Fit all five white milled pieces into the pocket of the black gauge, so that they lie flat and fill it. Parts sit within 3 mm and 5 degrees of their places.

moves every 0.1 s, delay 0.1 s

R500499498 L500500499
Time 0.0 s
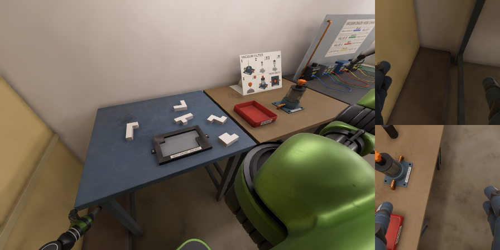C540 R675538375539587530561500421126t500425646i512574647m488574647e619559317 L368698311460553574589502546126t500575645i512426647m488426647e443661209

L500499499
L500498499
Re500501500 L500496499e500496500
L500494499e500494500
R499500499e501501501 L500492499e500491500
Re501502501 L500490500e500489500
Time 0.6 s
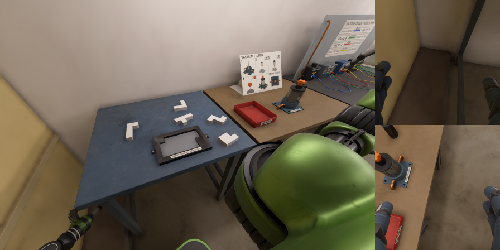C540 R675539374539587530561500420126t500425646i512574647m488574647e620559317 L368698311460553574589502546126t500575645i512426647m488426647e443661209

Re501502501 L500487500e500487500
Re501501500 L500485500e500485500
Re500501500 L500483499e500483500
Re500500500 L499481499e500481500
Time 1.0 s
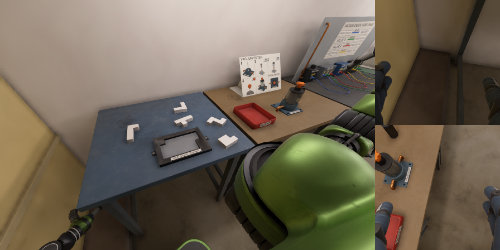C540 R675543375539587530561500420126t500425646i512574647m488574647e620563317 L368698311460553574589502546126t500575645i512426647m488426647e443661209

Re500500500 L499479499e500480500
Re500500500 L500477499e500478500
Re499500499 L500476499e500476500
Re499499499 L500474499e500474500
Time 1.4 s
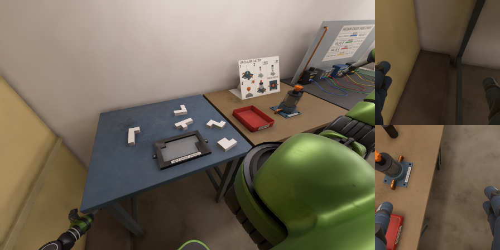C540 R675549375539587530561500421126t500425646i512574647m488574647e620569317 L368698311460553574589502546126t500575645i512426647m488426647e443661209

Re498499499 L500473499e500473500
R500500498e498498498 L500472499e500472500
Re497498498 L500470499e500471500
Re497497498 L500469499e500471500
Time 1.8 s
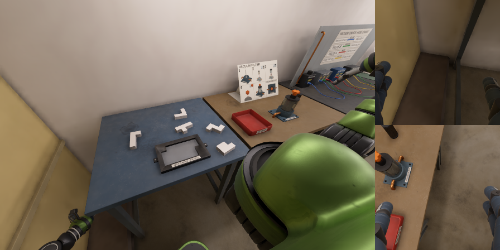C540 R675557375539587530561500421126t500425646i512574647m488574647e619577317 L368698311460553574589502546126t500575645i512426647m488426647e443661209

Re496497498 L500469499e500471500
Re496496498 L500468499e500471500
Re495496497 L500468499e500471500
Re495495497 L500467499e500471500
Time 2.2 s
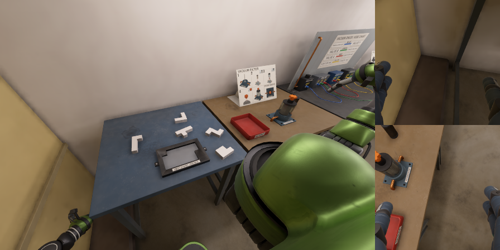C540 R675567374539587530561500420126t500425646i512574647m488574647e618586316 L368698311460553574589502546126t500575645i512426647m488426647e443661209

Re495495497 L500467499e500471500
Re494494497 L500469499e500471500
Re494494497 L500469499e500471500
Re494493496 L499471499e500471500
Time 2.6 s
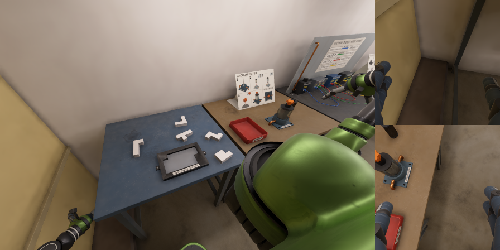C540 R675576374539587530561500421126t500425646i512574647m488574647e617593315 L368697311460553574589502546126t500575645i512426647m488426647e443661209

Re493493496 L499471499e500471500
Re493493496 L499471499e500471500
Re493492496 L500470499e500471500
Re493491496 L500471499e500471500
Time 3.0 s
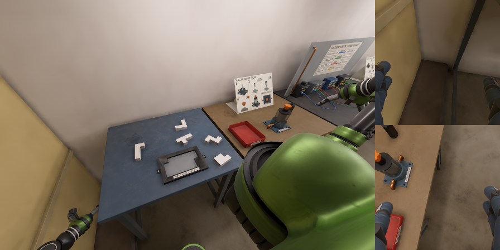C540 R675585374539587530561500421126t500425646i512574647m488574647e615600314 L368697311460553574589502546126t500575645i512426647m488426647e443661209

Re492491496 L500472499e500471500
Re492491495 L500473499e500471500
Re492490495 L500475499e500471500
R500498499e492490495 L500476499e500471500
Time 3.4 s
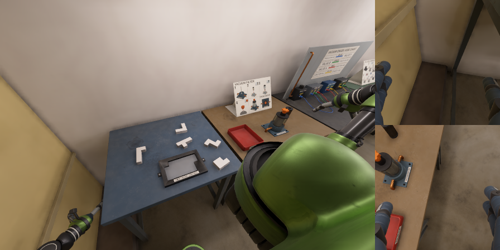C540 R675594374539587530561500421126t500425646i512574647m488574647e612607313 L368697311460553574589502546126t500575645i512426647m488426647e443661209

Re493490496 L500478499e500474500
Re494491496 L500480499e500478500
Re495493497 L500482499e500481500
Re495494497 L500483499e500484500
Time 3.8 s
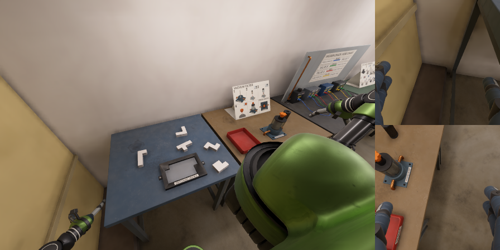C540 R675602375539587530561500421126t500425646i512574647m488574647e610612312 L368698311460553574589502546126t500575645i512426647m488426647e443661209

R499498498e496494497 L499485499e500486500
Re497495498 L499487499e500488500
L499490499e500491500
R500498498 L500492499e500493500
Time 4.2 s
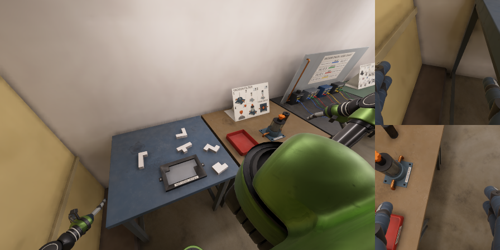C540 R675607374539587530561500421126t500425646i512574647m488574647e608615311 L368698311460553574589502546126t500575645i512426647m488426647e443661209

L500494499
hold
hold
hold
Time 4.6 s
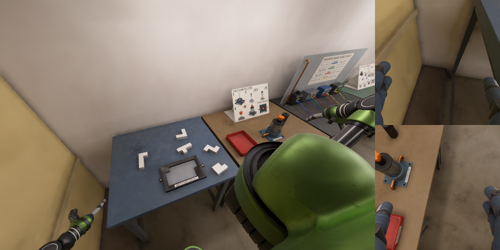C540 R675608374539587530561500421126t500425646i512574647m488574647e608616310 L368698311460553574589502546126t500575645i512426647m488426647e443661209

R495500502499498498500t500501500i500499500m500499500
R489503508498495495500t500510500i500490500m500490500
R478507518496490490500t500512500i500488500m500488500
R469512527494485485500t500511500i500489500m500489500
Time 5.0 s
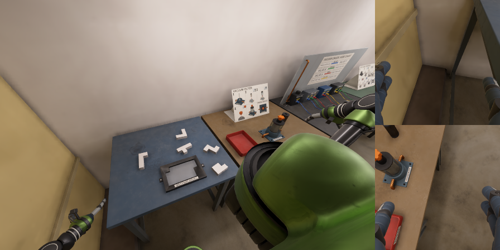C540 R673609376541586530563497422120t500431646i512568647m488568647e607616311 L368698311460553574589502546126t500575645i512426647m488426647e443661209

R458517536493480480500t500502500i500499500m500499500
R451520542492476476500t500513501i500491501m500491501
R446522545492473474500t500502500i500499500m500499500
R444522546492471474500t500512501i500490501m500490501
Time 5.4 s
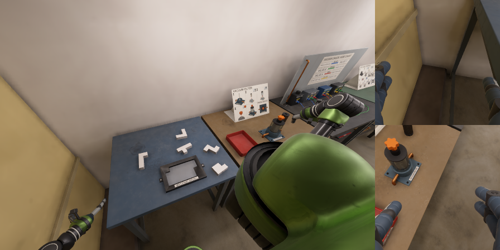C540 R661614387552579534575477438100t500442647i512559648m488559648e598623316 L368698311460553574589503546126t500575645i512426647m488426647e443661209

R442522545492469475500t500496499i500502499m500502499
R440521543491468476500
R438521540491468476500
R437520539491469476500
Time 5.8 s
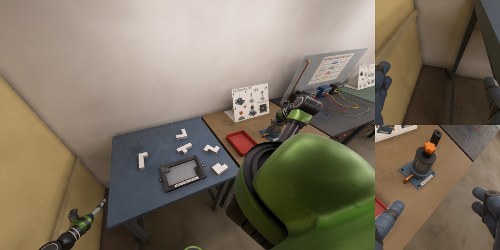C540 R644621402559567546581451468100t500441646i512558647m488558647e585631321 L368698311460553574589503546126t500575645i512426647m488426647e444661209

R436520538492469476500
R436520537492469476500
R436520535492468477500
R435520533491467479500
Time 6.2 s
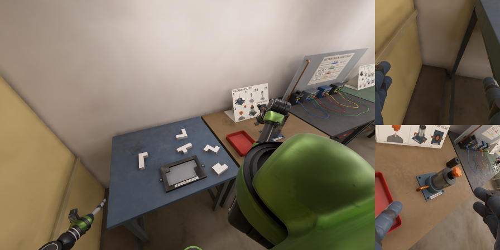C540 R624628415557556560570429499103t500440646i512559647m488559647e572637323 L368698311460553574589502546126t500575645i512426647m488426647e444661209

R434520530489467480500
R433520528488466481500
R432520526488466480500
R431520524489466479500
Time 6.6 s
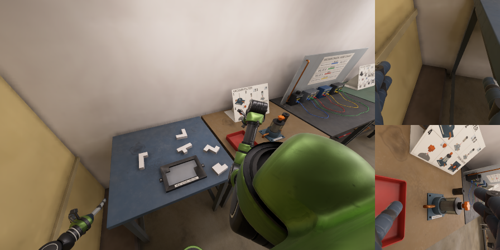C540 R603634425545552572548417530103t500440646i512559647m488559647e562640324 L368698311460553574589502546126t500575645i512426647m488426647e444661209

R431521523491467478500
R431521522494467477500
R430522520496467479500
R430521518496467481500
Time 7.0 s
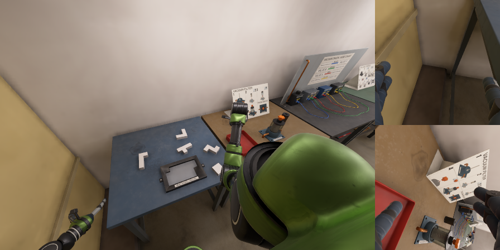C540 R582641433529550581512414549103t500440646i512559647m488559647e553642325 L368698311460553574589502546126t500575645i512426647m488426647e444661209

R430523515493466482500
R430523512489466482500
R429523510488466480500
R429523509488465478500
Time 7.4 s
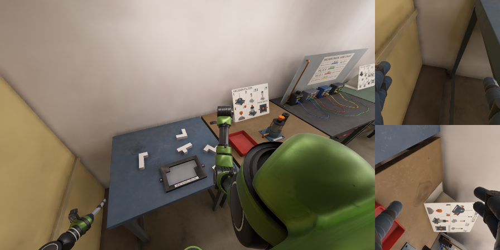C540 R559649438509553584476419554103t500440646i512559647m488559647e545644324 L368698311460553574589502546126t500575645i512426647m488426647e444661209

R429524508490464476500
R429525507491463475500
R429525504492462475500
R429525502492461475500
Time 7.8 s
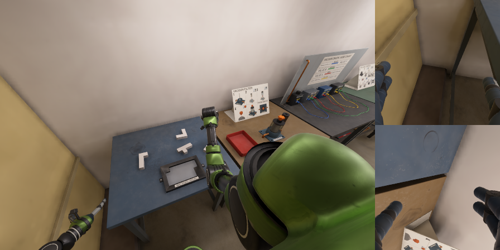C540 R537657441492563578437436545103t500440646i512559647m488559647e537643325 L369698311460553574589502546126t500575645i512426647m488426647e444661209

R429526499490460474500
R429527497488459473500
R429527496487459471500
R430527494487461470500
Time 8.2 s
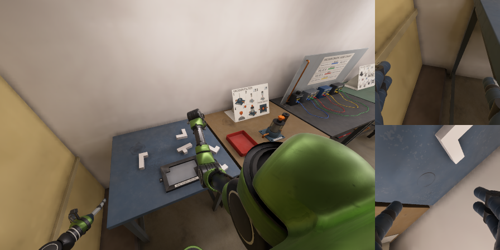C540 R514666441481575564409462517103t500440646i512559647m488559647e528641327 L369698310460553574589502546126t500575645i512426647m488426647e444661209

R435528494488465471500
R443528494488470474500
R457527496488477480500
R471524497488484485500
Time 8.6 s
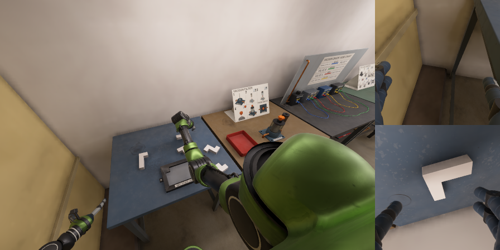C540 R495675439485588545402492483103t500440646i512559647m488559647e518636330 L369698310460553574589502546126t500575645i512426647m488426647e445661209

R485519498490491491500
R493513498492496495500
R498507498
hold
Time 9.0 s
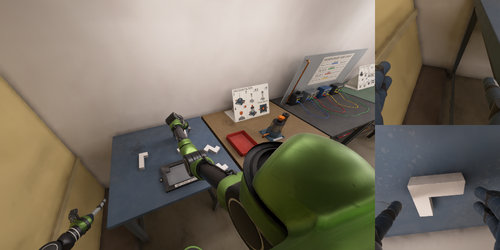C540 R489682439490593534404500473103t500440646i512559647m488559647e512629335 L369698310460553574589502546126t500575645i512426647m488426647e445661209

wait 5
R501498499
hold
hold
hold
hold
R501501498
R501504498500500499500
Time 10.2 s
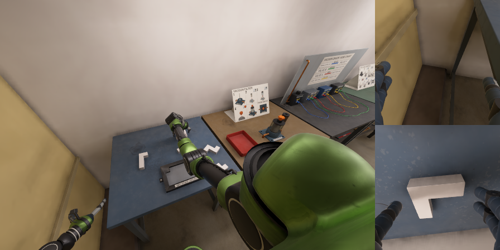C540 R489682438491594533404500473103t500440646i512559647m488559647e511628336 L369698310460553574589502546126t500575645i512426647m488426647e445661209

R501506497
R501506497
R501506498
R501506498
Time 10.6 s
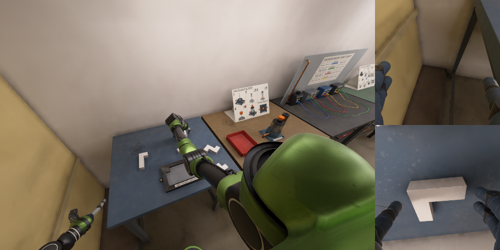C540 R489684438492594533404501474103t500440646i512559647m488559647e511628335 L369698310460553574589502546126t500575645i512426647m488426647e445661209

R501506499
R500506499t500503500i500497500m500497500
R500507499
R500507499
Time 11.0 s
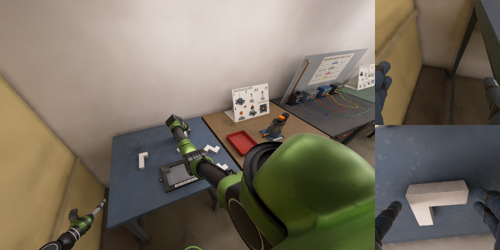C540 R489686438492594533404501473102t500440646i512559647m488559647e511628335 L369698310460553574589502546126t500575645i512426647m488426647e445661209

R500506499t500505500i500496500m500496500
R501506499t500511501i500491501m500491501
Rt500502500i500498500m500498500
Rt500497500i500502500m500502500
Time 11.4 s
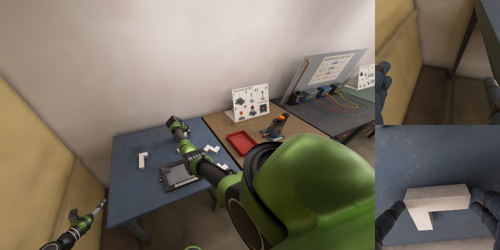C540 R489688438492594533404501474091t500446646i512554647m488554647e511628336 L369698310460553574589502546126t500575645i512426647m488426647e445661209

Rt500494499
Rt500506500i500496500m500496500
Rt500515500i500489500m500489500
R500499498t500506500i500494500m500494500
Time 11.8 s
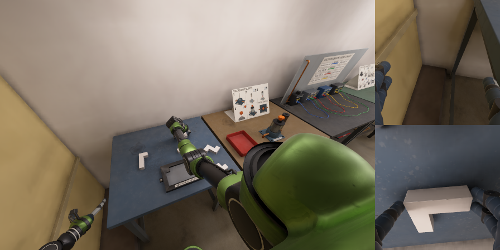C540 R490689438492594533404501473093t500444646i512555647m488555647e511628336 L369698310460553574589502546126t500575645i512426647m488426647e445661209

Rt500501500i500499500m500499500
Rt500507500i500494500m500494500
Rt500515499i500489500m500489500
Rt500518499i500487500m500487500
Rt500519499i500485500m500485500
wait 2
R500497499 L500498499
R500492499e499490502 L500493499e499493501
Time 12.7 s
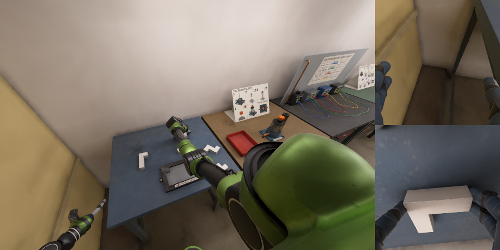C540 R489689438491594533404501473084t500450645i512551647m488551647e511628335 L369698310460553574589502546126t500575645i512426647m488426647e445661209

R500484499e499483502 L500486499e499485501
R501475499e499475502 L500477499e499477501
R501468499e500471502 L501470499e499473501
R501465498e500470501 L501466499e499471501
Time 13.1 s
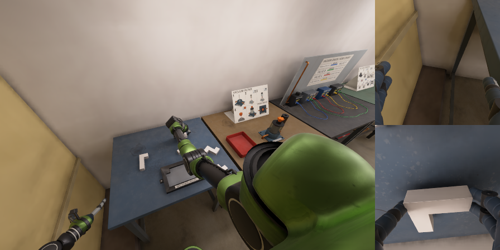C540 R489689438492594533404501473084t500450645i512551647m488551647e511629335 L369698310460553574589502546126t500575645i512426647m488426647e445662208

R500464498e499469501 L501465499e499471501
R500467498e499469502 L500467499e499471501
R500469499e499469502 L500469499e499471501
R501470499e499469502 L500471499e499471501
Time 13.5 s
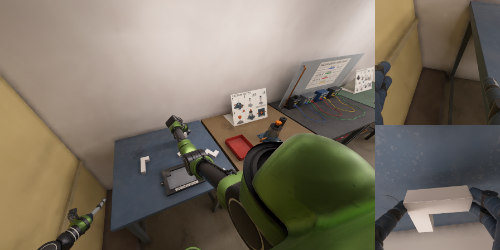C540 R489687438492594533404501473084t500450645i512551647m488551647e511629335 L369696310460553574589502546126t500575645i512426647m488426647e445662208

R501470499e499469502 L500471499e499471501
R501471499e499469502 L500472499e499471501
R500471498e499469502 L501472499e499471501
R500470498e499469502 L500471499e499471501
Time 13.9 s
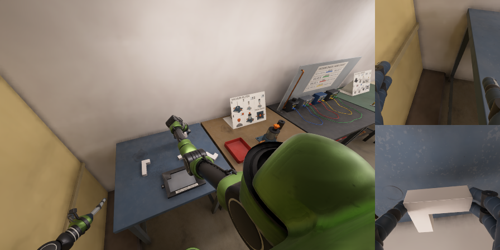C540 R490688438492594533404501473084t500450645i512551647m488551647e511629335 L369696310460553574589502546126t500575645i512426647m488426647e445662208

R500470498e499469502 L501471499e499471501
R500472499e499468502 L500473499e498471501
R501477499e499468503 L500478499e498472501
R501484499e499476503 L500485499e498480501
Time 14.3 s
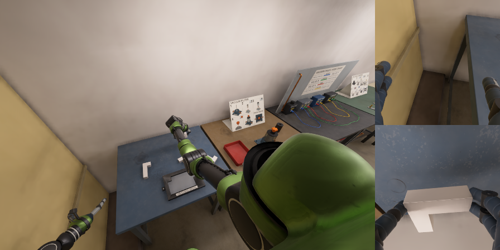C540 R489688438492594533404501473084t500450645i512551647m488551647e511629335 L369697310460553574589502546126t500575645i512426647m488426647e445662208

hold
hold
hold
hold
R498499493500497500500
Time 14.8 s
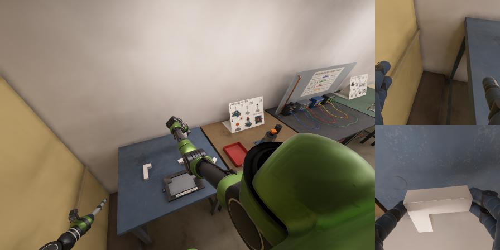C540 R490689438492594533404501473084t500450645i512551647m488551647e511628336 L369698310460553574589502546126t500575645i512426647m488426647e445661208

R494501486500493500500
R488505474500485500500
R483508462500479500500
R478512450500472500500
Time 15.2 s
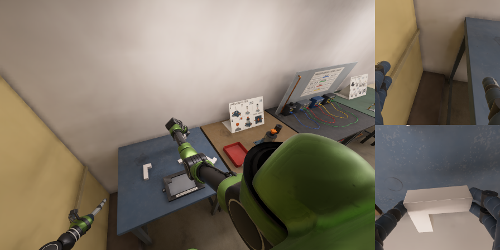C540 R487690434489594532406500465084t500450645i512551647m488551647e512632332 L369698310460553574589502546126t500575645i512426647m488426647e445661208

R473514441501467500500
R471516436501464500500
R469517435500462500500
R469518435500462501500
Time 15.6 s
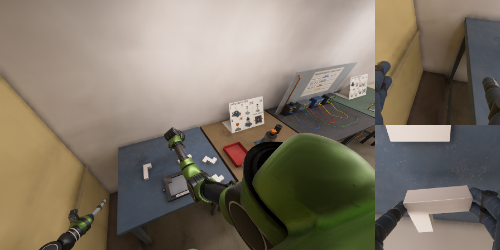C540 R479695416479594526424501435084t500450645i512551647m488551647e516646315 L369698310460553574589502546126t500575645i512426647m488426647e445661209

R469519435500462501500
R469520435500462501500
R469520436500462501500
R469521436500462500500
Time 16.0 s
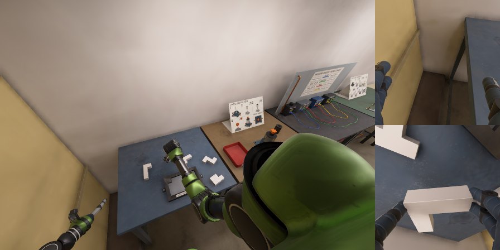C540 R468701396470594515457500410084t500450645i512551647m488551647e522654299 L369698311460553574589502546126t500575645i512426647m488426647e444661209

R469522437500463501500
R469522438500464501500
R470522440500465501500
R472522442500466501500
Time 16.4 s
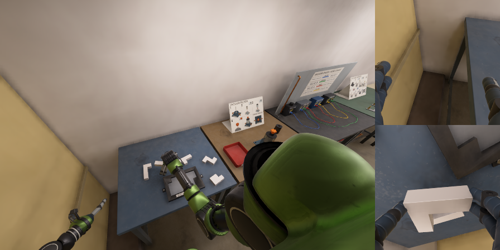C540 R458709376467594502495500400084t500450645i512551647m488551647e526658288 L369698311460553574589502546126t500575645i512426647m488426647e444661209

R473522445500467500500
R476521450500471501500
R479521457499475501500
R484520467499481501500
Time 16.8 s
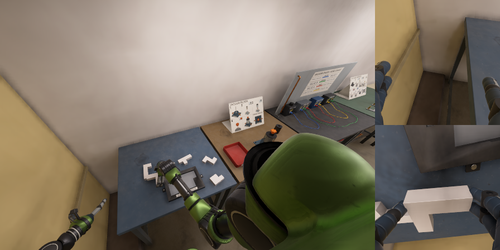C540 R450716359468594491530500404084t500450645i512551647m488551647e529660282 L369698311460553574589502546126t500575645i512426647m488426647e444661209

R489520476499486500500
R494518486
R497514493500496500500
R499510497
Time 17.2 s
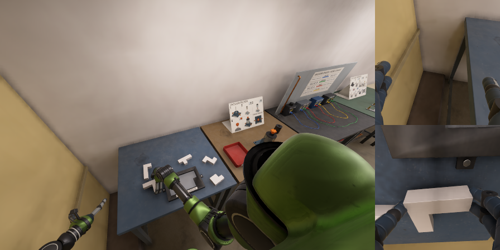C540 R446722352470594485544500410084t500450645i512551647m488551647e529660281 L369698311460553574589502546126t500575645i512426647m488426647e444661209

R500506498500499501500
hold
hold
hold
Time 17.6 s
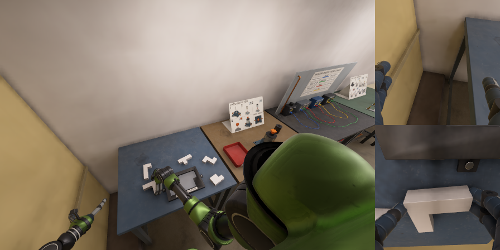C540 R446724351470594485545500411084t500450645i512551647m488551647e529660281 L369698311460553574589502546126t500575645i512426647m488426647e444661209

R501499500
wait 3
Rt500514500i500488500m500488500
Rt500505500i500496500m500496500
Rt500499500i500501500m500501500
Rt500498500i500502500m500502500
Rt500497500i500503500m500503500
Rt500496500i500504500m500504500
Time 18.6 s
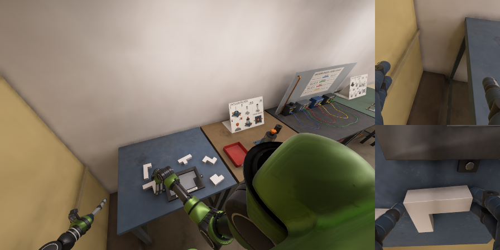C540 R446724351469594485545500410088t500448645i512553647m488553647e529660281 L369698311460553574589502546126t500575645i512426647m488426647e444661209

Rt500494500i500504500m500504500
Rt500496500i500501500m500501500
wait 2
R501499499
R501496499
R501492500
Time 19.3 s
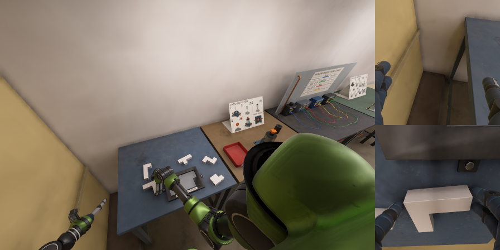C540 R446724351469594485545500410096t500443645i512556647m488556647e529660281 L369698311460553574589502546126t500575645i512426647m488426647e444661209

R503484502502503502500
R507477506504506504500t500496500i500504500m500504500
R515468512508512509500t500488500i500512500m500512500
R522462520512517513500t500485501i500514501m500514501
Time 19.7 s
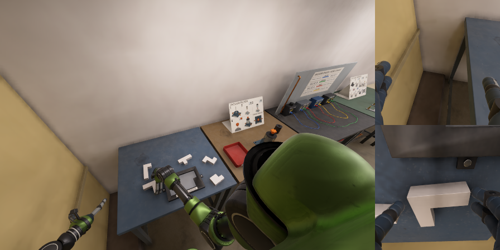C540 R447721352468594487542502409097t500442645i512556647m488556647e530660280 L369698311460553574589502546126t500575645i512426647m488426647e444661209

R531461528516524517500
R536464535519529518500t500492500i500508500m500508500
R541471541519533518500
R543479544517535517500
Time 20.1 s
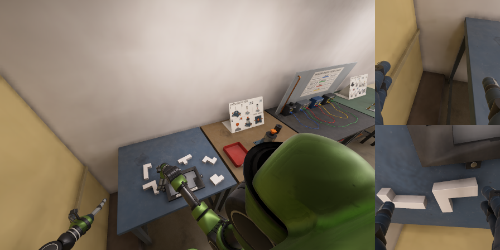C540 R454709361453588509519520404126t500427646i512571647m488571647e538661271 L369698311460553574589502546126t500575645i512426647m488426647e444661209

R544487547513537514500
R544494549507538510500
R545499552499540505500
R546503555491541500500
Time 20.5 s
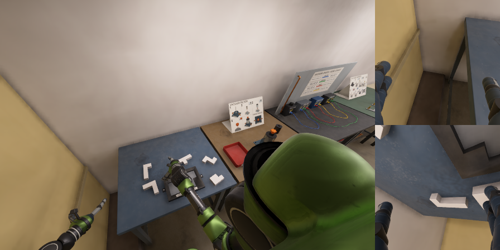C540 R467704376450577540478534408126t500425646i512574647m488574647e541661267 L368698311460553574589502546126t500575645i512426647m488426647e444661209

R546507556483541495500
R545510555476540492500
R542513552470538490500
R538515548466535489500
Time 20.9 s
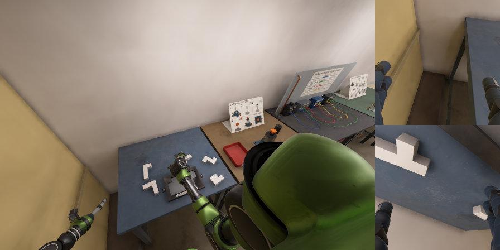C540 R482706393470583547442523422126t500425646i512574647m488574647e533660280 L368698311460553574589502546126t500575645i512426647m488426647e444661209

R532517541466529489500
R526518532468523490500
R518519521474515491500
R511518512479509493500
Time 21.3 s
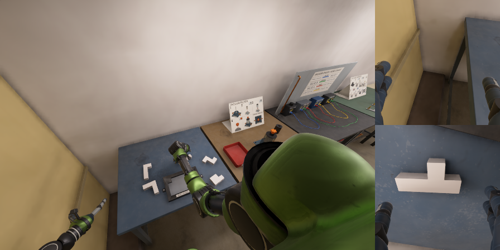C540 R493713406492598521420506440126t500425646i512574647m488574647e521651307 L369698311460553574589502546126t500575645i512426647m488426647e444661209

R506515505486505495500 L501499498
R503511501491502497500
hold
hold
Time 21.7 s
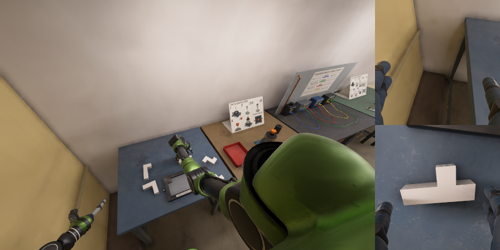C540 R496718409500600502416501446126t500425646i512574647m488574647e516641322 L369698310460553574589502546126t500575645i512426647m488426647e445661208

hold
hold
hold
R500501499
R500503498
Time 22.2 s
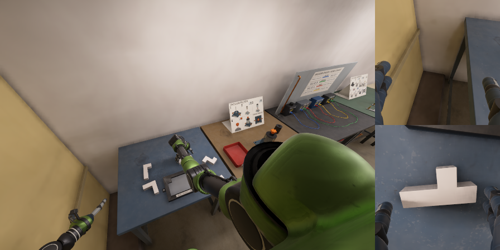C540 R496719409500600500416500446126t500425646i512574647m488574647e515640323 L369698310460553574589502546126t500575645i512426647m488426647e445661209

R500505497
R500506497
R500506497499500500500t500502500i500498500m500498500
R501506498t500508503i500494502m500494502
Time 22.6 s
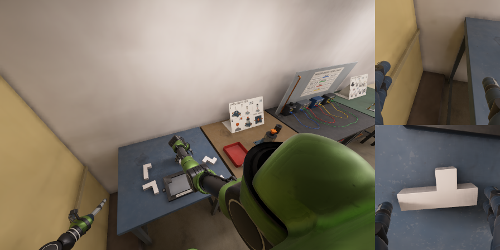C540 R496721409500600500416500446126t500425646i512574647m488574647e515640323 L369698310460553574589502546126t500575645i512426647m488426647e445661209

R501506498t500502501i500498501m500498501
R501506499t500508503i500494502m500494502
R500505499t500513503i500490503m500490503
Rt500516504i500488503m500488503
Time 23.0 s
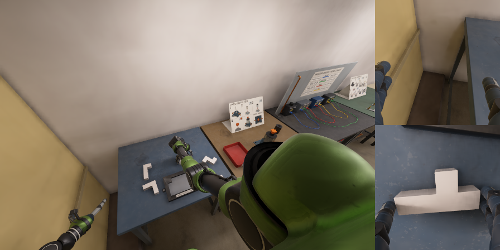C540 R496723409500600499416500446121t500431648i512569649m488569649e515639324 L369698310460553574589502546126t500575645i512426647m488426647e445661209

hold
Rt500511502
Rt500510502
R501501498t500511502
Rt500512503i500491502m500491502
hold
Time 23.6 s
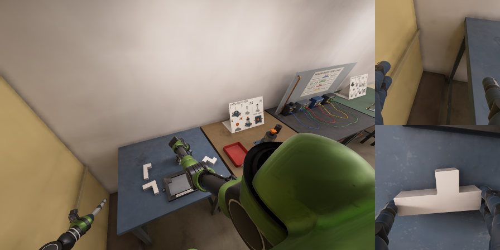C540 R496724409500600499416500446116t500434648i512567649m488567649e514639325 L369698311460553574589502546126t500575645i512426647m488426647e444661209

hold
R501497498
R501493498501501500500
R501485497503501501500
R501476497506503503500
R501470492510509507500
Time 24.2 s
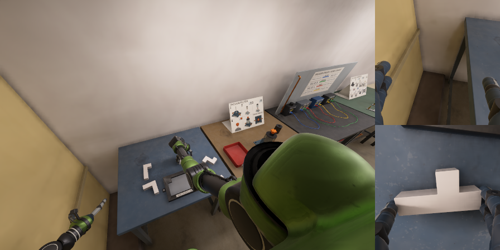C540 R496722408500600500415500447116t500434648i512567649m488567649e515640323 L369698310460553574589502546126t500575645i512426647m488426647e445661208

R502468486513517511500
R503471479516527515500
R504475473518536518500
R504481469518543521500
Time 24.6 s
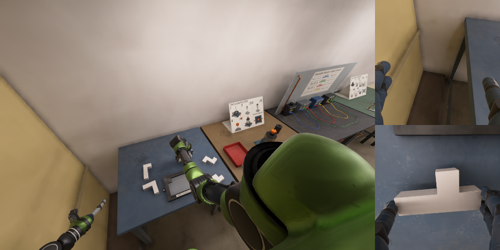C540 R496713406491599514409498460116t500434648i512567649m488567649e520648312 L369698310460553574589502546126t500575645i512426647m488426647e445661209

R504484467517547523500
R504486466514548527500
R504488466512548530500
R504490466510547532500
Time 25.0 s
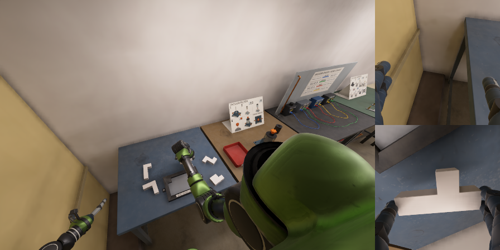C540 R497708397481590539403478504116t500434648i512567649m488567649e526656297 L369698310460553574589502546126t500575645i512426647m488426647e444661209

R504491465507546533500
R504493465503545533500
R504495465498545533500
R504497466493544534500
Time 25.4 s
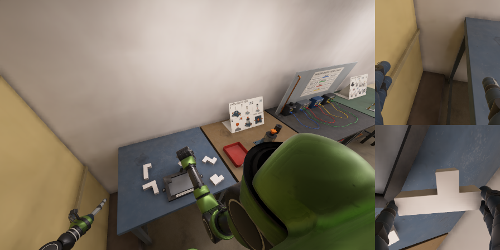C540 R497705387476578558429445544116t500434648i512567649m488567649e533660284 L369698311460553574589502546126t500575645i512426647m488426647e444661209

R504499466489542534500
R504501467486542531500
R503503467483542528500
R503506468478542524500
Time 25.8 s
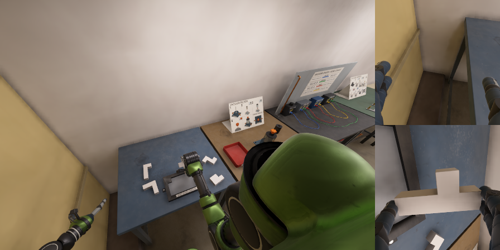C540 R498704377477575562480434572116t500434648i512567649m488567649e537661274 L369698311460553574589502546126t500575645i512426647m488426647e444661209

R503508468473543522500
R502510470472544520500
R502511470471546517500
R502512471472548513500
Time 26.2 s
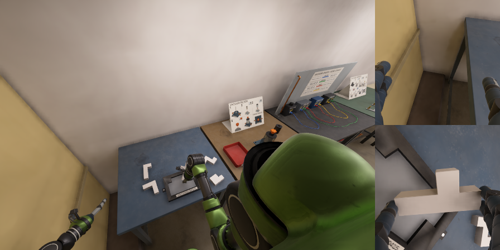C540 R499707367485585551532456584116t500434648i512567649m488567649e539661271 L369698311460553574589502546126t500575645i512426647m488426647e444661209

R502513471472548509500
R502514472471546506500
R502515475472542504500
R502514480475534502500
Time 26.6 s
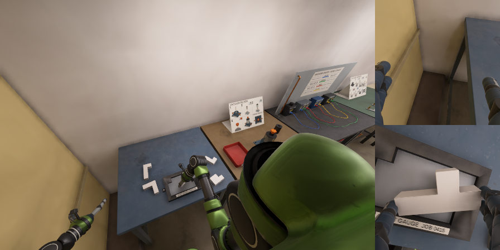C540 R500711358495596528575485564116t500434648i512567649m488567649e539661270 L369698311460553574589502546126t500575645i512426647m488426647e444661209

R501513485479526501500
R501509491485516500500
R501506495491508499500
R501503497495503499500
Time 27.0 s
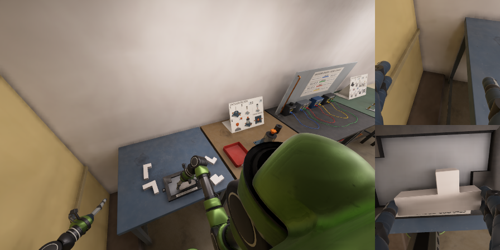C540 R500716352499600505592499539116t500434648i512567649m488567649e539661272 L369698311460553574589502546126t500575645i512426647m488426647e444661209

hold
hold
hold
hold
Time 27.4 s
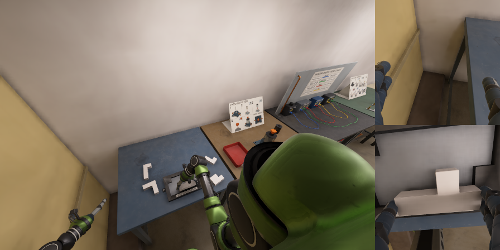C540 R501717351500600500593500536116t500434648i512567649m488567649e538661274 L369698311460553574589502546126t500575645i512426647m488426647e444661209

R500500499501500500500
R501501499502500499500
hold
R501502498
R500503498
R500504498
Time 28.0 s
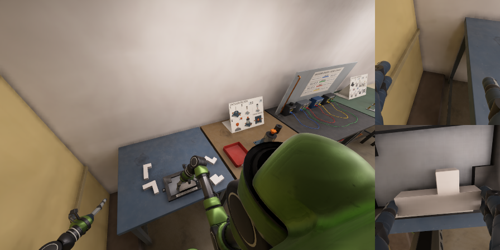C540 R501717351501600502593499536116t500434648i512567649m488567649e538661273 L369698311460553574589502546126t500575645i512426647m488426647e444661209

R500505499
R501505499
R502505499
R503504499
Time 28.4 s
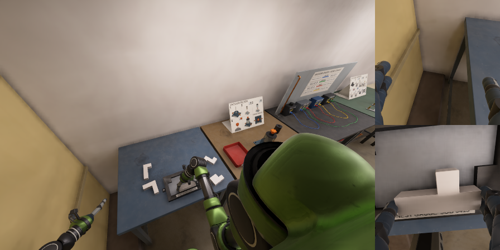C540 R501719351501600502593499536116t500434648i512567649m488567649e538661273 L369698311460553574589502546126t500575645i512426647m488426647e444661209

R503505498
R502505498
R502504498
R501502499
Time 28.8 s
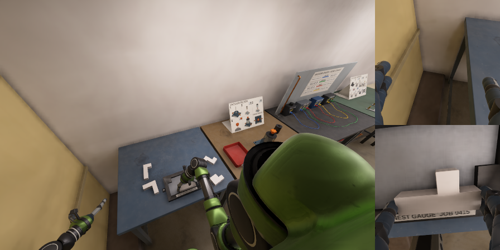C540 R501721351501600502593499536116t500434648i512567649m488567649e538661272 L369698311460553574589502546126t500575645i512426647m488426647e444661209

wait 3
Rt500509502i500493502m500492502
Rt500508501i500494501m500493501
Rt500507501m500494501
Rt500506501i500495501m500495501
R501496499t500504501i500497501m500497501
R501492499501501500500t500501501i500499501m500499501
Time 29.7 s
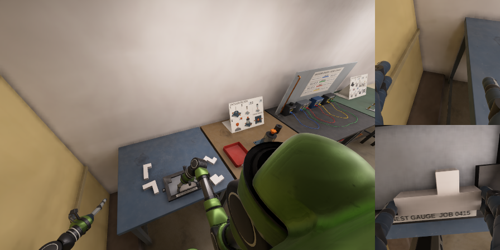C540 R501721351501600502593499536116t500434648i512567648m488567648e539661272 L369698311460553574589502546126t500575645i512426647m488426647e444661209

R502486501503502501500t500499500i500501500m500501500
R504481504507503504500t500501500i500499500m500498500
R509477510514506509500t500508502i500494501m500494501
R514475515522510514500t500514503i500489502m500490502
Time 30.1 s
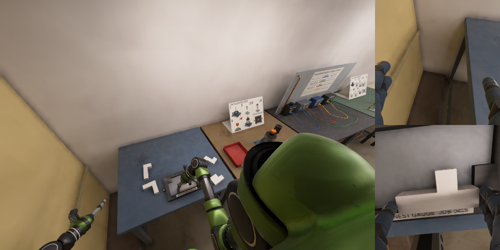C540 R502718351500600504594499535118t500433648i512568649m488567649e539661271 L369698311460553574589502546126t500575645i512426647m488426647e444661209

R520476521531515519500t500513502i500490502m500490502
R521480522532516519500t500497496i500501497m500500497
R516487516523512513500t500498495i500499496m500498496
R509493508513507507500t500499496i500499497m500498497
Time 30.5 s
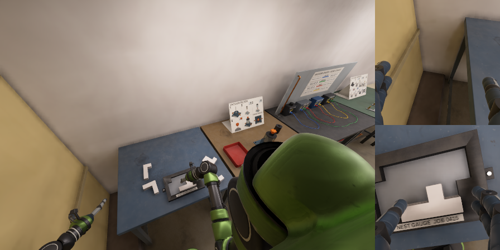C540 R506711358485594532597508523096t500445649i512558650m488558650e540660258 L369698311460553574589502546126t500575645i512426647m488426647e444661209

Rt500507499i500493499m500492499
R501499501t500511500i500489500m500489500
Rt500511500i500489500m500489500
Rt500502500i500499500m500499500
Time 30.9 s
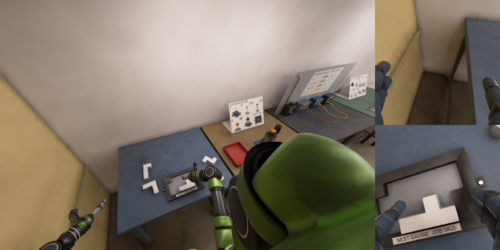C540 R508709360481588543598512519089t500447646i512553647m488552647e540660254 L368698311460553574589502546126t500575645i512426647m488426647e444661209

Rt500509500i500494500m500493500
Rt500502500i500496500m500497500
Rt500506500m500495500
R501500500501501500500t500499500m500499500
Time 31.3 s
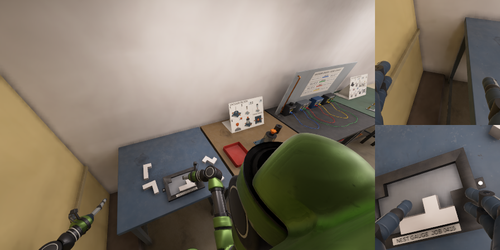C540 R508709361481588543598512519073t500456646i512546647m488545647e540660254 L368698311460553574589502546126t500575645i512426647m488426647e444661209

R504499504503503502500
R509498510507507505500m500501500
R517496520514513509500
R526495528521520513500
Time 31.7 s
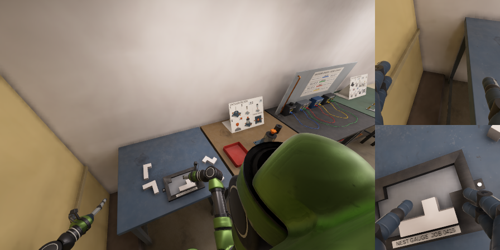C540 R509709362481587546598513516072t500455646i512545647m488544647e540660253 L368698311460553574589502546126t500575645i512426647m488426647e444661209

R538493534525527516500
R548493534525533517500
R557494527518536516500
R562496517507537514500
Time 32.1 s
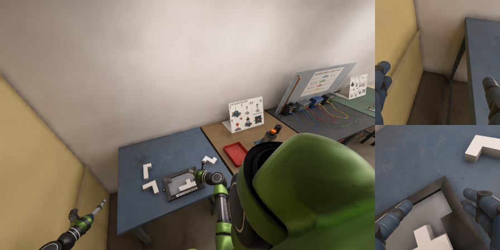C540 R518707372482571568596527497072t500455646i512545647m488544647e537659249 L368698311460553574589502546126t500575645i512426647m488426647e444661209

R562498503493536512500
R559501492481534512500
R553506482470531512500
R546511478463528512500
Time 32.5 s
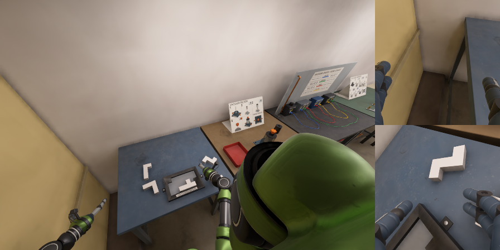C540 R537706376500570571584539462072t500455646i512544647m488544647e534658246 L368698311460553574589502546126t500575645i512426647m488426647e444661209

R538518479458524511500
R530522482457520510500
R521523488459515508500
R513522493465510506500
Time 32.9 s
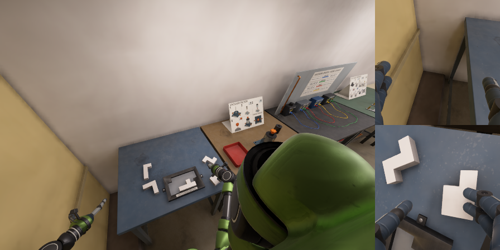C540 R549712369504593537565526429072t500455646i512544647m488544647e534660254 L368698311460553574589502546126t500575645i512426647m488426647e444661210

R507517497473506504500
R503512498482503502500
R501506499489501501500
hold
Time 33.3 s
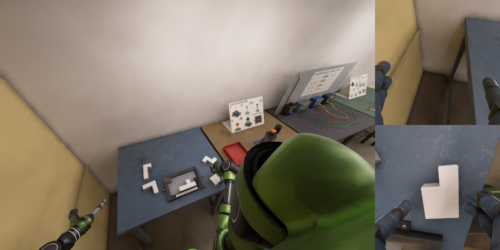C540 R552719366500600505557504418072t500455646i512544647m488544647e538661266 L368698311460553574589502546126t500575645i512426647m488426647e444661209

hold
hold
hold
R501500499
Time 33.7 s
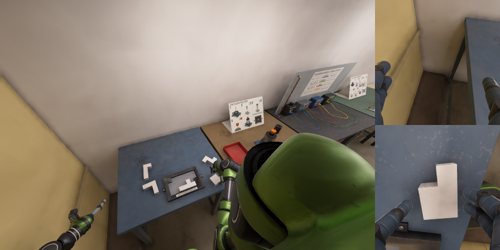C540 R552719366500600500557500418072t500455646i512544647m488544647e539661269 L368698311460553574589502546126t500575645i512426647m488426647e444661209

R501502499
R501504498
R501505498
R501506497t500503500i500497500m500497500
R500506498t500504500
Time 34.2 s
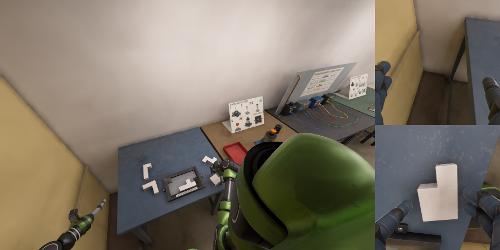C540 R553720366500600500557500418072t500455646i512544647m488544647e539661269 L368698311460553574589502546126t500575645i512426647m488426647e444661209

R500506498t500503500m500497500
R500506499t500505499i500496499m500496499
R500506499t500511498i500491499m500491499
R500504499501500500500t500499500i500499500m500499500
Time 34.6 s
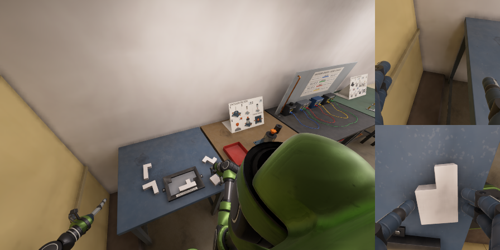C540 R553722366500600500557500418066t500459646i512541647m488541647e539661269 L368698311460553574589502546126t500575645i512426647m488426647e444661209

Ri500502500m500502500
Rt500493501
R501500499t500497500
Rt500501500i500499500m500499500
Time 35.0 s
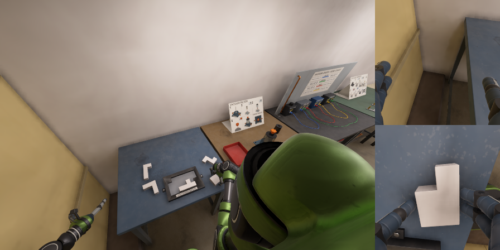C540 R553724366500600500557500418065t500458646i512540646m488540646e539661269 L368698311460553574589502546126t500575645i512426647m488426647e444661209

Rt500510500i500490500m500490500
Rt500512500i500488500m500488500
Rt500502500i500498500m500498500
Rt500506498i500496499m500496499
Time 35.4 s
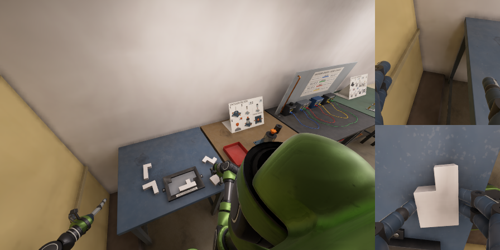C540 R553724366500600500557500418056t500463646i512535647m488535647e539661269 L368698311460553574589502546126t500575645i512426647m488426647e444661209

Rt500513497i500492498m500492498
Rt500516496i500489498m500489498
Ri500489498m500489498
Rt500517497i500486498m500486498
Rt500516497
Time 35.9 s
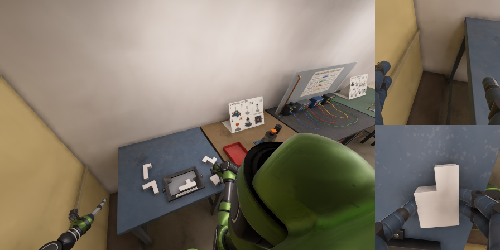C540 R553724366500600500557500418054t500465645i512535646m488535646e539661269 L368698311460553574589502546126t500575645i512426647m488426647e444661209

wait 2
R500496499
R500491499
R499483499502499499500
R498476499505496498500
R496472499509488496500
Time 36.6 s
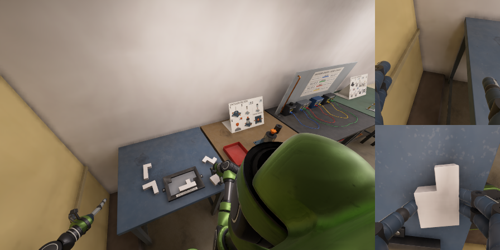C540 R553722366500600501557500418054t500465645i512535646m488535646e539661268 L368698311460553574589502546126t500575645i512426647m488426647e444661209

R492473499512478493500
R488478499514466490500
R484485500516455488500
R482491500516448486500
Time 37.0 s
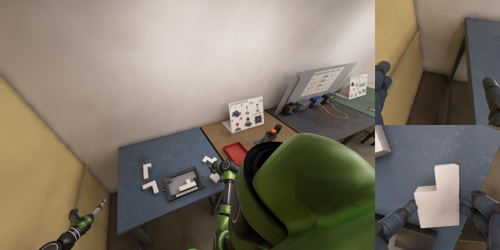C540 R551714366505599512572505431054t500465645i512535646m488535646e537661264 L368698311460553574589502546126t500575645i512426647m488426647e444661209

R481494501516444486500
R480496501515443484500
R480497501514443482500
R480497500514444478500
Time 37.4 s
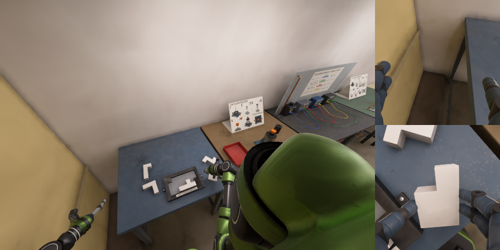C540 R545711367508594533598498482054t500465645i512535646m488535646e537661262 L368698311460553574589502546126t500575645i512426647m488426647e444661209

R480497500514445476500
R479498500513445475500
R480498501511445475500
R480498502508445475500
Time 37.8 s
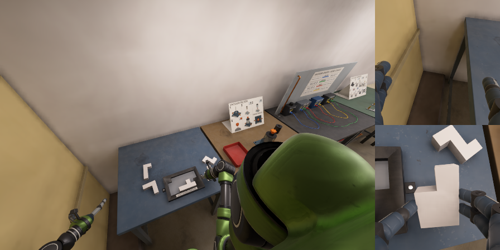C540 R539711368505586551588473538054t500465645i512535646m488535646e538661261 L368698311460553574589502546126t500575645i512426647m488426647e444661209

R480498503504446473500
R480498502503447471500
R480498502502448470500
R480499502502449472500
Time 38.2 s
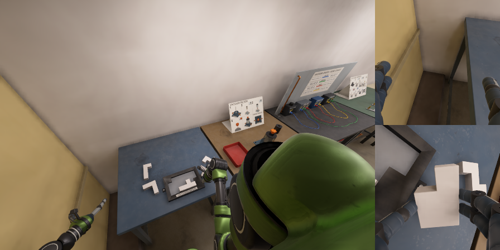C540 R532710369496582558542449575054t500465645i512535646m488535646e539661264 L368698311460553574589502546126t500575645i512426647m488426647e444661209

R480499502500450474500
R481499503496450475500
R481499503493449475500
R481499504491448474500
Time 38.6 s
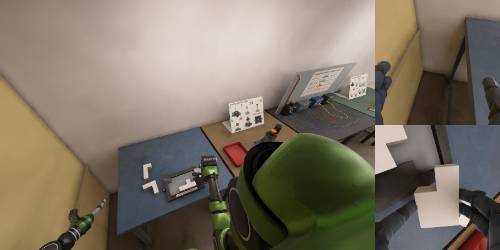C540 R526710370489583554481445581054t500465645i512535646m488535646e539661268 L368698311460553574589502546126t500575645i512426647m488426647e444661209

R480500504491447474500
R480499504491445475500
R480500503491444477500
R481500503489443480500
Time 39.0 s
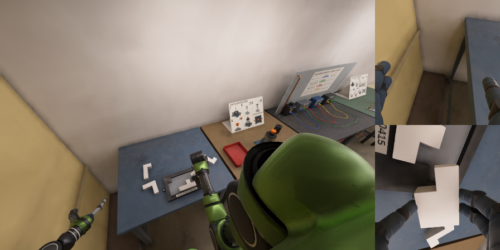C540 R520711371487591539426465558054t500465645i512535646m488535646e537661276 L368698311460553574589502546126t500575645i512426647m488426647e444661209

R481500503487443483500
R482501504486445484500
R483502504486449484500
R486504503487458486500
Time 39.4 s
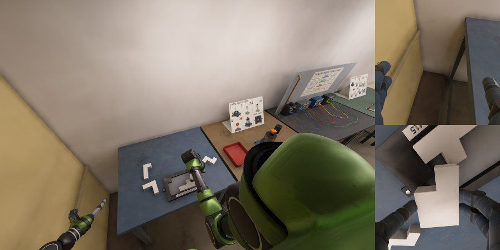C540 R514711372488597519401487506054t500465645i512535646m488535646e534660282 L369698311460553574589502546126t500575645i512426647m488426647e444661209

R489505502489468488500
R493505500492480492500
R497504500495489495500
R499502499497496498500
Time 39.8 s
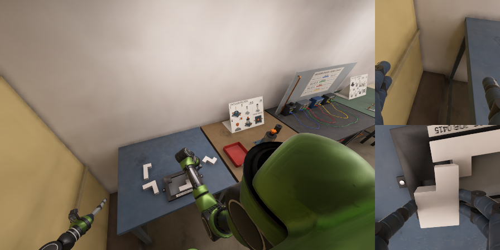C540 R510713372498600502405499468054t500465645i512535646m488535646e531659287 L369698311460553574589502546126t500575645i512426647m488426647e444661209

hold
R500500499
hold
hold
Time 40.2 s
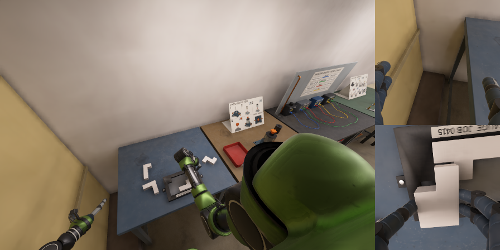C540 R509714372500600500407499464054t500465645i512535646m488535646e530659288 L369698311460553574589502546126t500575645i512426647m488426647e444661209

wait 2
R501500499499499501500
R501500498
R502501498
R501502498
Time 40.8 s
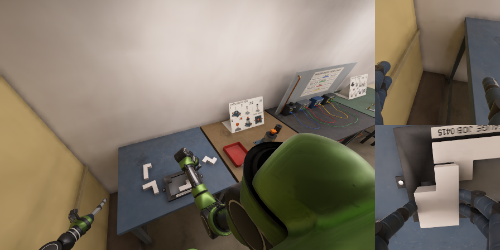C540 R509714372499600499407498464054t500465645i512535646m488535646e531659288 L369698311460553574589502546126t500575645i512426647m488426647e444661209

R501504499
R500505499
R500506499
R500506499
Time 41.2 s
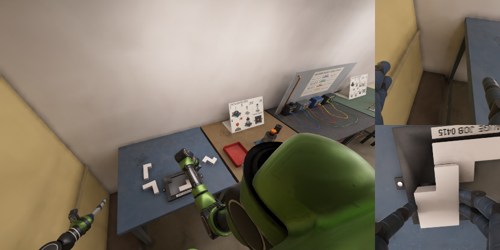C540 R510716372499600499407498463054t500465645i512535646m488535646e531659288 L369698311460553574589502546126t500575645i512426647m488426647e444661209

R500507499
R500507499
R500507499
R500506499
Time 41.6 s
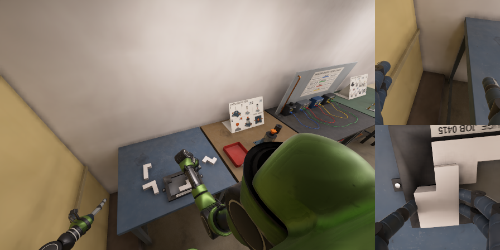C540 R509718372499600499407498463054t500465645i512535646m488535646e531659288 L369698311460553574589502546126t500575645i512426647m488426647e444661209

R500506499
R501506499
R501506499
R501506499
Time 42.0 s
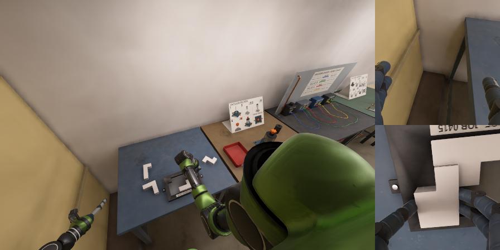C540 R509720372499600499407498463054t500465645i512535646m488535646e531659288 L369698311460553574589502546126t500575645i512426647m488426647e444661209

hold
hold
R500501499
hold
hold
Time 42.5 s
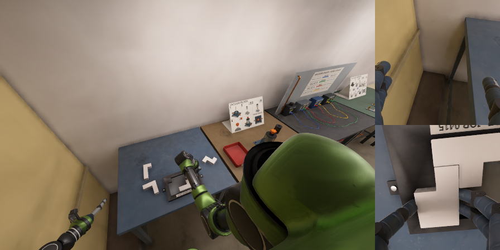C540 R510722372499600499407499463054t500465645i512535646m488535646e531659288 L369698311460553574589502546126t500575645i512426647m488426647e444661209

Rt500508499i500492499m500492499
Rt500501500i500499500m500499500
Rt500498500i500501500m500501500
Rt500497500i500503500m500503500
Rt500496500i500504500m500504500
Rt500496500i500504500m500504500
hold
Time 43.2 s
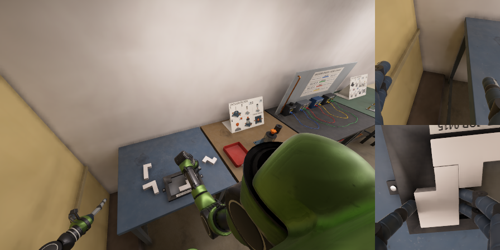C540 R509722372499600499407499463059t500462645i512538647m488538647e530659288 L369698311460553574589502546126t500575645i512426647m488426647e444661209

Rt500497500m500501500
R501501499
Rt500498501
Rt500498501
hold
R501499499
R501496499
R500491499500501502500t500499500
R497484500502504504500
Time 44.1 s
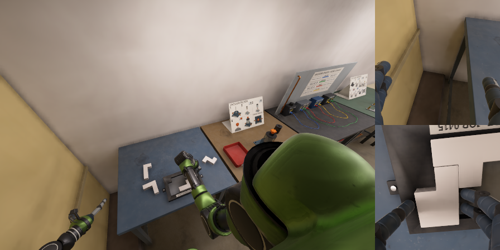C540 R509721372499600499407499463066t500458645i512541647m488541647e531659288 L369698311460553574589502546126t500575645i512426647m488426647e444661209

R490479500505511509500t500508500i500492500m500492500
R482476500509519515500t500502500i500499500m500499500
R473477500514528520500t500508499i500494499m500494499
R466479501518536524500t500505500i500495500m500495500
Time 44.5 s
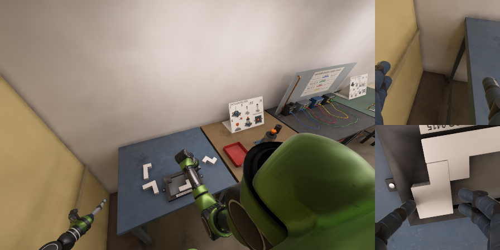C540 R507716372491600504404493472058t500461645i512537647m488537647e531659287 L369698311460553574589502546126t500575645i512426647m488426647e444661209

R461481501517541528500
R459483501513544531500t500504500i500495500m500495500
R458485502506543535500t500502500i500498500m500498500
R458487503501539541500t500509499i500494499m500494499
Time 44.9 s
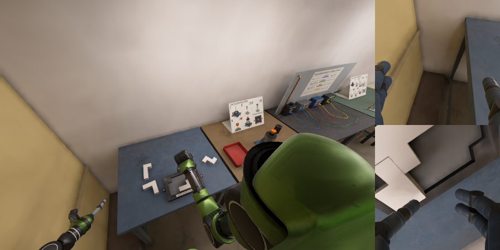C540 R495710373471591529406468508049t500466645i512533647m488532647e533660282 L369698311460553574589502546126t500575645i512426647m488426647e444661209

R459489503497533543500t500502500i500498500m500498500
R459492503495528543500t500508499i500493499m500494499
R459494503491525538500t500498501i500500501m500501501
R458497504484523532500
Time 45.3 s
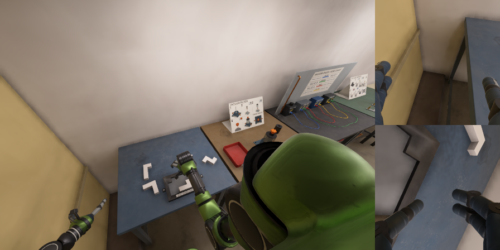C540 R481706375450574544437433540040t500472645i512529646m488528646e535660279 L369698311460553574589502546126t500575645i512426647m488426647e444661209

R458500505476522528500
R458503506468522528500m500501500
R458506506464524529500i500501500
R458506505463529529500
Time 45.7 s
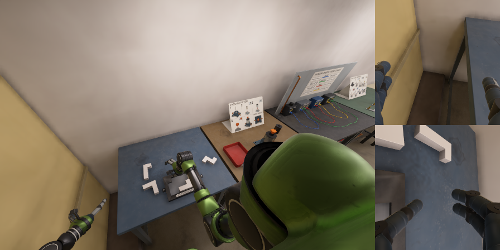C540 R467706376438565544474430567042t500470646i512529647m488529647e533660285 L369698311460553574589502546126t500575645i512426647m488426647e444661209

R456506505462534526500
R455505504461538520500
R453505504460541516500
R451505504461544513500
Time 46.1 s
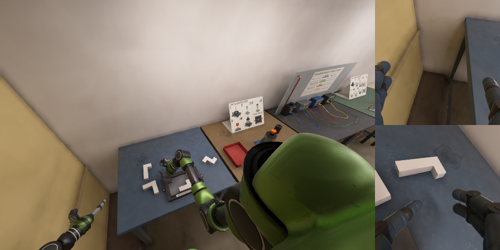C540 R453708378435564541518461590042t500470646i512529647m488529647e529658293 L369698311460553574589502546126t500575645i512426647m488426647e444661209

R448506504465547511500
R446507504470551509500
R447510503475551504500
R451512503479549498500
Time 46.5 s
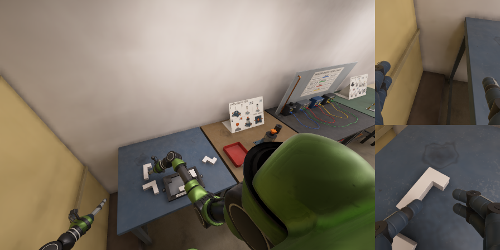C540 R438710379447573543564500577042t500470646i512529647m488529647e523656296 L369698311460553574589502546126t500575645i512426647m488426647e444661209

R459513502481541491500
R469515502482531486500
R479514502483520485500
R489511502486511486500
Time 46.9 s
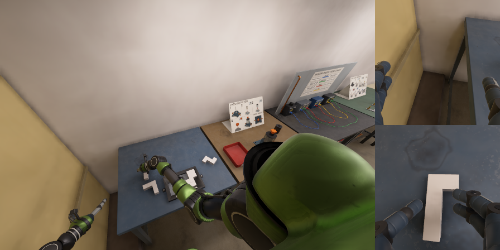C540 R425715381474586544592508539043t500470646i512529647m488529647e512652300 L369698311460553574589502546126t500575645i512426647m488426647e445661209

R496507501489505490500
R500503500494502494500
hold
hold
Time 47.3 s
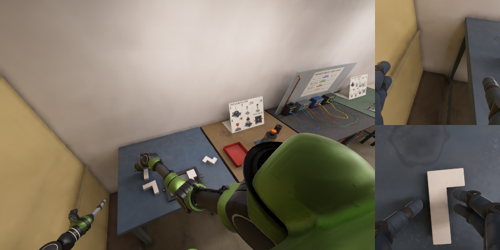C540 R422719381489594533596500529043t500470646i512529647m488529647e504646307 L369698310460553574589502546126t500575645i512426647m488426647e445661209

hold
hold
hold
R501500499
R501502498
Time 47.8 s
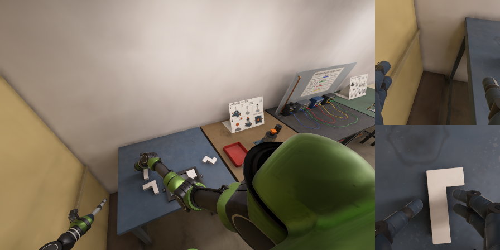C540 R422719381490594533596500529043t500470646i512529647m488529647e503645307 L369698310460553574589502546126t500575645i512426647m488426647e445661209

R502504498
R502506497
R502506498
R501506498
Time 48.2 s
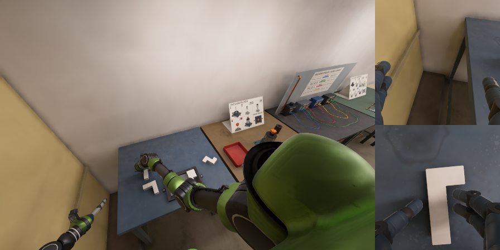C540 R423720380490594533596500529043t500470646i512529647m488529647e503645307 L369698310460553574589502546126t500575645i512426647m488426647e445661209

R501506499t500502500i500498500m500498500
R501506499t500508498i500494499m500495499
R501506499t500503499i500497499m500498499
R501506499t500508498i500493499m500493499
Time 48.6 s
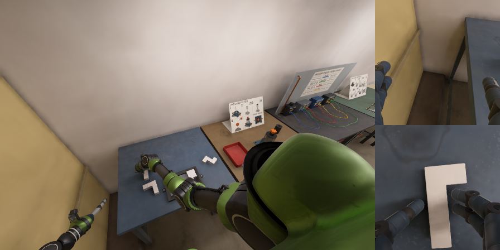C540 R423723380490594533596500529036t500474645i512527647m488527646e503645307 L369698310460553574589502546126t500575645i512426647m488426647e445661209

R501505499t500498501i500500501m500500501
Ri500501501m500500501
hold
Ri500501500
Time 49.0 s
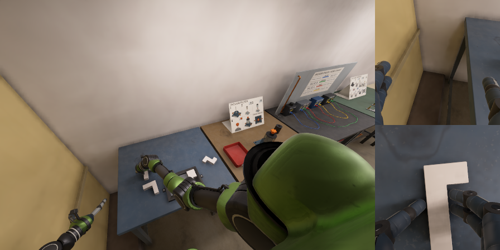C540 R423724380490594533596500529034t500474645i512525647m488525647e502644308 L369698310460553574589502546126t500575645i512426647m488426647e445661209

hold
Rt500509500i500491500m500491500
Rt500502499i500498499m500498499
Rt500507498i500494498m500494498
Rt500502499i500498499m500498499
Rt500509498i500493499m500493499
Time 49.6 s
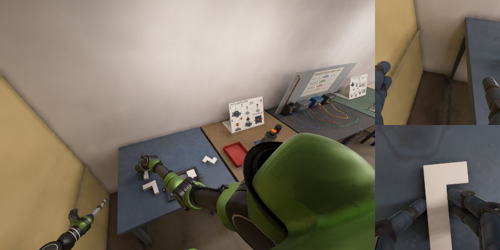C540 R423725380490594533596500529027t500477645i512521646m488521646e502644308 L369698310460553574589502546126t500575645i512426647m488426647e445661209

Rt500514496i500489497m500489497
Rt500516494i500487496m500487496
Rt500515495i500487496
hold
Rm500487496
hold
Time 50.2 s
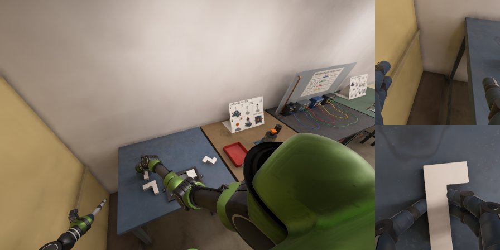C540 R423724380490594533596500529024t500479645i512520646m488520646e502644308 L369698310460553574589502546126t500575645i512426647m488426647e445661209

hold
R501495499
R501491499500499500500
R501483499501498501500
R502477500502496502500
R505473500504489502500
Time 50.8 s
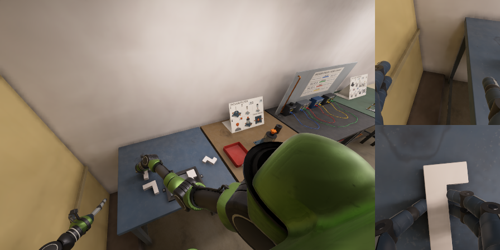C540 R423723380490594533596500530024t500479645i512520646m488520646e503645307 L369698310460553574589502546126t500575645i512426647m488426647e445661209

R509473501506479502500
R514478502508467501500
R517484504510456501500
R520490504511448501500
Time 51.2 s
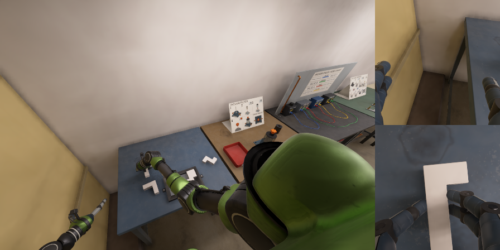C540 R424715381482592536589499546024t500479645i512520646m488520646e507648306 L369698310460553574589502546126t500575645i512426647m488426647e445661209

R521494505511443501500
R522495505510441499500
R522496504510440497500
R523495503511440494500
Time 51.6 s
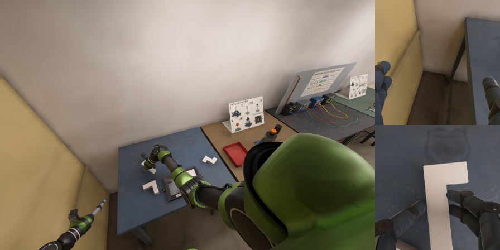C540 R430713382462588530549491587024t500479645i512520646m488520646e509646311 L369698310460553574589502546126t500575645i512426647m488426647e445661209

R523496503512441493500
R524496502514442492500
R525496502514442492500
R526496501514442491500
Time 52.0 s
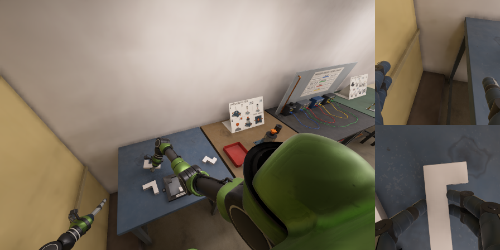C540 R437712383453587515487477596024t500479645i512520646m488520646e506638321 L369698310460553574589502546126t500575645i512426647m488426647e445661209

R526496500512443490500
R526497499511443487500
R527497497511443485500
R528497496512443484500
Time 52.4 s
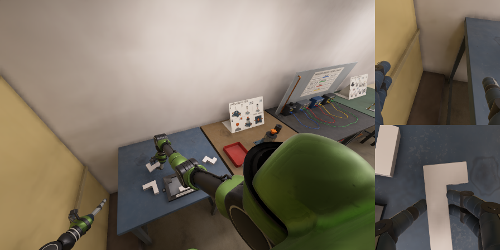C540 R444711383457590499433469567024t500479645i512520646m488520646e503633326 L369698310460553574589502546126t500575645i512426647m488426647e445661209

R529497495513443484500
R529498494512442485500
R530499492510442485500
R531499491507441484500
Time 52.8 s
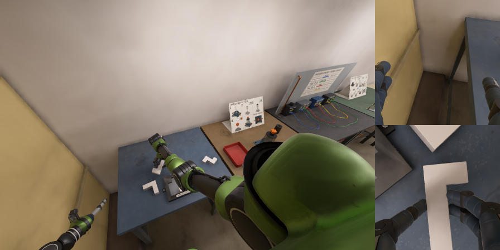C540 R453711382475596489403476511024t500479645i512520646m488520646e501635322 L369698310460553574589502546126t500575645i512426647m488426647e445661208

R532500490505441483500
R533500489505441482500
R533500488505442483500
R534500486504442485500
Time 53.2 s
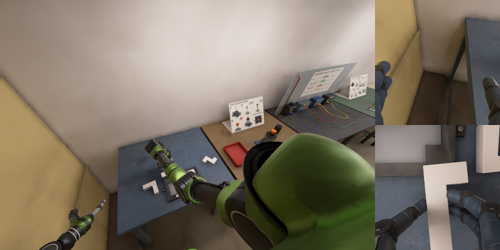C540 R463711379499599487414493449024t500479645i512520646m488520646e504643312 L369698310460553574589502546126t500575645i512426647m488426647e445661209

R534500485503441487500
R535501484500441488500
R536501484499441488500
R534502484498443489500
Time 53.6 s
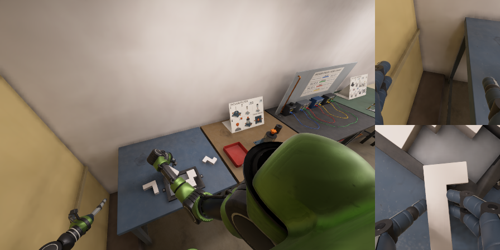C540 R474712375519598497461505408024t500479645i512520646m488520646e515653297 L369698310460553574589502546126t500575645i512426647m488426647e445661209

R532503485498447489500
R526504488498457491500
R519505491498467492500t500513496i500486495
R512505494498479495500
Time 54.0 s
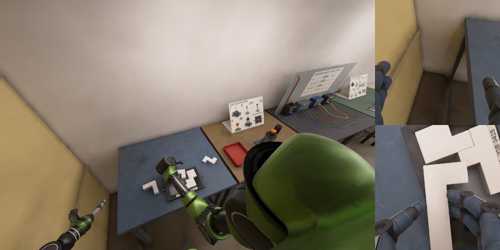C540 R484713371530595509518503402024t500479645i512520646m488520646e527659284 L369698311460553574589502546126t500575645i512426647m488426647e444661209

R506505497498489497500
R503503498
hold
hold
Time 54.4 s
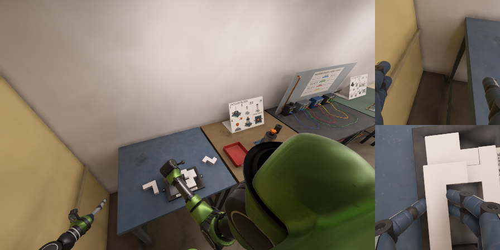C540 R487714370532594512536500407024t500479645i512520646m488520646e531660280 L369698311460553574589502546126t500575645i512426647m488426647e444661209

hold
R501500498
R501500497499500499500
R502501497
R501502498
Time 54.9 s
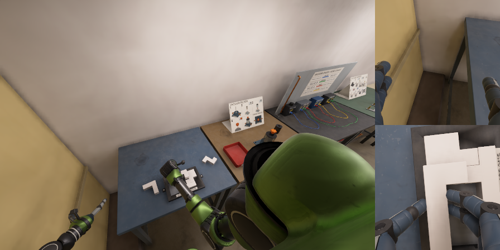C540 R487715370532594512536499407024t500479645i512520646m488520646e531660280 L369698311460553574589502546126t500575645i512426647m488426647e444661209

R501503499
R501504499
R501505499
R501505499
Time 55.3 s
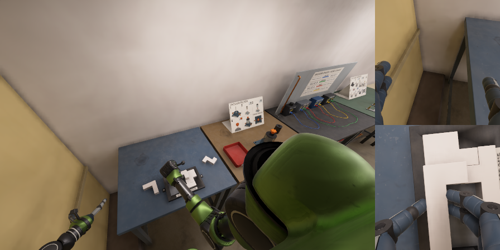C540 R487716369533594511536498407024t500479645i512520646m488520646e531660280 L369698311460553574589502546126t500575645i512426647m488426647e444661209

R501506499
R501506499
R501506499
R501506499
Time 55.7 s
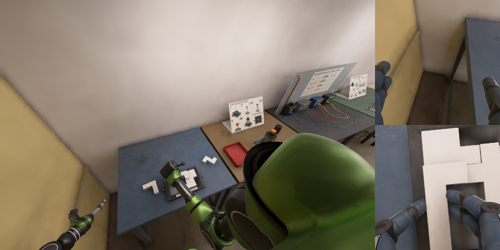C540 R487718369533594511536498407024t500479645i512519646m488520646e531660280 L369698311460553574589502546126t500575645i512426647m488426647e444661209

R501506499
R501506499
R501506499
R500505499
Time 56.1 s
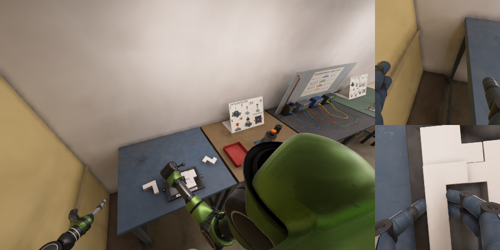C540 R487720369533594511536498407024t500479645i512519646m488520646e531660280 L369698311460553574589502546126t500575645i512426647m488426647e444661209

R500504499
hold
hold
hold
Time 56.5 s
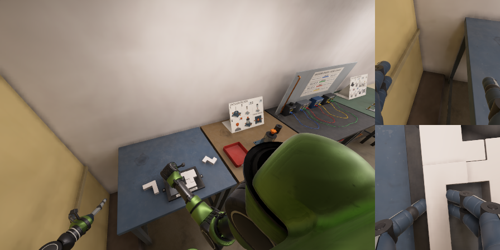C540 R487721369533594511536499407024t500479645i512519646m488520646e530660281 L369698311460553574589502546126t500575645i512426647m488426647e444661209

R501502499t500507498i500493498m500494498
Rt500501500i500499500m500499500
Rt500498500i500501500m500501500
Rt500497500i500502500m500502500
Rt500496500i500503499m500503499
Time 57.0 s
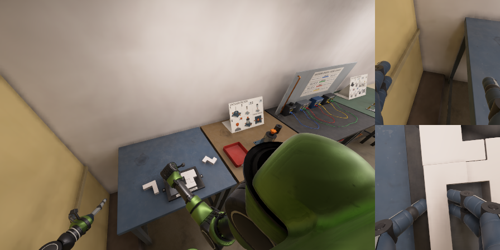C540 R487721369533594512536499407026t500478645i512521647m488521647e530660281 L369698311460553574589502546126t500575645i512426647m488426647e444661209

R501501500t500496500
Rt500496501m500502500
Rt500496501i500501500
Rt500496501
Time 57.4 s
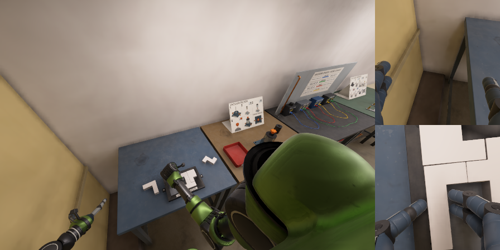C540 R487721370533594512536499407031t500476644i512524646m488524646e530660281 L369698311460553574589502546126t500575645i512426647m488426647e444661209

hold
R501500499
R501497499t500497501
R502491500501501501500
R505484501504502503500
R510476505509505508500t500492500i500510500m500509500
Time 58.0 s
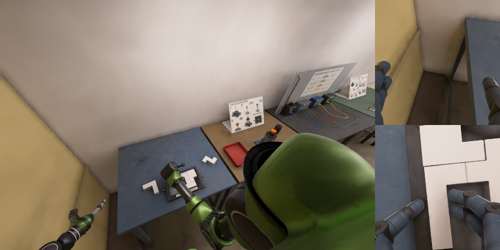C540 R487720369532594512536499407036t500472646i512524646m488525646e531660280 L369698311460553574589502546126t500575645i512426647m488426647e444661209

R517471508516508513500t500484500i500518501m500518501
R525470513524512519500t500484500i500519501m500519501
R532472518531515524500m500513500
R537476522535517526500
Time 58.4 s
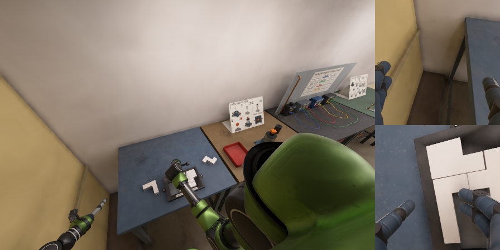C540 R492712373521594526525520405066t500457646i512541647m488541647e536661274 L369698311460553574589502546126t500575645i512426647m488426647e444661209

R540481524536517526500
R542486526532517524500
R543491529526516522500
R546495532516517519500
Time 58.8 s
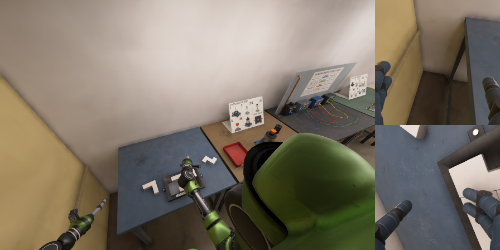C540 R504706382504583556497556417073t500454646i512544647m488544647e544661262 L368698311460553574589502546126t500575645i512426647m488426647e444661209

R549499536505519517500
R551502539492521514500
R552506540481522512500
R550510539472522511500
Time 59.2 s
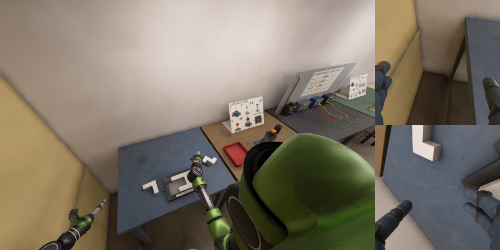C540 R519706393501581559470557423073t500455646i512544647m488544647e541661264 L368698311460553574589502546126t500575645i512426647m488426647e444661209

R546514537467521510500
R539517532465519508500
R531520526467515506500
R522521518471511504500
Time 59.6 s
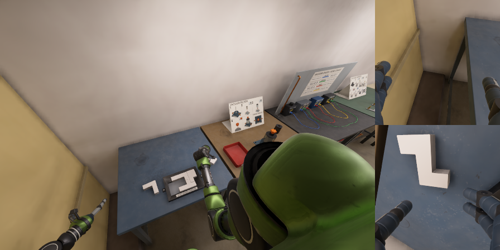C540 R533711404502596529447525419073t500454646i512544647m488544647e537660285 L368698311460553574589502546126t500575645i512426647m488426647e444661209

R514521511477507503500
R508518505483504502500
R504514502489502501500
R501509500494500500500
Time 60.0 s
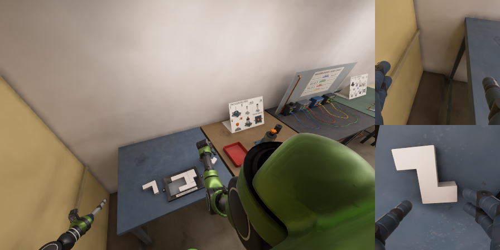C540 R538718407500600504440503420073t500454646i512544647m488544647e536654304 L369698310460553574589502546126t500575645i512426647m488426647e444661209

hold
hold
hold
hold
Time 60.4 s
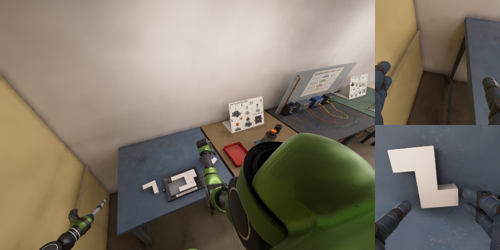C540 R538720408500600500441500420073t500454646i512544647m488544647e536653308 L369698310460553574589502546126t500575645i512426647m488426647e444661209

hold
R501501499
R501503498
R501504497500501500500
R500505497t500503500i500497500m500497500
R500505497t500504500
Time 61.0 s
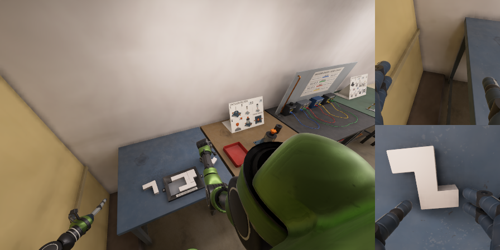C540 R538721407500600500440500420073t500454646i512544647m488544647e536653308 L369698311460553574589502546126t500575645i512426647m488426647e444661209

R500505498t500503500m500497500
R500505498t500505500i500496500m500496500
R500505499t500501500i500499500m500499500
hold
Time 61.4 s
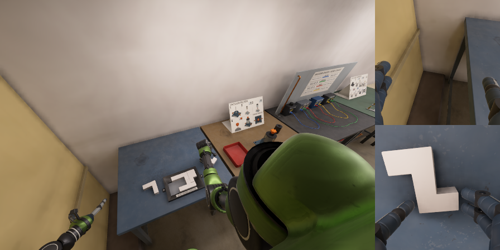C540 R538723407500600500440500420066t500458646i512541647m488541647e535653308 L369698311460553574589502546126t500575645i512426647m488426647e444661209

R500501499t500498500
hold
Rt500504500i500496500m500496500
Rt500512500i500488500m500488500
Rt500504500i500497500m500497500
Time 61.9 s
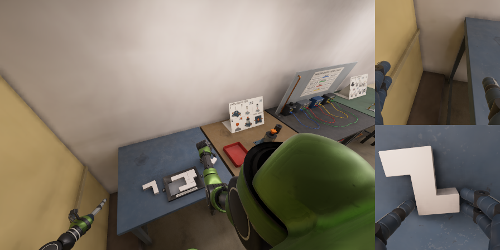C540 R538724407500600500440500420065t500458646i512540647m488540647e535653308 L369698311460553574589502546126t500575645i512426647m488426647e444661209

Ri500498500m500498500
Rt500506499i500496499m500496499
Rt500514497i500490498m500490498
Rt500519495i500486497m500486497
Rt500517496
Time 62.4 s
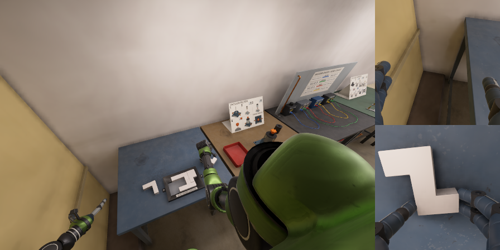C540 R538724407500600500440500420055t500464645i512536647m488536646e535653308 L369698310460553574589502546126t500575645i512426647m488426647e444661209

Rt500517496i500486497m500486497
Rm500486498
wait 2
R500496499
R500492499
R499484498500499500500
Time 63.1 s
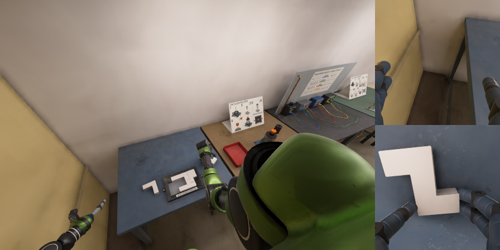C540 R538724407500600500440500420054t500465645i512536647m488536646e535653308 L369698310460553574589502546126t500575645i512426647m488426647e444661209

R497477496
R491472489500495500500
R484471481500492500500
R474475471500486500500
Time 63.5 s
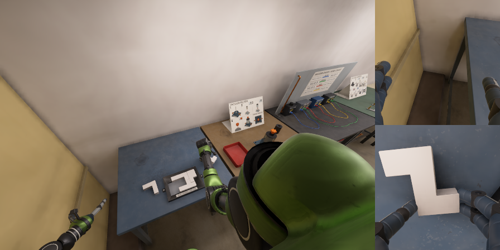C540 R536717405500600500442500418054t500465645i512536647m488536646e535654306 L369698310460553574589502546126t500575645i512426647m488426647e444661209

R465481461500482500500
R457487454499478500500
R454491450499476500500
R452494448499475500500
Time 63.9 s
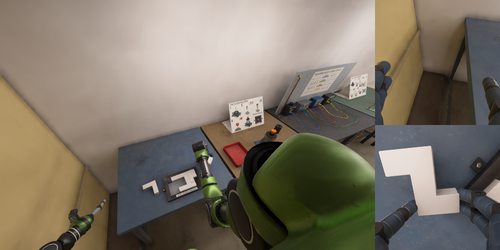C540 R525711394500600500459500409054t500465645i512536647m488536646e535657295 L369698311460553574589502546126t500575645i512426647m488426647e444661209

R452496447500475500500
R451497446500475500500
R451498446500475500500
R451500447499475500500
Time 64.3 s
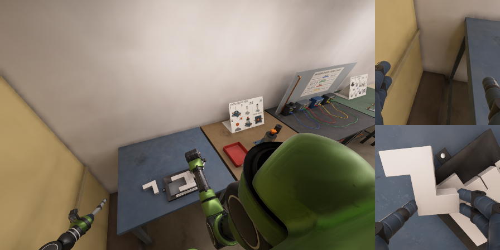C540 R510710378501600500485500401054t500465645i512536647m488536646e536660281 L369698311460553574589502546126t500575645i512426647m488426647e444661209

R452501448499475501500
R454502450499476501500
R456502452499477501500
R460503456500479501500
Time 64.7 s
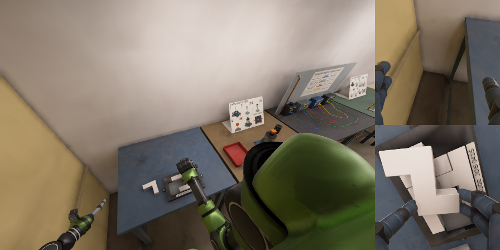C540 R495711362501600500511500401054t500465645i512536647m488536646e539661271 L369698311460553574589502546126t500575645i512426647m488426647e444661209

R464504460500481501500
R472506468500485500500
R479506477500489500500
R488506486499493500500
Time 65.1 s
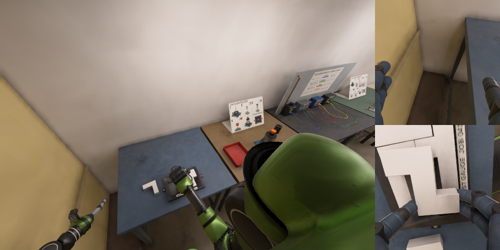C540 R484712350501600500531500405054t500465645i512536647m488536646e542661266 L369698311460553574589502546126t500575645i512426647m488426647e444661209

R494505492
R498503497
hold
hold
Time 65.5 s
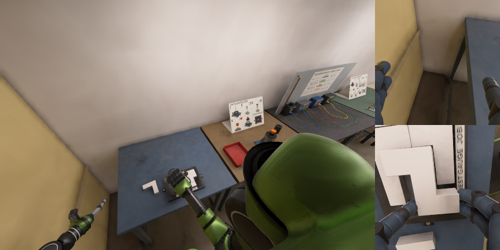C540 R482714348501600499535499406054t500465645i512536647m488536646e543661265 L369698311460553574589502546126t500575645i512426647m488426647e444661209

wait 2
R501500499501500500500
R501501499
R501502498
R501503499
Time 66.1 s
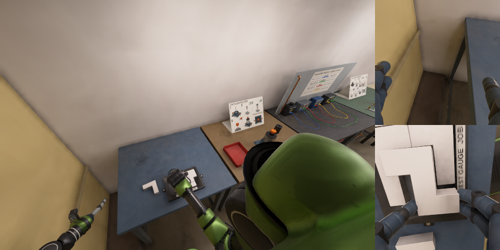C540 R482714348501600500535500406054t500465645i512536647m488536646e543661265 L369698311460553574589502546126t500575645i512426647m488426647e444661209

R501504499
R501505499
R501506500
R501506500
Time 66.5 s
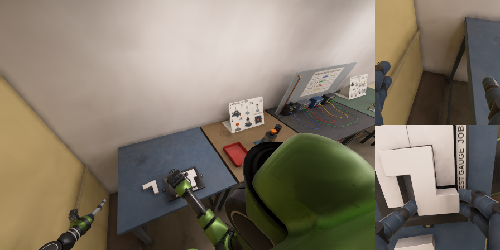C540 R482716348501600500535500406054t500465645i512536647m488536646e543661265 L369698311460553574589502546126t500575645i512426647m488426647e444661209

R500506500
R500506500501499500500
R500506500
R501507500
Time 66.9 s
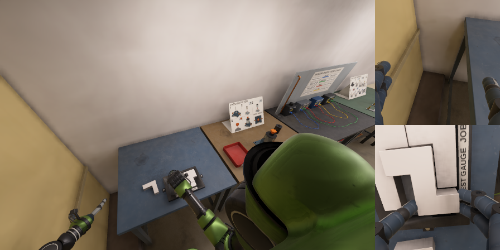C540 R482718348501600500536500407054t500465645i512536647m488536646e543661265 L369698311460553574589502546126t500575645i512426647m488426647e444661209

R501507500
R502506500500500500500
R503506500
R503506499
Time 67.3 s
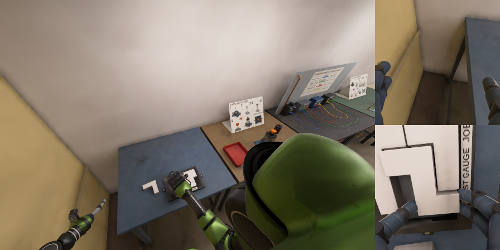C540 R482720348501600500536500407054t500465645i512536647m488536646e543661265 L369698311460553574589502546126t500575645i512426647m488426647e444661209

hold
R501502499
hold
hold
Rt500512498i500489498m500489498
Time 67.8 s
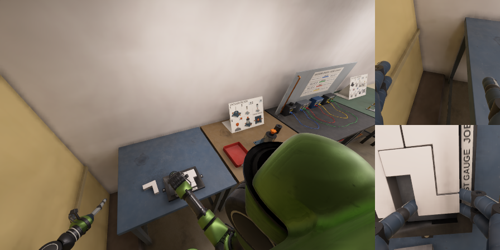C540 R483721348501600500536500407054t500465645i512536647m488536646e543661265 L369698311460553574589502546126t500575645i512426647m488426647e444661209

Rt500504500i500496500m500496500
Rt500499500i500501500m500501500
Rt500498500i500502500m500502500
Rt500497500i500504500m500504500
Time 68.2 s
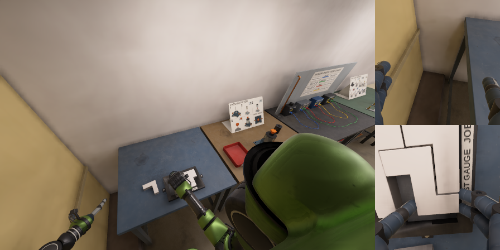C540 R483721348501600500536499407057t500463645i512536647m488536646e543661265 L369698311460553574589502546126t500575645i512426647m488426647e444661209

R501501499t500497500i500505500m500505500
Rt500497500
Ri500504500m500504500
Ri500503500m500503500
Ri500503500m500503500
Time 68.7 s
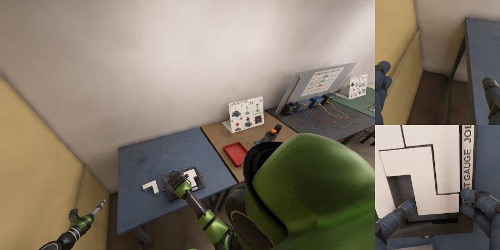C540 R483722348501600500536500407064t500459645i512541646m488541646e543661265 L369698311460553574589502546126t500575645i512426647m488426647e444661209

hold
Rm500502501
R501500499
R501497499i500501501
R500493499i500499501
R498486499502503503500i500498500
R495478499505506508500t500494500i500503500m500503500
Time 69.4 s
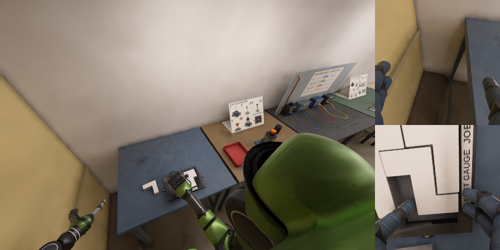C540 R483721348501600500536500407067t500459645i512543647m488543647e543661265 L369698311460553574589502546126t500575645i512426647m488426647e444661209

R490472500510512515500t500486500i500512500m500511500
R484468500514518522500t500481500i500517500m500516500
R477470500518523529500
R471474501519527533500
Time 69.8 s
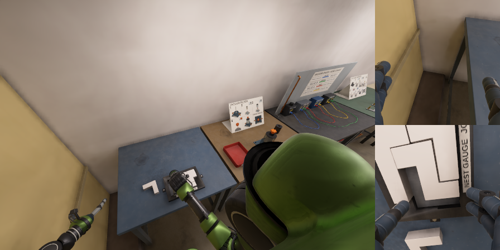C540 R480714348489599509525511404087t500448646i512552647m488552647e547660261 L369698311460553574589502546126t500575645i512426647m488426647e444661209

R465482502516529535500
R460489503511530536500
R455497504502533533500
R451503506493536528500
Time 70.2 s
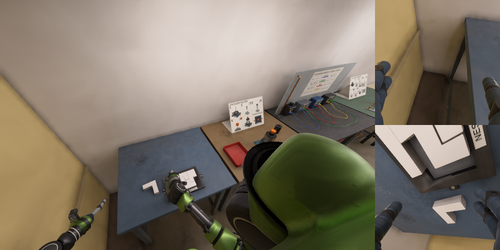C540 R469707350463587533488530406103t500440645i512559647m488559647e553659258 L368698311460553574589502546126t500575645i512426647m488426647e444661210

R448507508482540519500
R446510509473542509500
R446511508467542497500
R449510506463540488500
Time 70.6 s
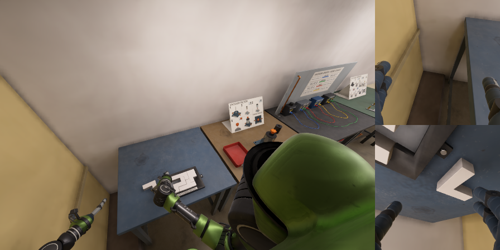C540 R453709353457581539445511417103t500439645i512559647m488559647e540661269 L368698311460553574589502546126t500575645i512426647m488426647e444661209

R455510505464534482500
R464510504467529480500
R476513503474520481500
R486515502481513484500
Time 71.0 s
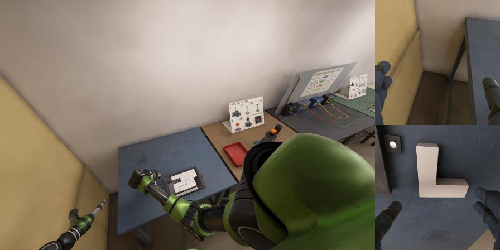C540 R439714354482597518417495444103t500439645i512559647m488559647e508654289 L369698311460553574589502546126t500575645i512426647m488426647e445661209

R494514500487507488500
R499511500492503492500
R501507499
R502503500498500498500
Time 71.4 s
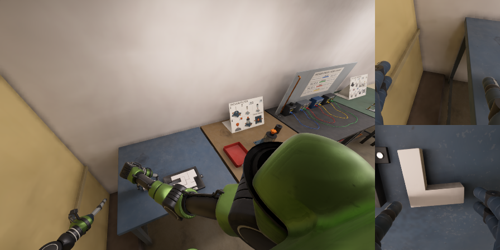C540 R436719354498600502411499455103t500439645i512559647m488559647e492642300 L369698310460553574589502546126t500575645i512426647m488426647e445661209

R501501499
hold
hold
hold
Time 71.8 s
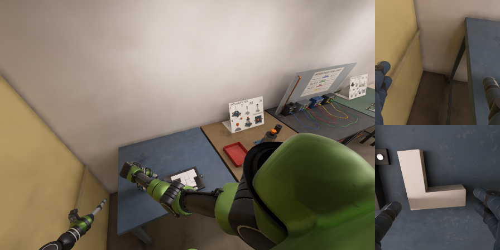C540 R436720354500600500411500455103t500439645i512559647m488559647e490641301 L369698311460553574589502546126t500575645i512426647m488426647e445661209

hold
R501501500
R502503500
R502504501
R502505501t500503500i500497500m500498500
R501505500t500503501i500499500m500499500
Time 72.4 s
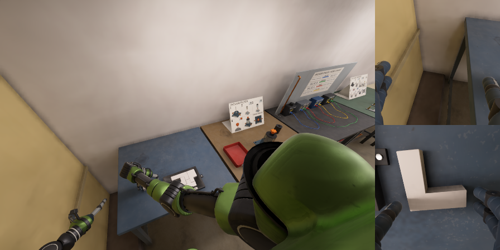C540 R436721354500600500411500455103t500439645i512559647m488559647e490640301 L369698311460553574589502546126t500575645i512426647m488426647e445661209

R501505500t500509501i500494501m500495501
R501505499t500502500i500499500m500500499
R501504499t500507500i500495500m500495500
R501503499t500497499i500501499m500499499
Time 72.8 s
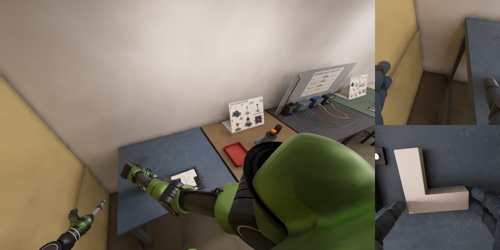C540 R436723354500600500411500455093t500446646i512555647m488557647e489640302 L369698311460553574589502546126t500575645i512426647m488426647e445661209

hold
Rm500501500
Rt500498500i500501500
Rt500504500i500496500m500496500
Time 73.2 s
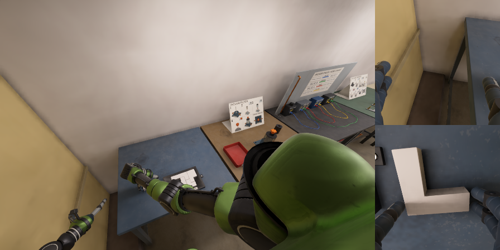C540 R436724354500600500411500455096t500443645i512556646m488556647e489639302 L369698311460553574589502546126t500575645i512426647m488426647e445661209

Rt500512500i500488500m500488500
Rt500505500i500497500m500497500
Rt500510500i500493500m500493500
Rt500516500i500489500m500489500
Rt500518499i500486500m500487500
Rt500519499i500484500m500484500
hold
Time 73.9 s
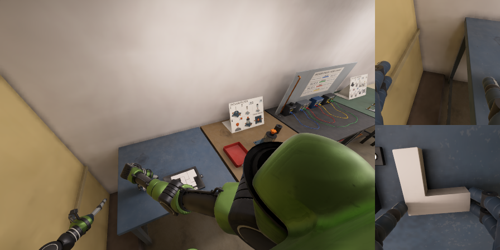C540 R436724354500600500411500455084t500450645i512551646m488551646e489639302 L369698311460553574589502546126t500575645i512426647m488426647e445661209

Ri500483500
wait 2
R502496500
R502492500
R503484499500499500500
R504477499500497500500
R510472498500490500500
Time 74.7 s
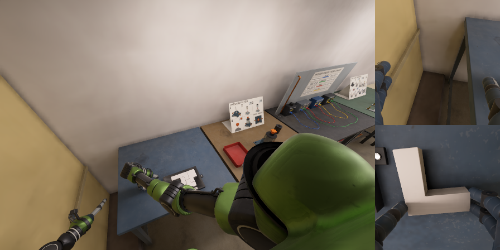C540 R436721354500600500411500455084t500450645i512551646m488551646e490640302 L369698310460553574589502546126t500575645i512426647m488426647e445661209

R518471497500481500500
R530475495500469500500
R541480493500458500500
R549487492500450500500
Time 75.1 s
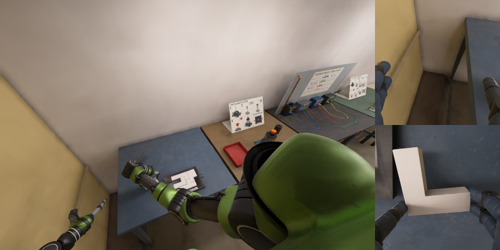C540 R441713354500600500423500436084t500450645i512551646m488551646e498647297 L369698310460553574589502546126t500575645i512426647m488426647e445661209

R554491492500445500500
R555495492501442500500
R555498492501442500500
R553501492502444500500
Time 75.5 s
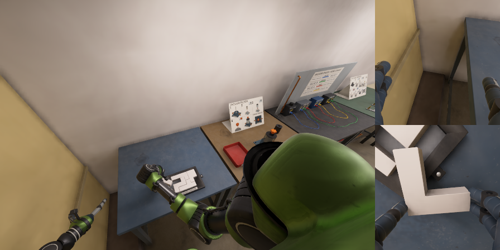C540 R457710351499600499471498404084t500450645i512551646m488551646e519657285 L369698311460553574589502546126t500575645i512426647m488426647e445661209

R548504493502449500500
R539506494502458500500
R529507496501469500500
R518506497501481500500
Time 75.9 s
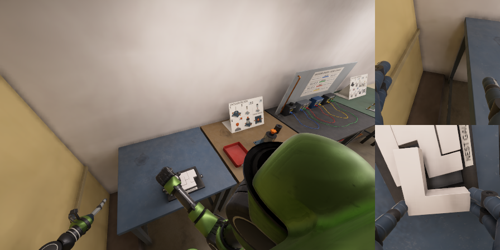C540 R471712349500600499524499403084t500450645i512551646m488551646e536661273 L369698311460553574589502546126t500575645i512426647m488426647e444661209

R510505498
hold
R502501499
hold
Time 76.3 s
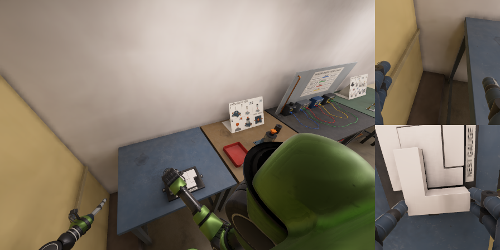C540 R474714349500600500536500407084t500450645i512551646m488551646e540661269 L369698311460553574589502546126t500575645i512426647m488426647e444661209

hold
R500500499500499499500
hold
R499501500500499498500
R500502500
R500503500
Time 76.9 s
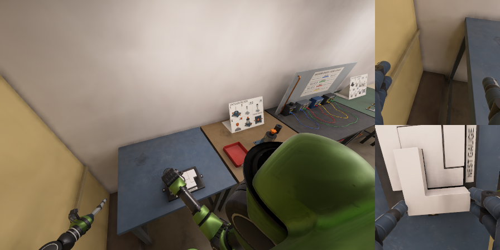C540 R474714349501600500536500407084t500450645i512551646m488551646e539661270 L369698311460553574589502546126t500575645i512426647m488426647e444661209

R501505499
R501506499
R501506499
R502506499
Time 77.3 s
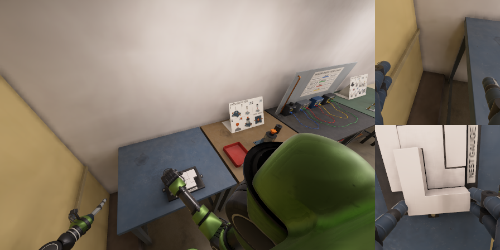C540 R474716349502600500537499407084t500450645i512551646m488551646e539661270 L369698311460553574589502546126t500575645i512426647m488426647e444661209

R502506499
R502506499
R501506499
R501506499
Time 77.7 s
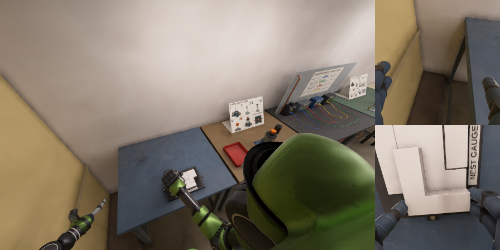C540 R474718349502600500536499407084t500450645i512551646m488551646e539661270 L369698311460553574589502546126t500575645i512426647m488426647e444661209

R500507499
R500506499
R500506500
R501505500
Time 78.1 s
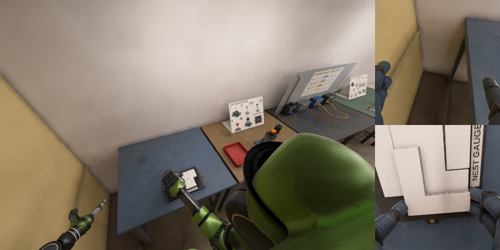C540 R474720349502600500537499407084t500450645i512551646m488551646e539661270 L369698311460553574589502546126t500575645i512426647m488426647e444661209

hold
hold
hold
hold
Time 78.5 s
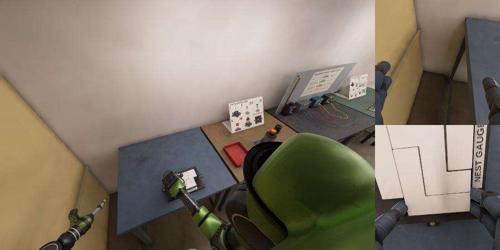C540 R474722349502600500536499407084t500450645i512551646m488551646e539661270 L369698311460553574589502546126t500575645i512426647m488426647e444661209

Rt500509500i500492500m500492500
Rt500501500i500500501m500500501
Rt500499500i500502500m500502500
Rt500497500i500503500m500503500
Rt500496500i500503500m500503500
Rt500494500i500504500m500504500
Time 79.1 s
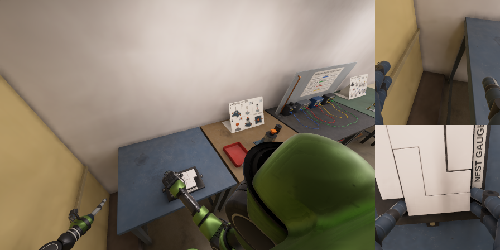C540 R474721349502600500536499407089t500447645i512553647m488553647e539661270 L369698311460553574589502546126t500575645i512426647m488426647e444661209

Ri500502500m500502500
R500500499t500497500
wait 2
R501498499
R501494499
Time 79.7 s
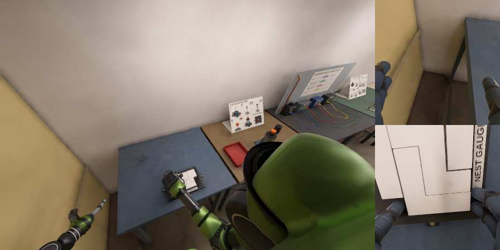C540 R474722349502600500537499407096t500442645i512556647m488556647e539661270 L369698311460553574589502546126t500575645i512426647m488426647e444661209

R502488498502500502500
R503479497505501505500
R506471493510502509500t500492500i500508500m500508500
R509464490516503515500t500490500i500510500m500510500
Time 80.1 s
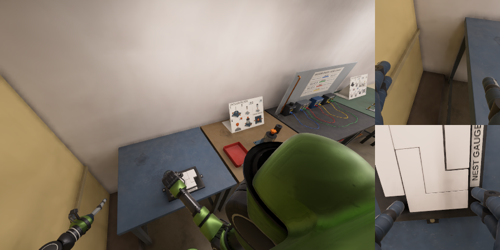C540 R475719348500600501536501407096t500442645i512556647m488556647e541661269 L369698311460553574589502546126t500575645i512426647m488426647e444661209

R513462485522503520500
R515462483527503524500
R515465482529502524500
R513469483528500522500
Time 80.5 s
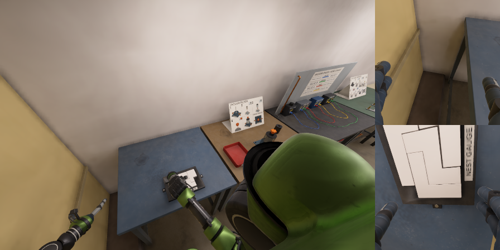C540 R477708346483596522530526408115t500433645i512565647m488565647e553659256 L369698311460553574589502546126t500575645i512426647m488426647e444661209

R511474484525498519500
R509478486523497516500
R507482487520497514500
R506484488518497512500
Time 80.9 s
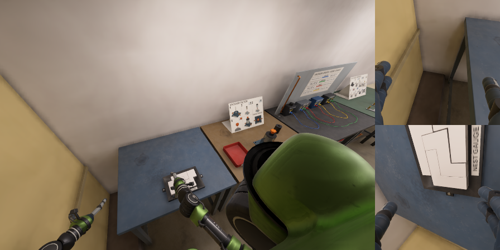C540 R481698343464580547521557420116t500432645i512566647m488566647e567653244 L368698311460553574589502546126t500575645i512426647m488426647e444661210

R505488489515497510500
R503491492511497507500
R502494494
hold
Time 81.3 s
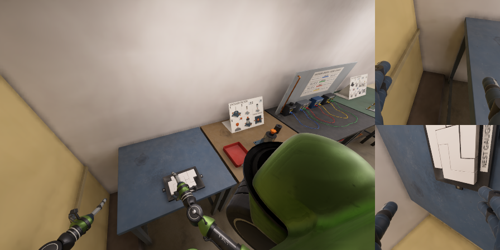C540 R482694340454566559515571432116t500432645i512566647m488566647e574649240 L368698311460553574589502546126t500575645i512426647m488426647e444661210

hold
hold
hold
hold
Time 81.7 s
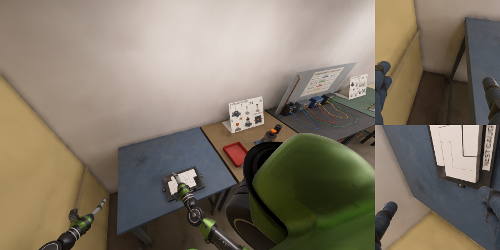C540 R482693339452564560515573434116t500432645i512566647m488566647e575648239 L368698311460553574589502546126t500575645i512426647m488426647e444661210

hold
hold
hold
hold
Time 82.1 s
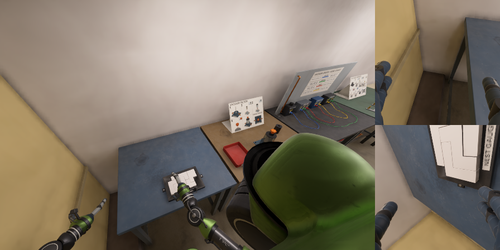C540 R482693339452564560515573434116t500432645i512566647m488566647e575648239 L368698311460553574589502546126t500575645i512426647m488426647e444661210

hold
hold
hold
hold
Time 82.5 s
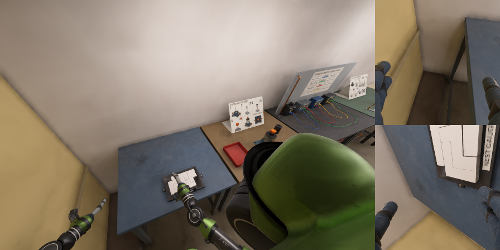C540 R482693339452564560515573434116t500432645i512566647m488566647e575648239 L368698311460553574589502546126t500575645i512426647m488426647e444661210

done
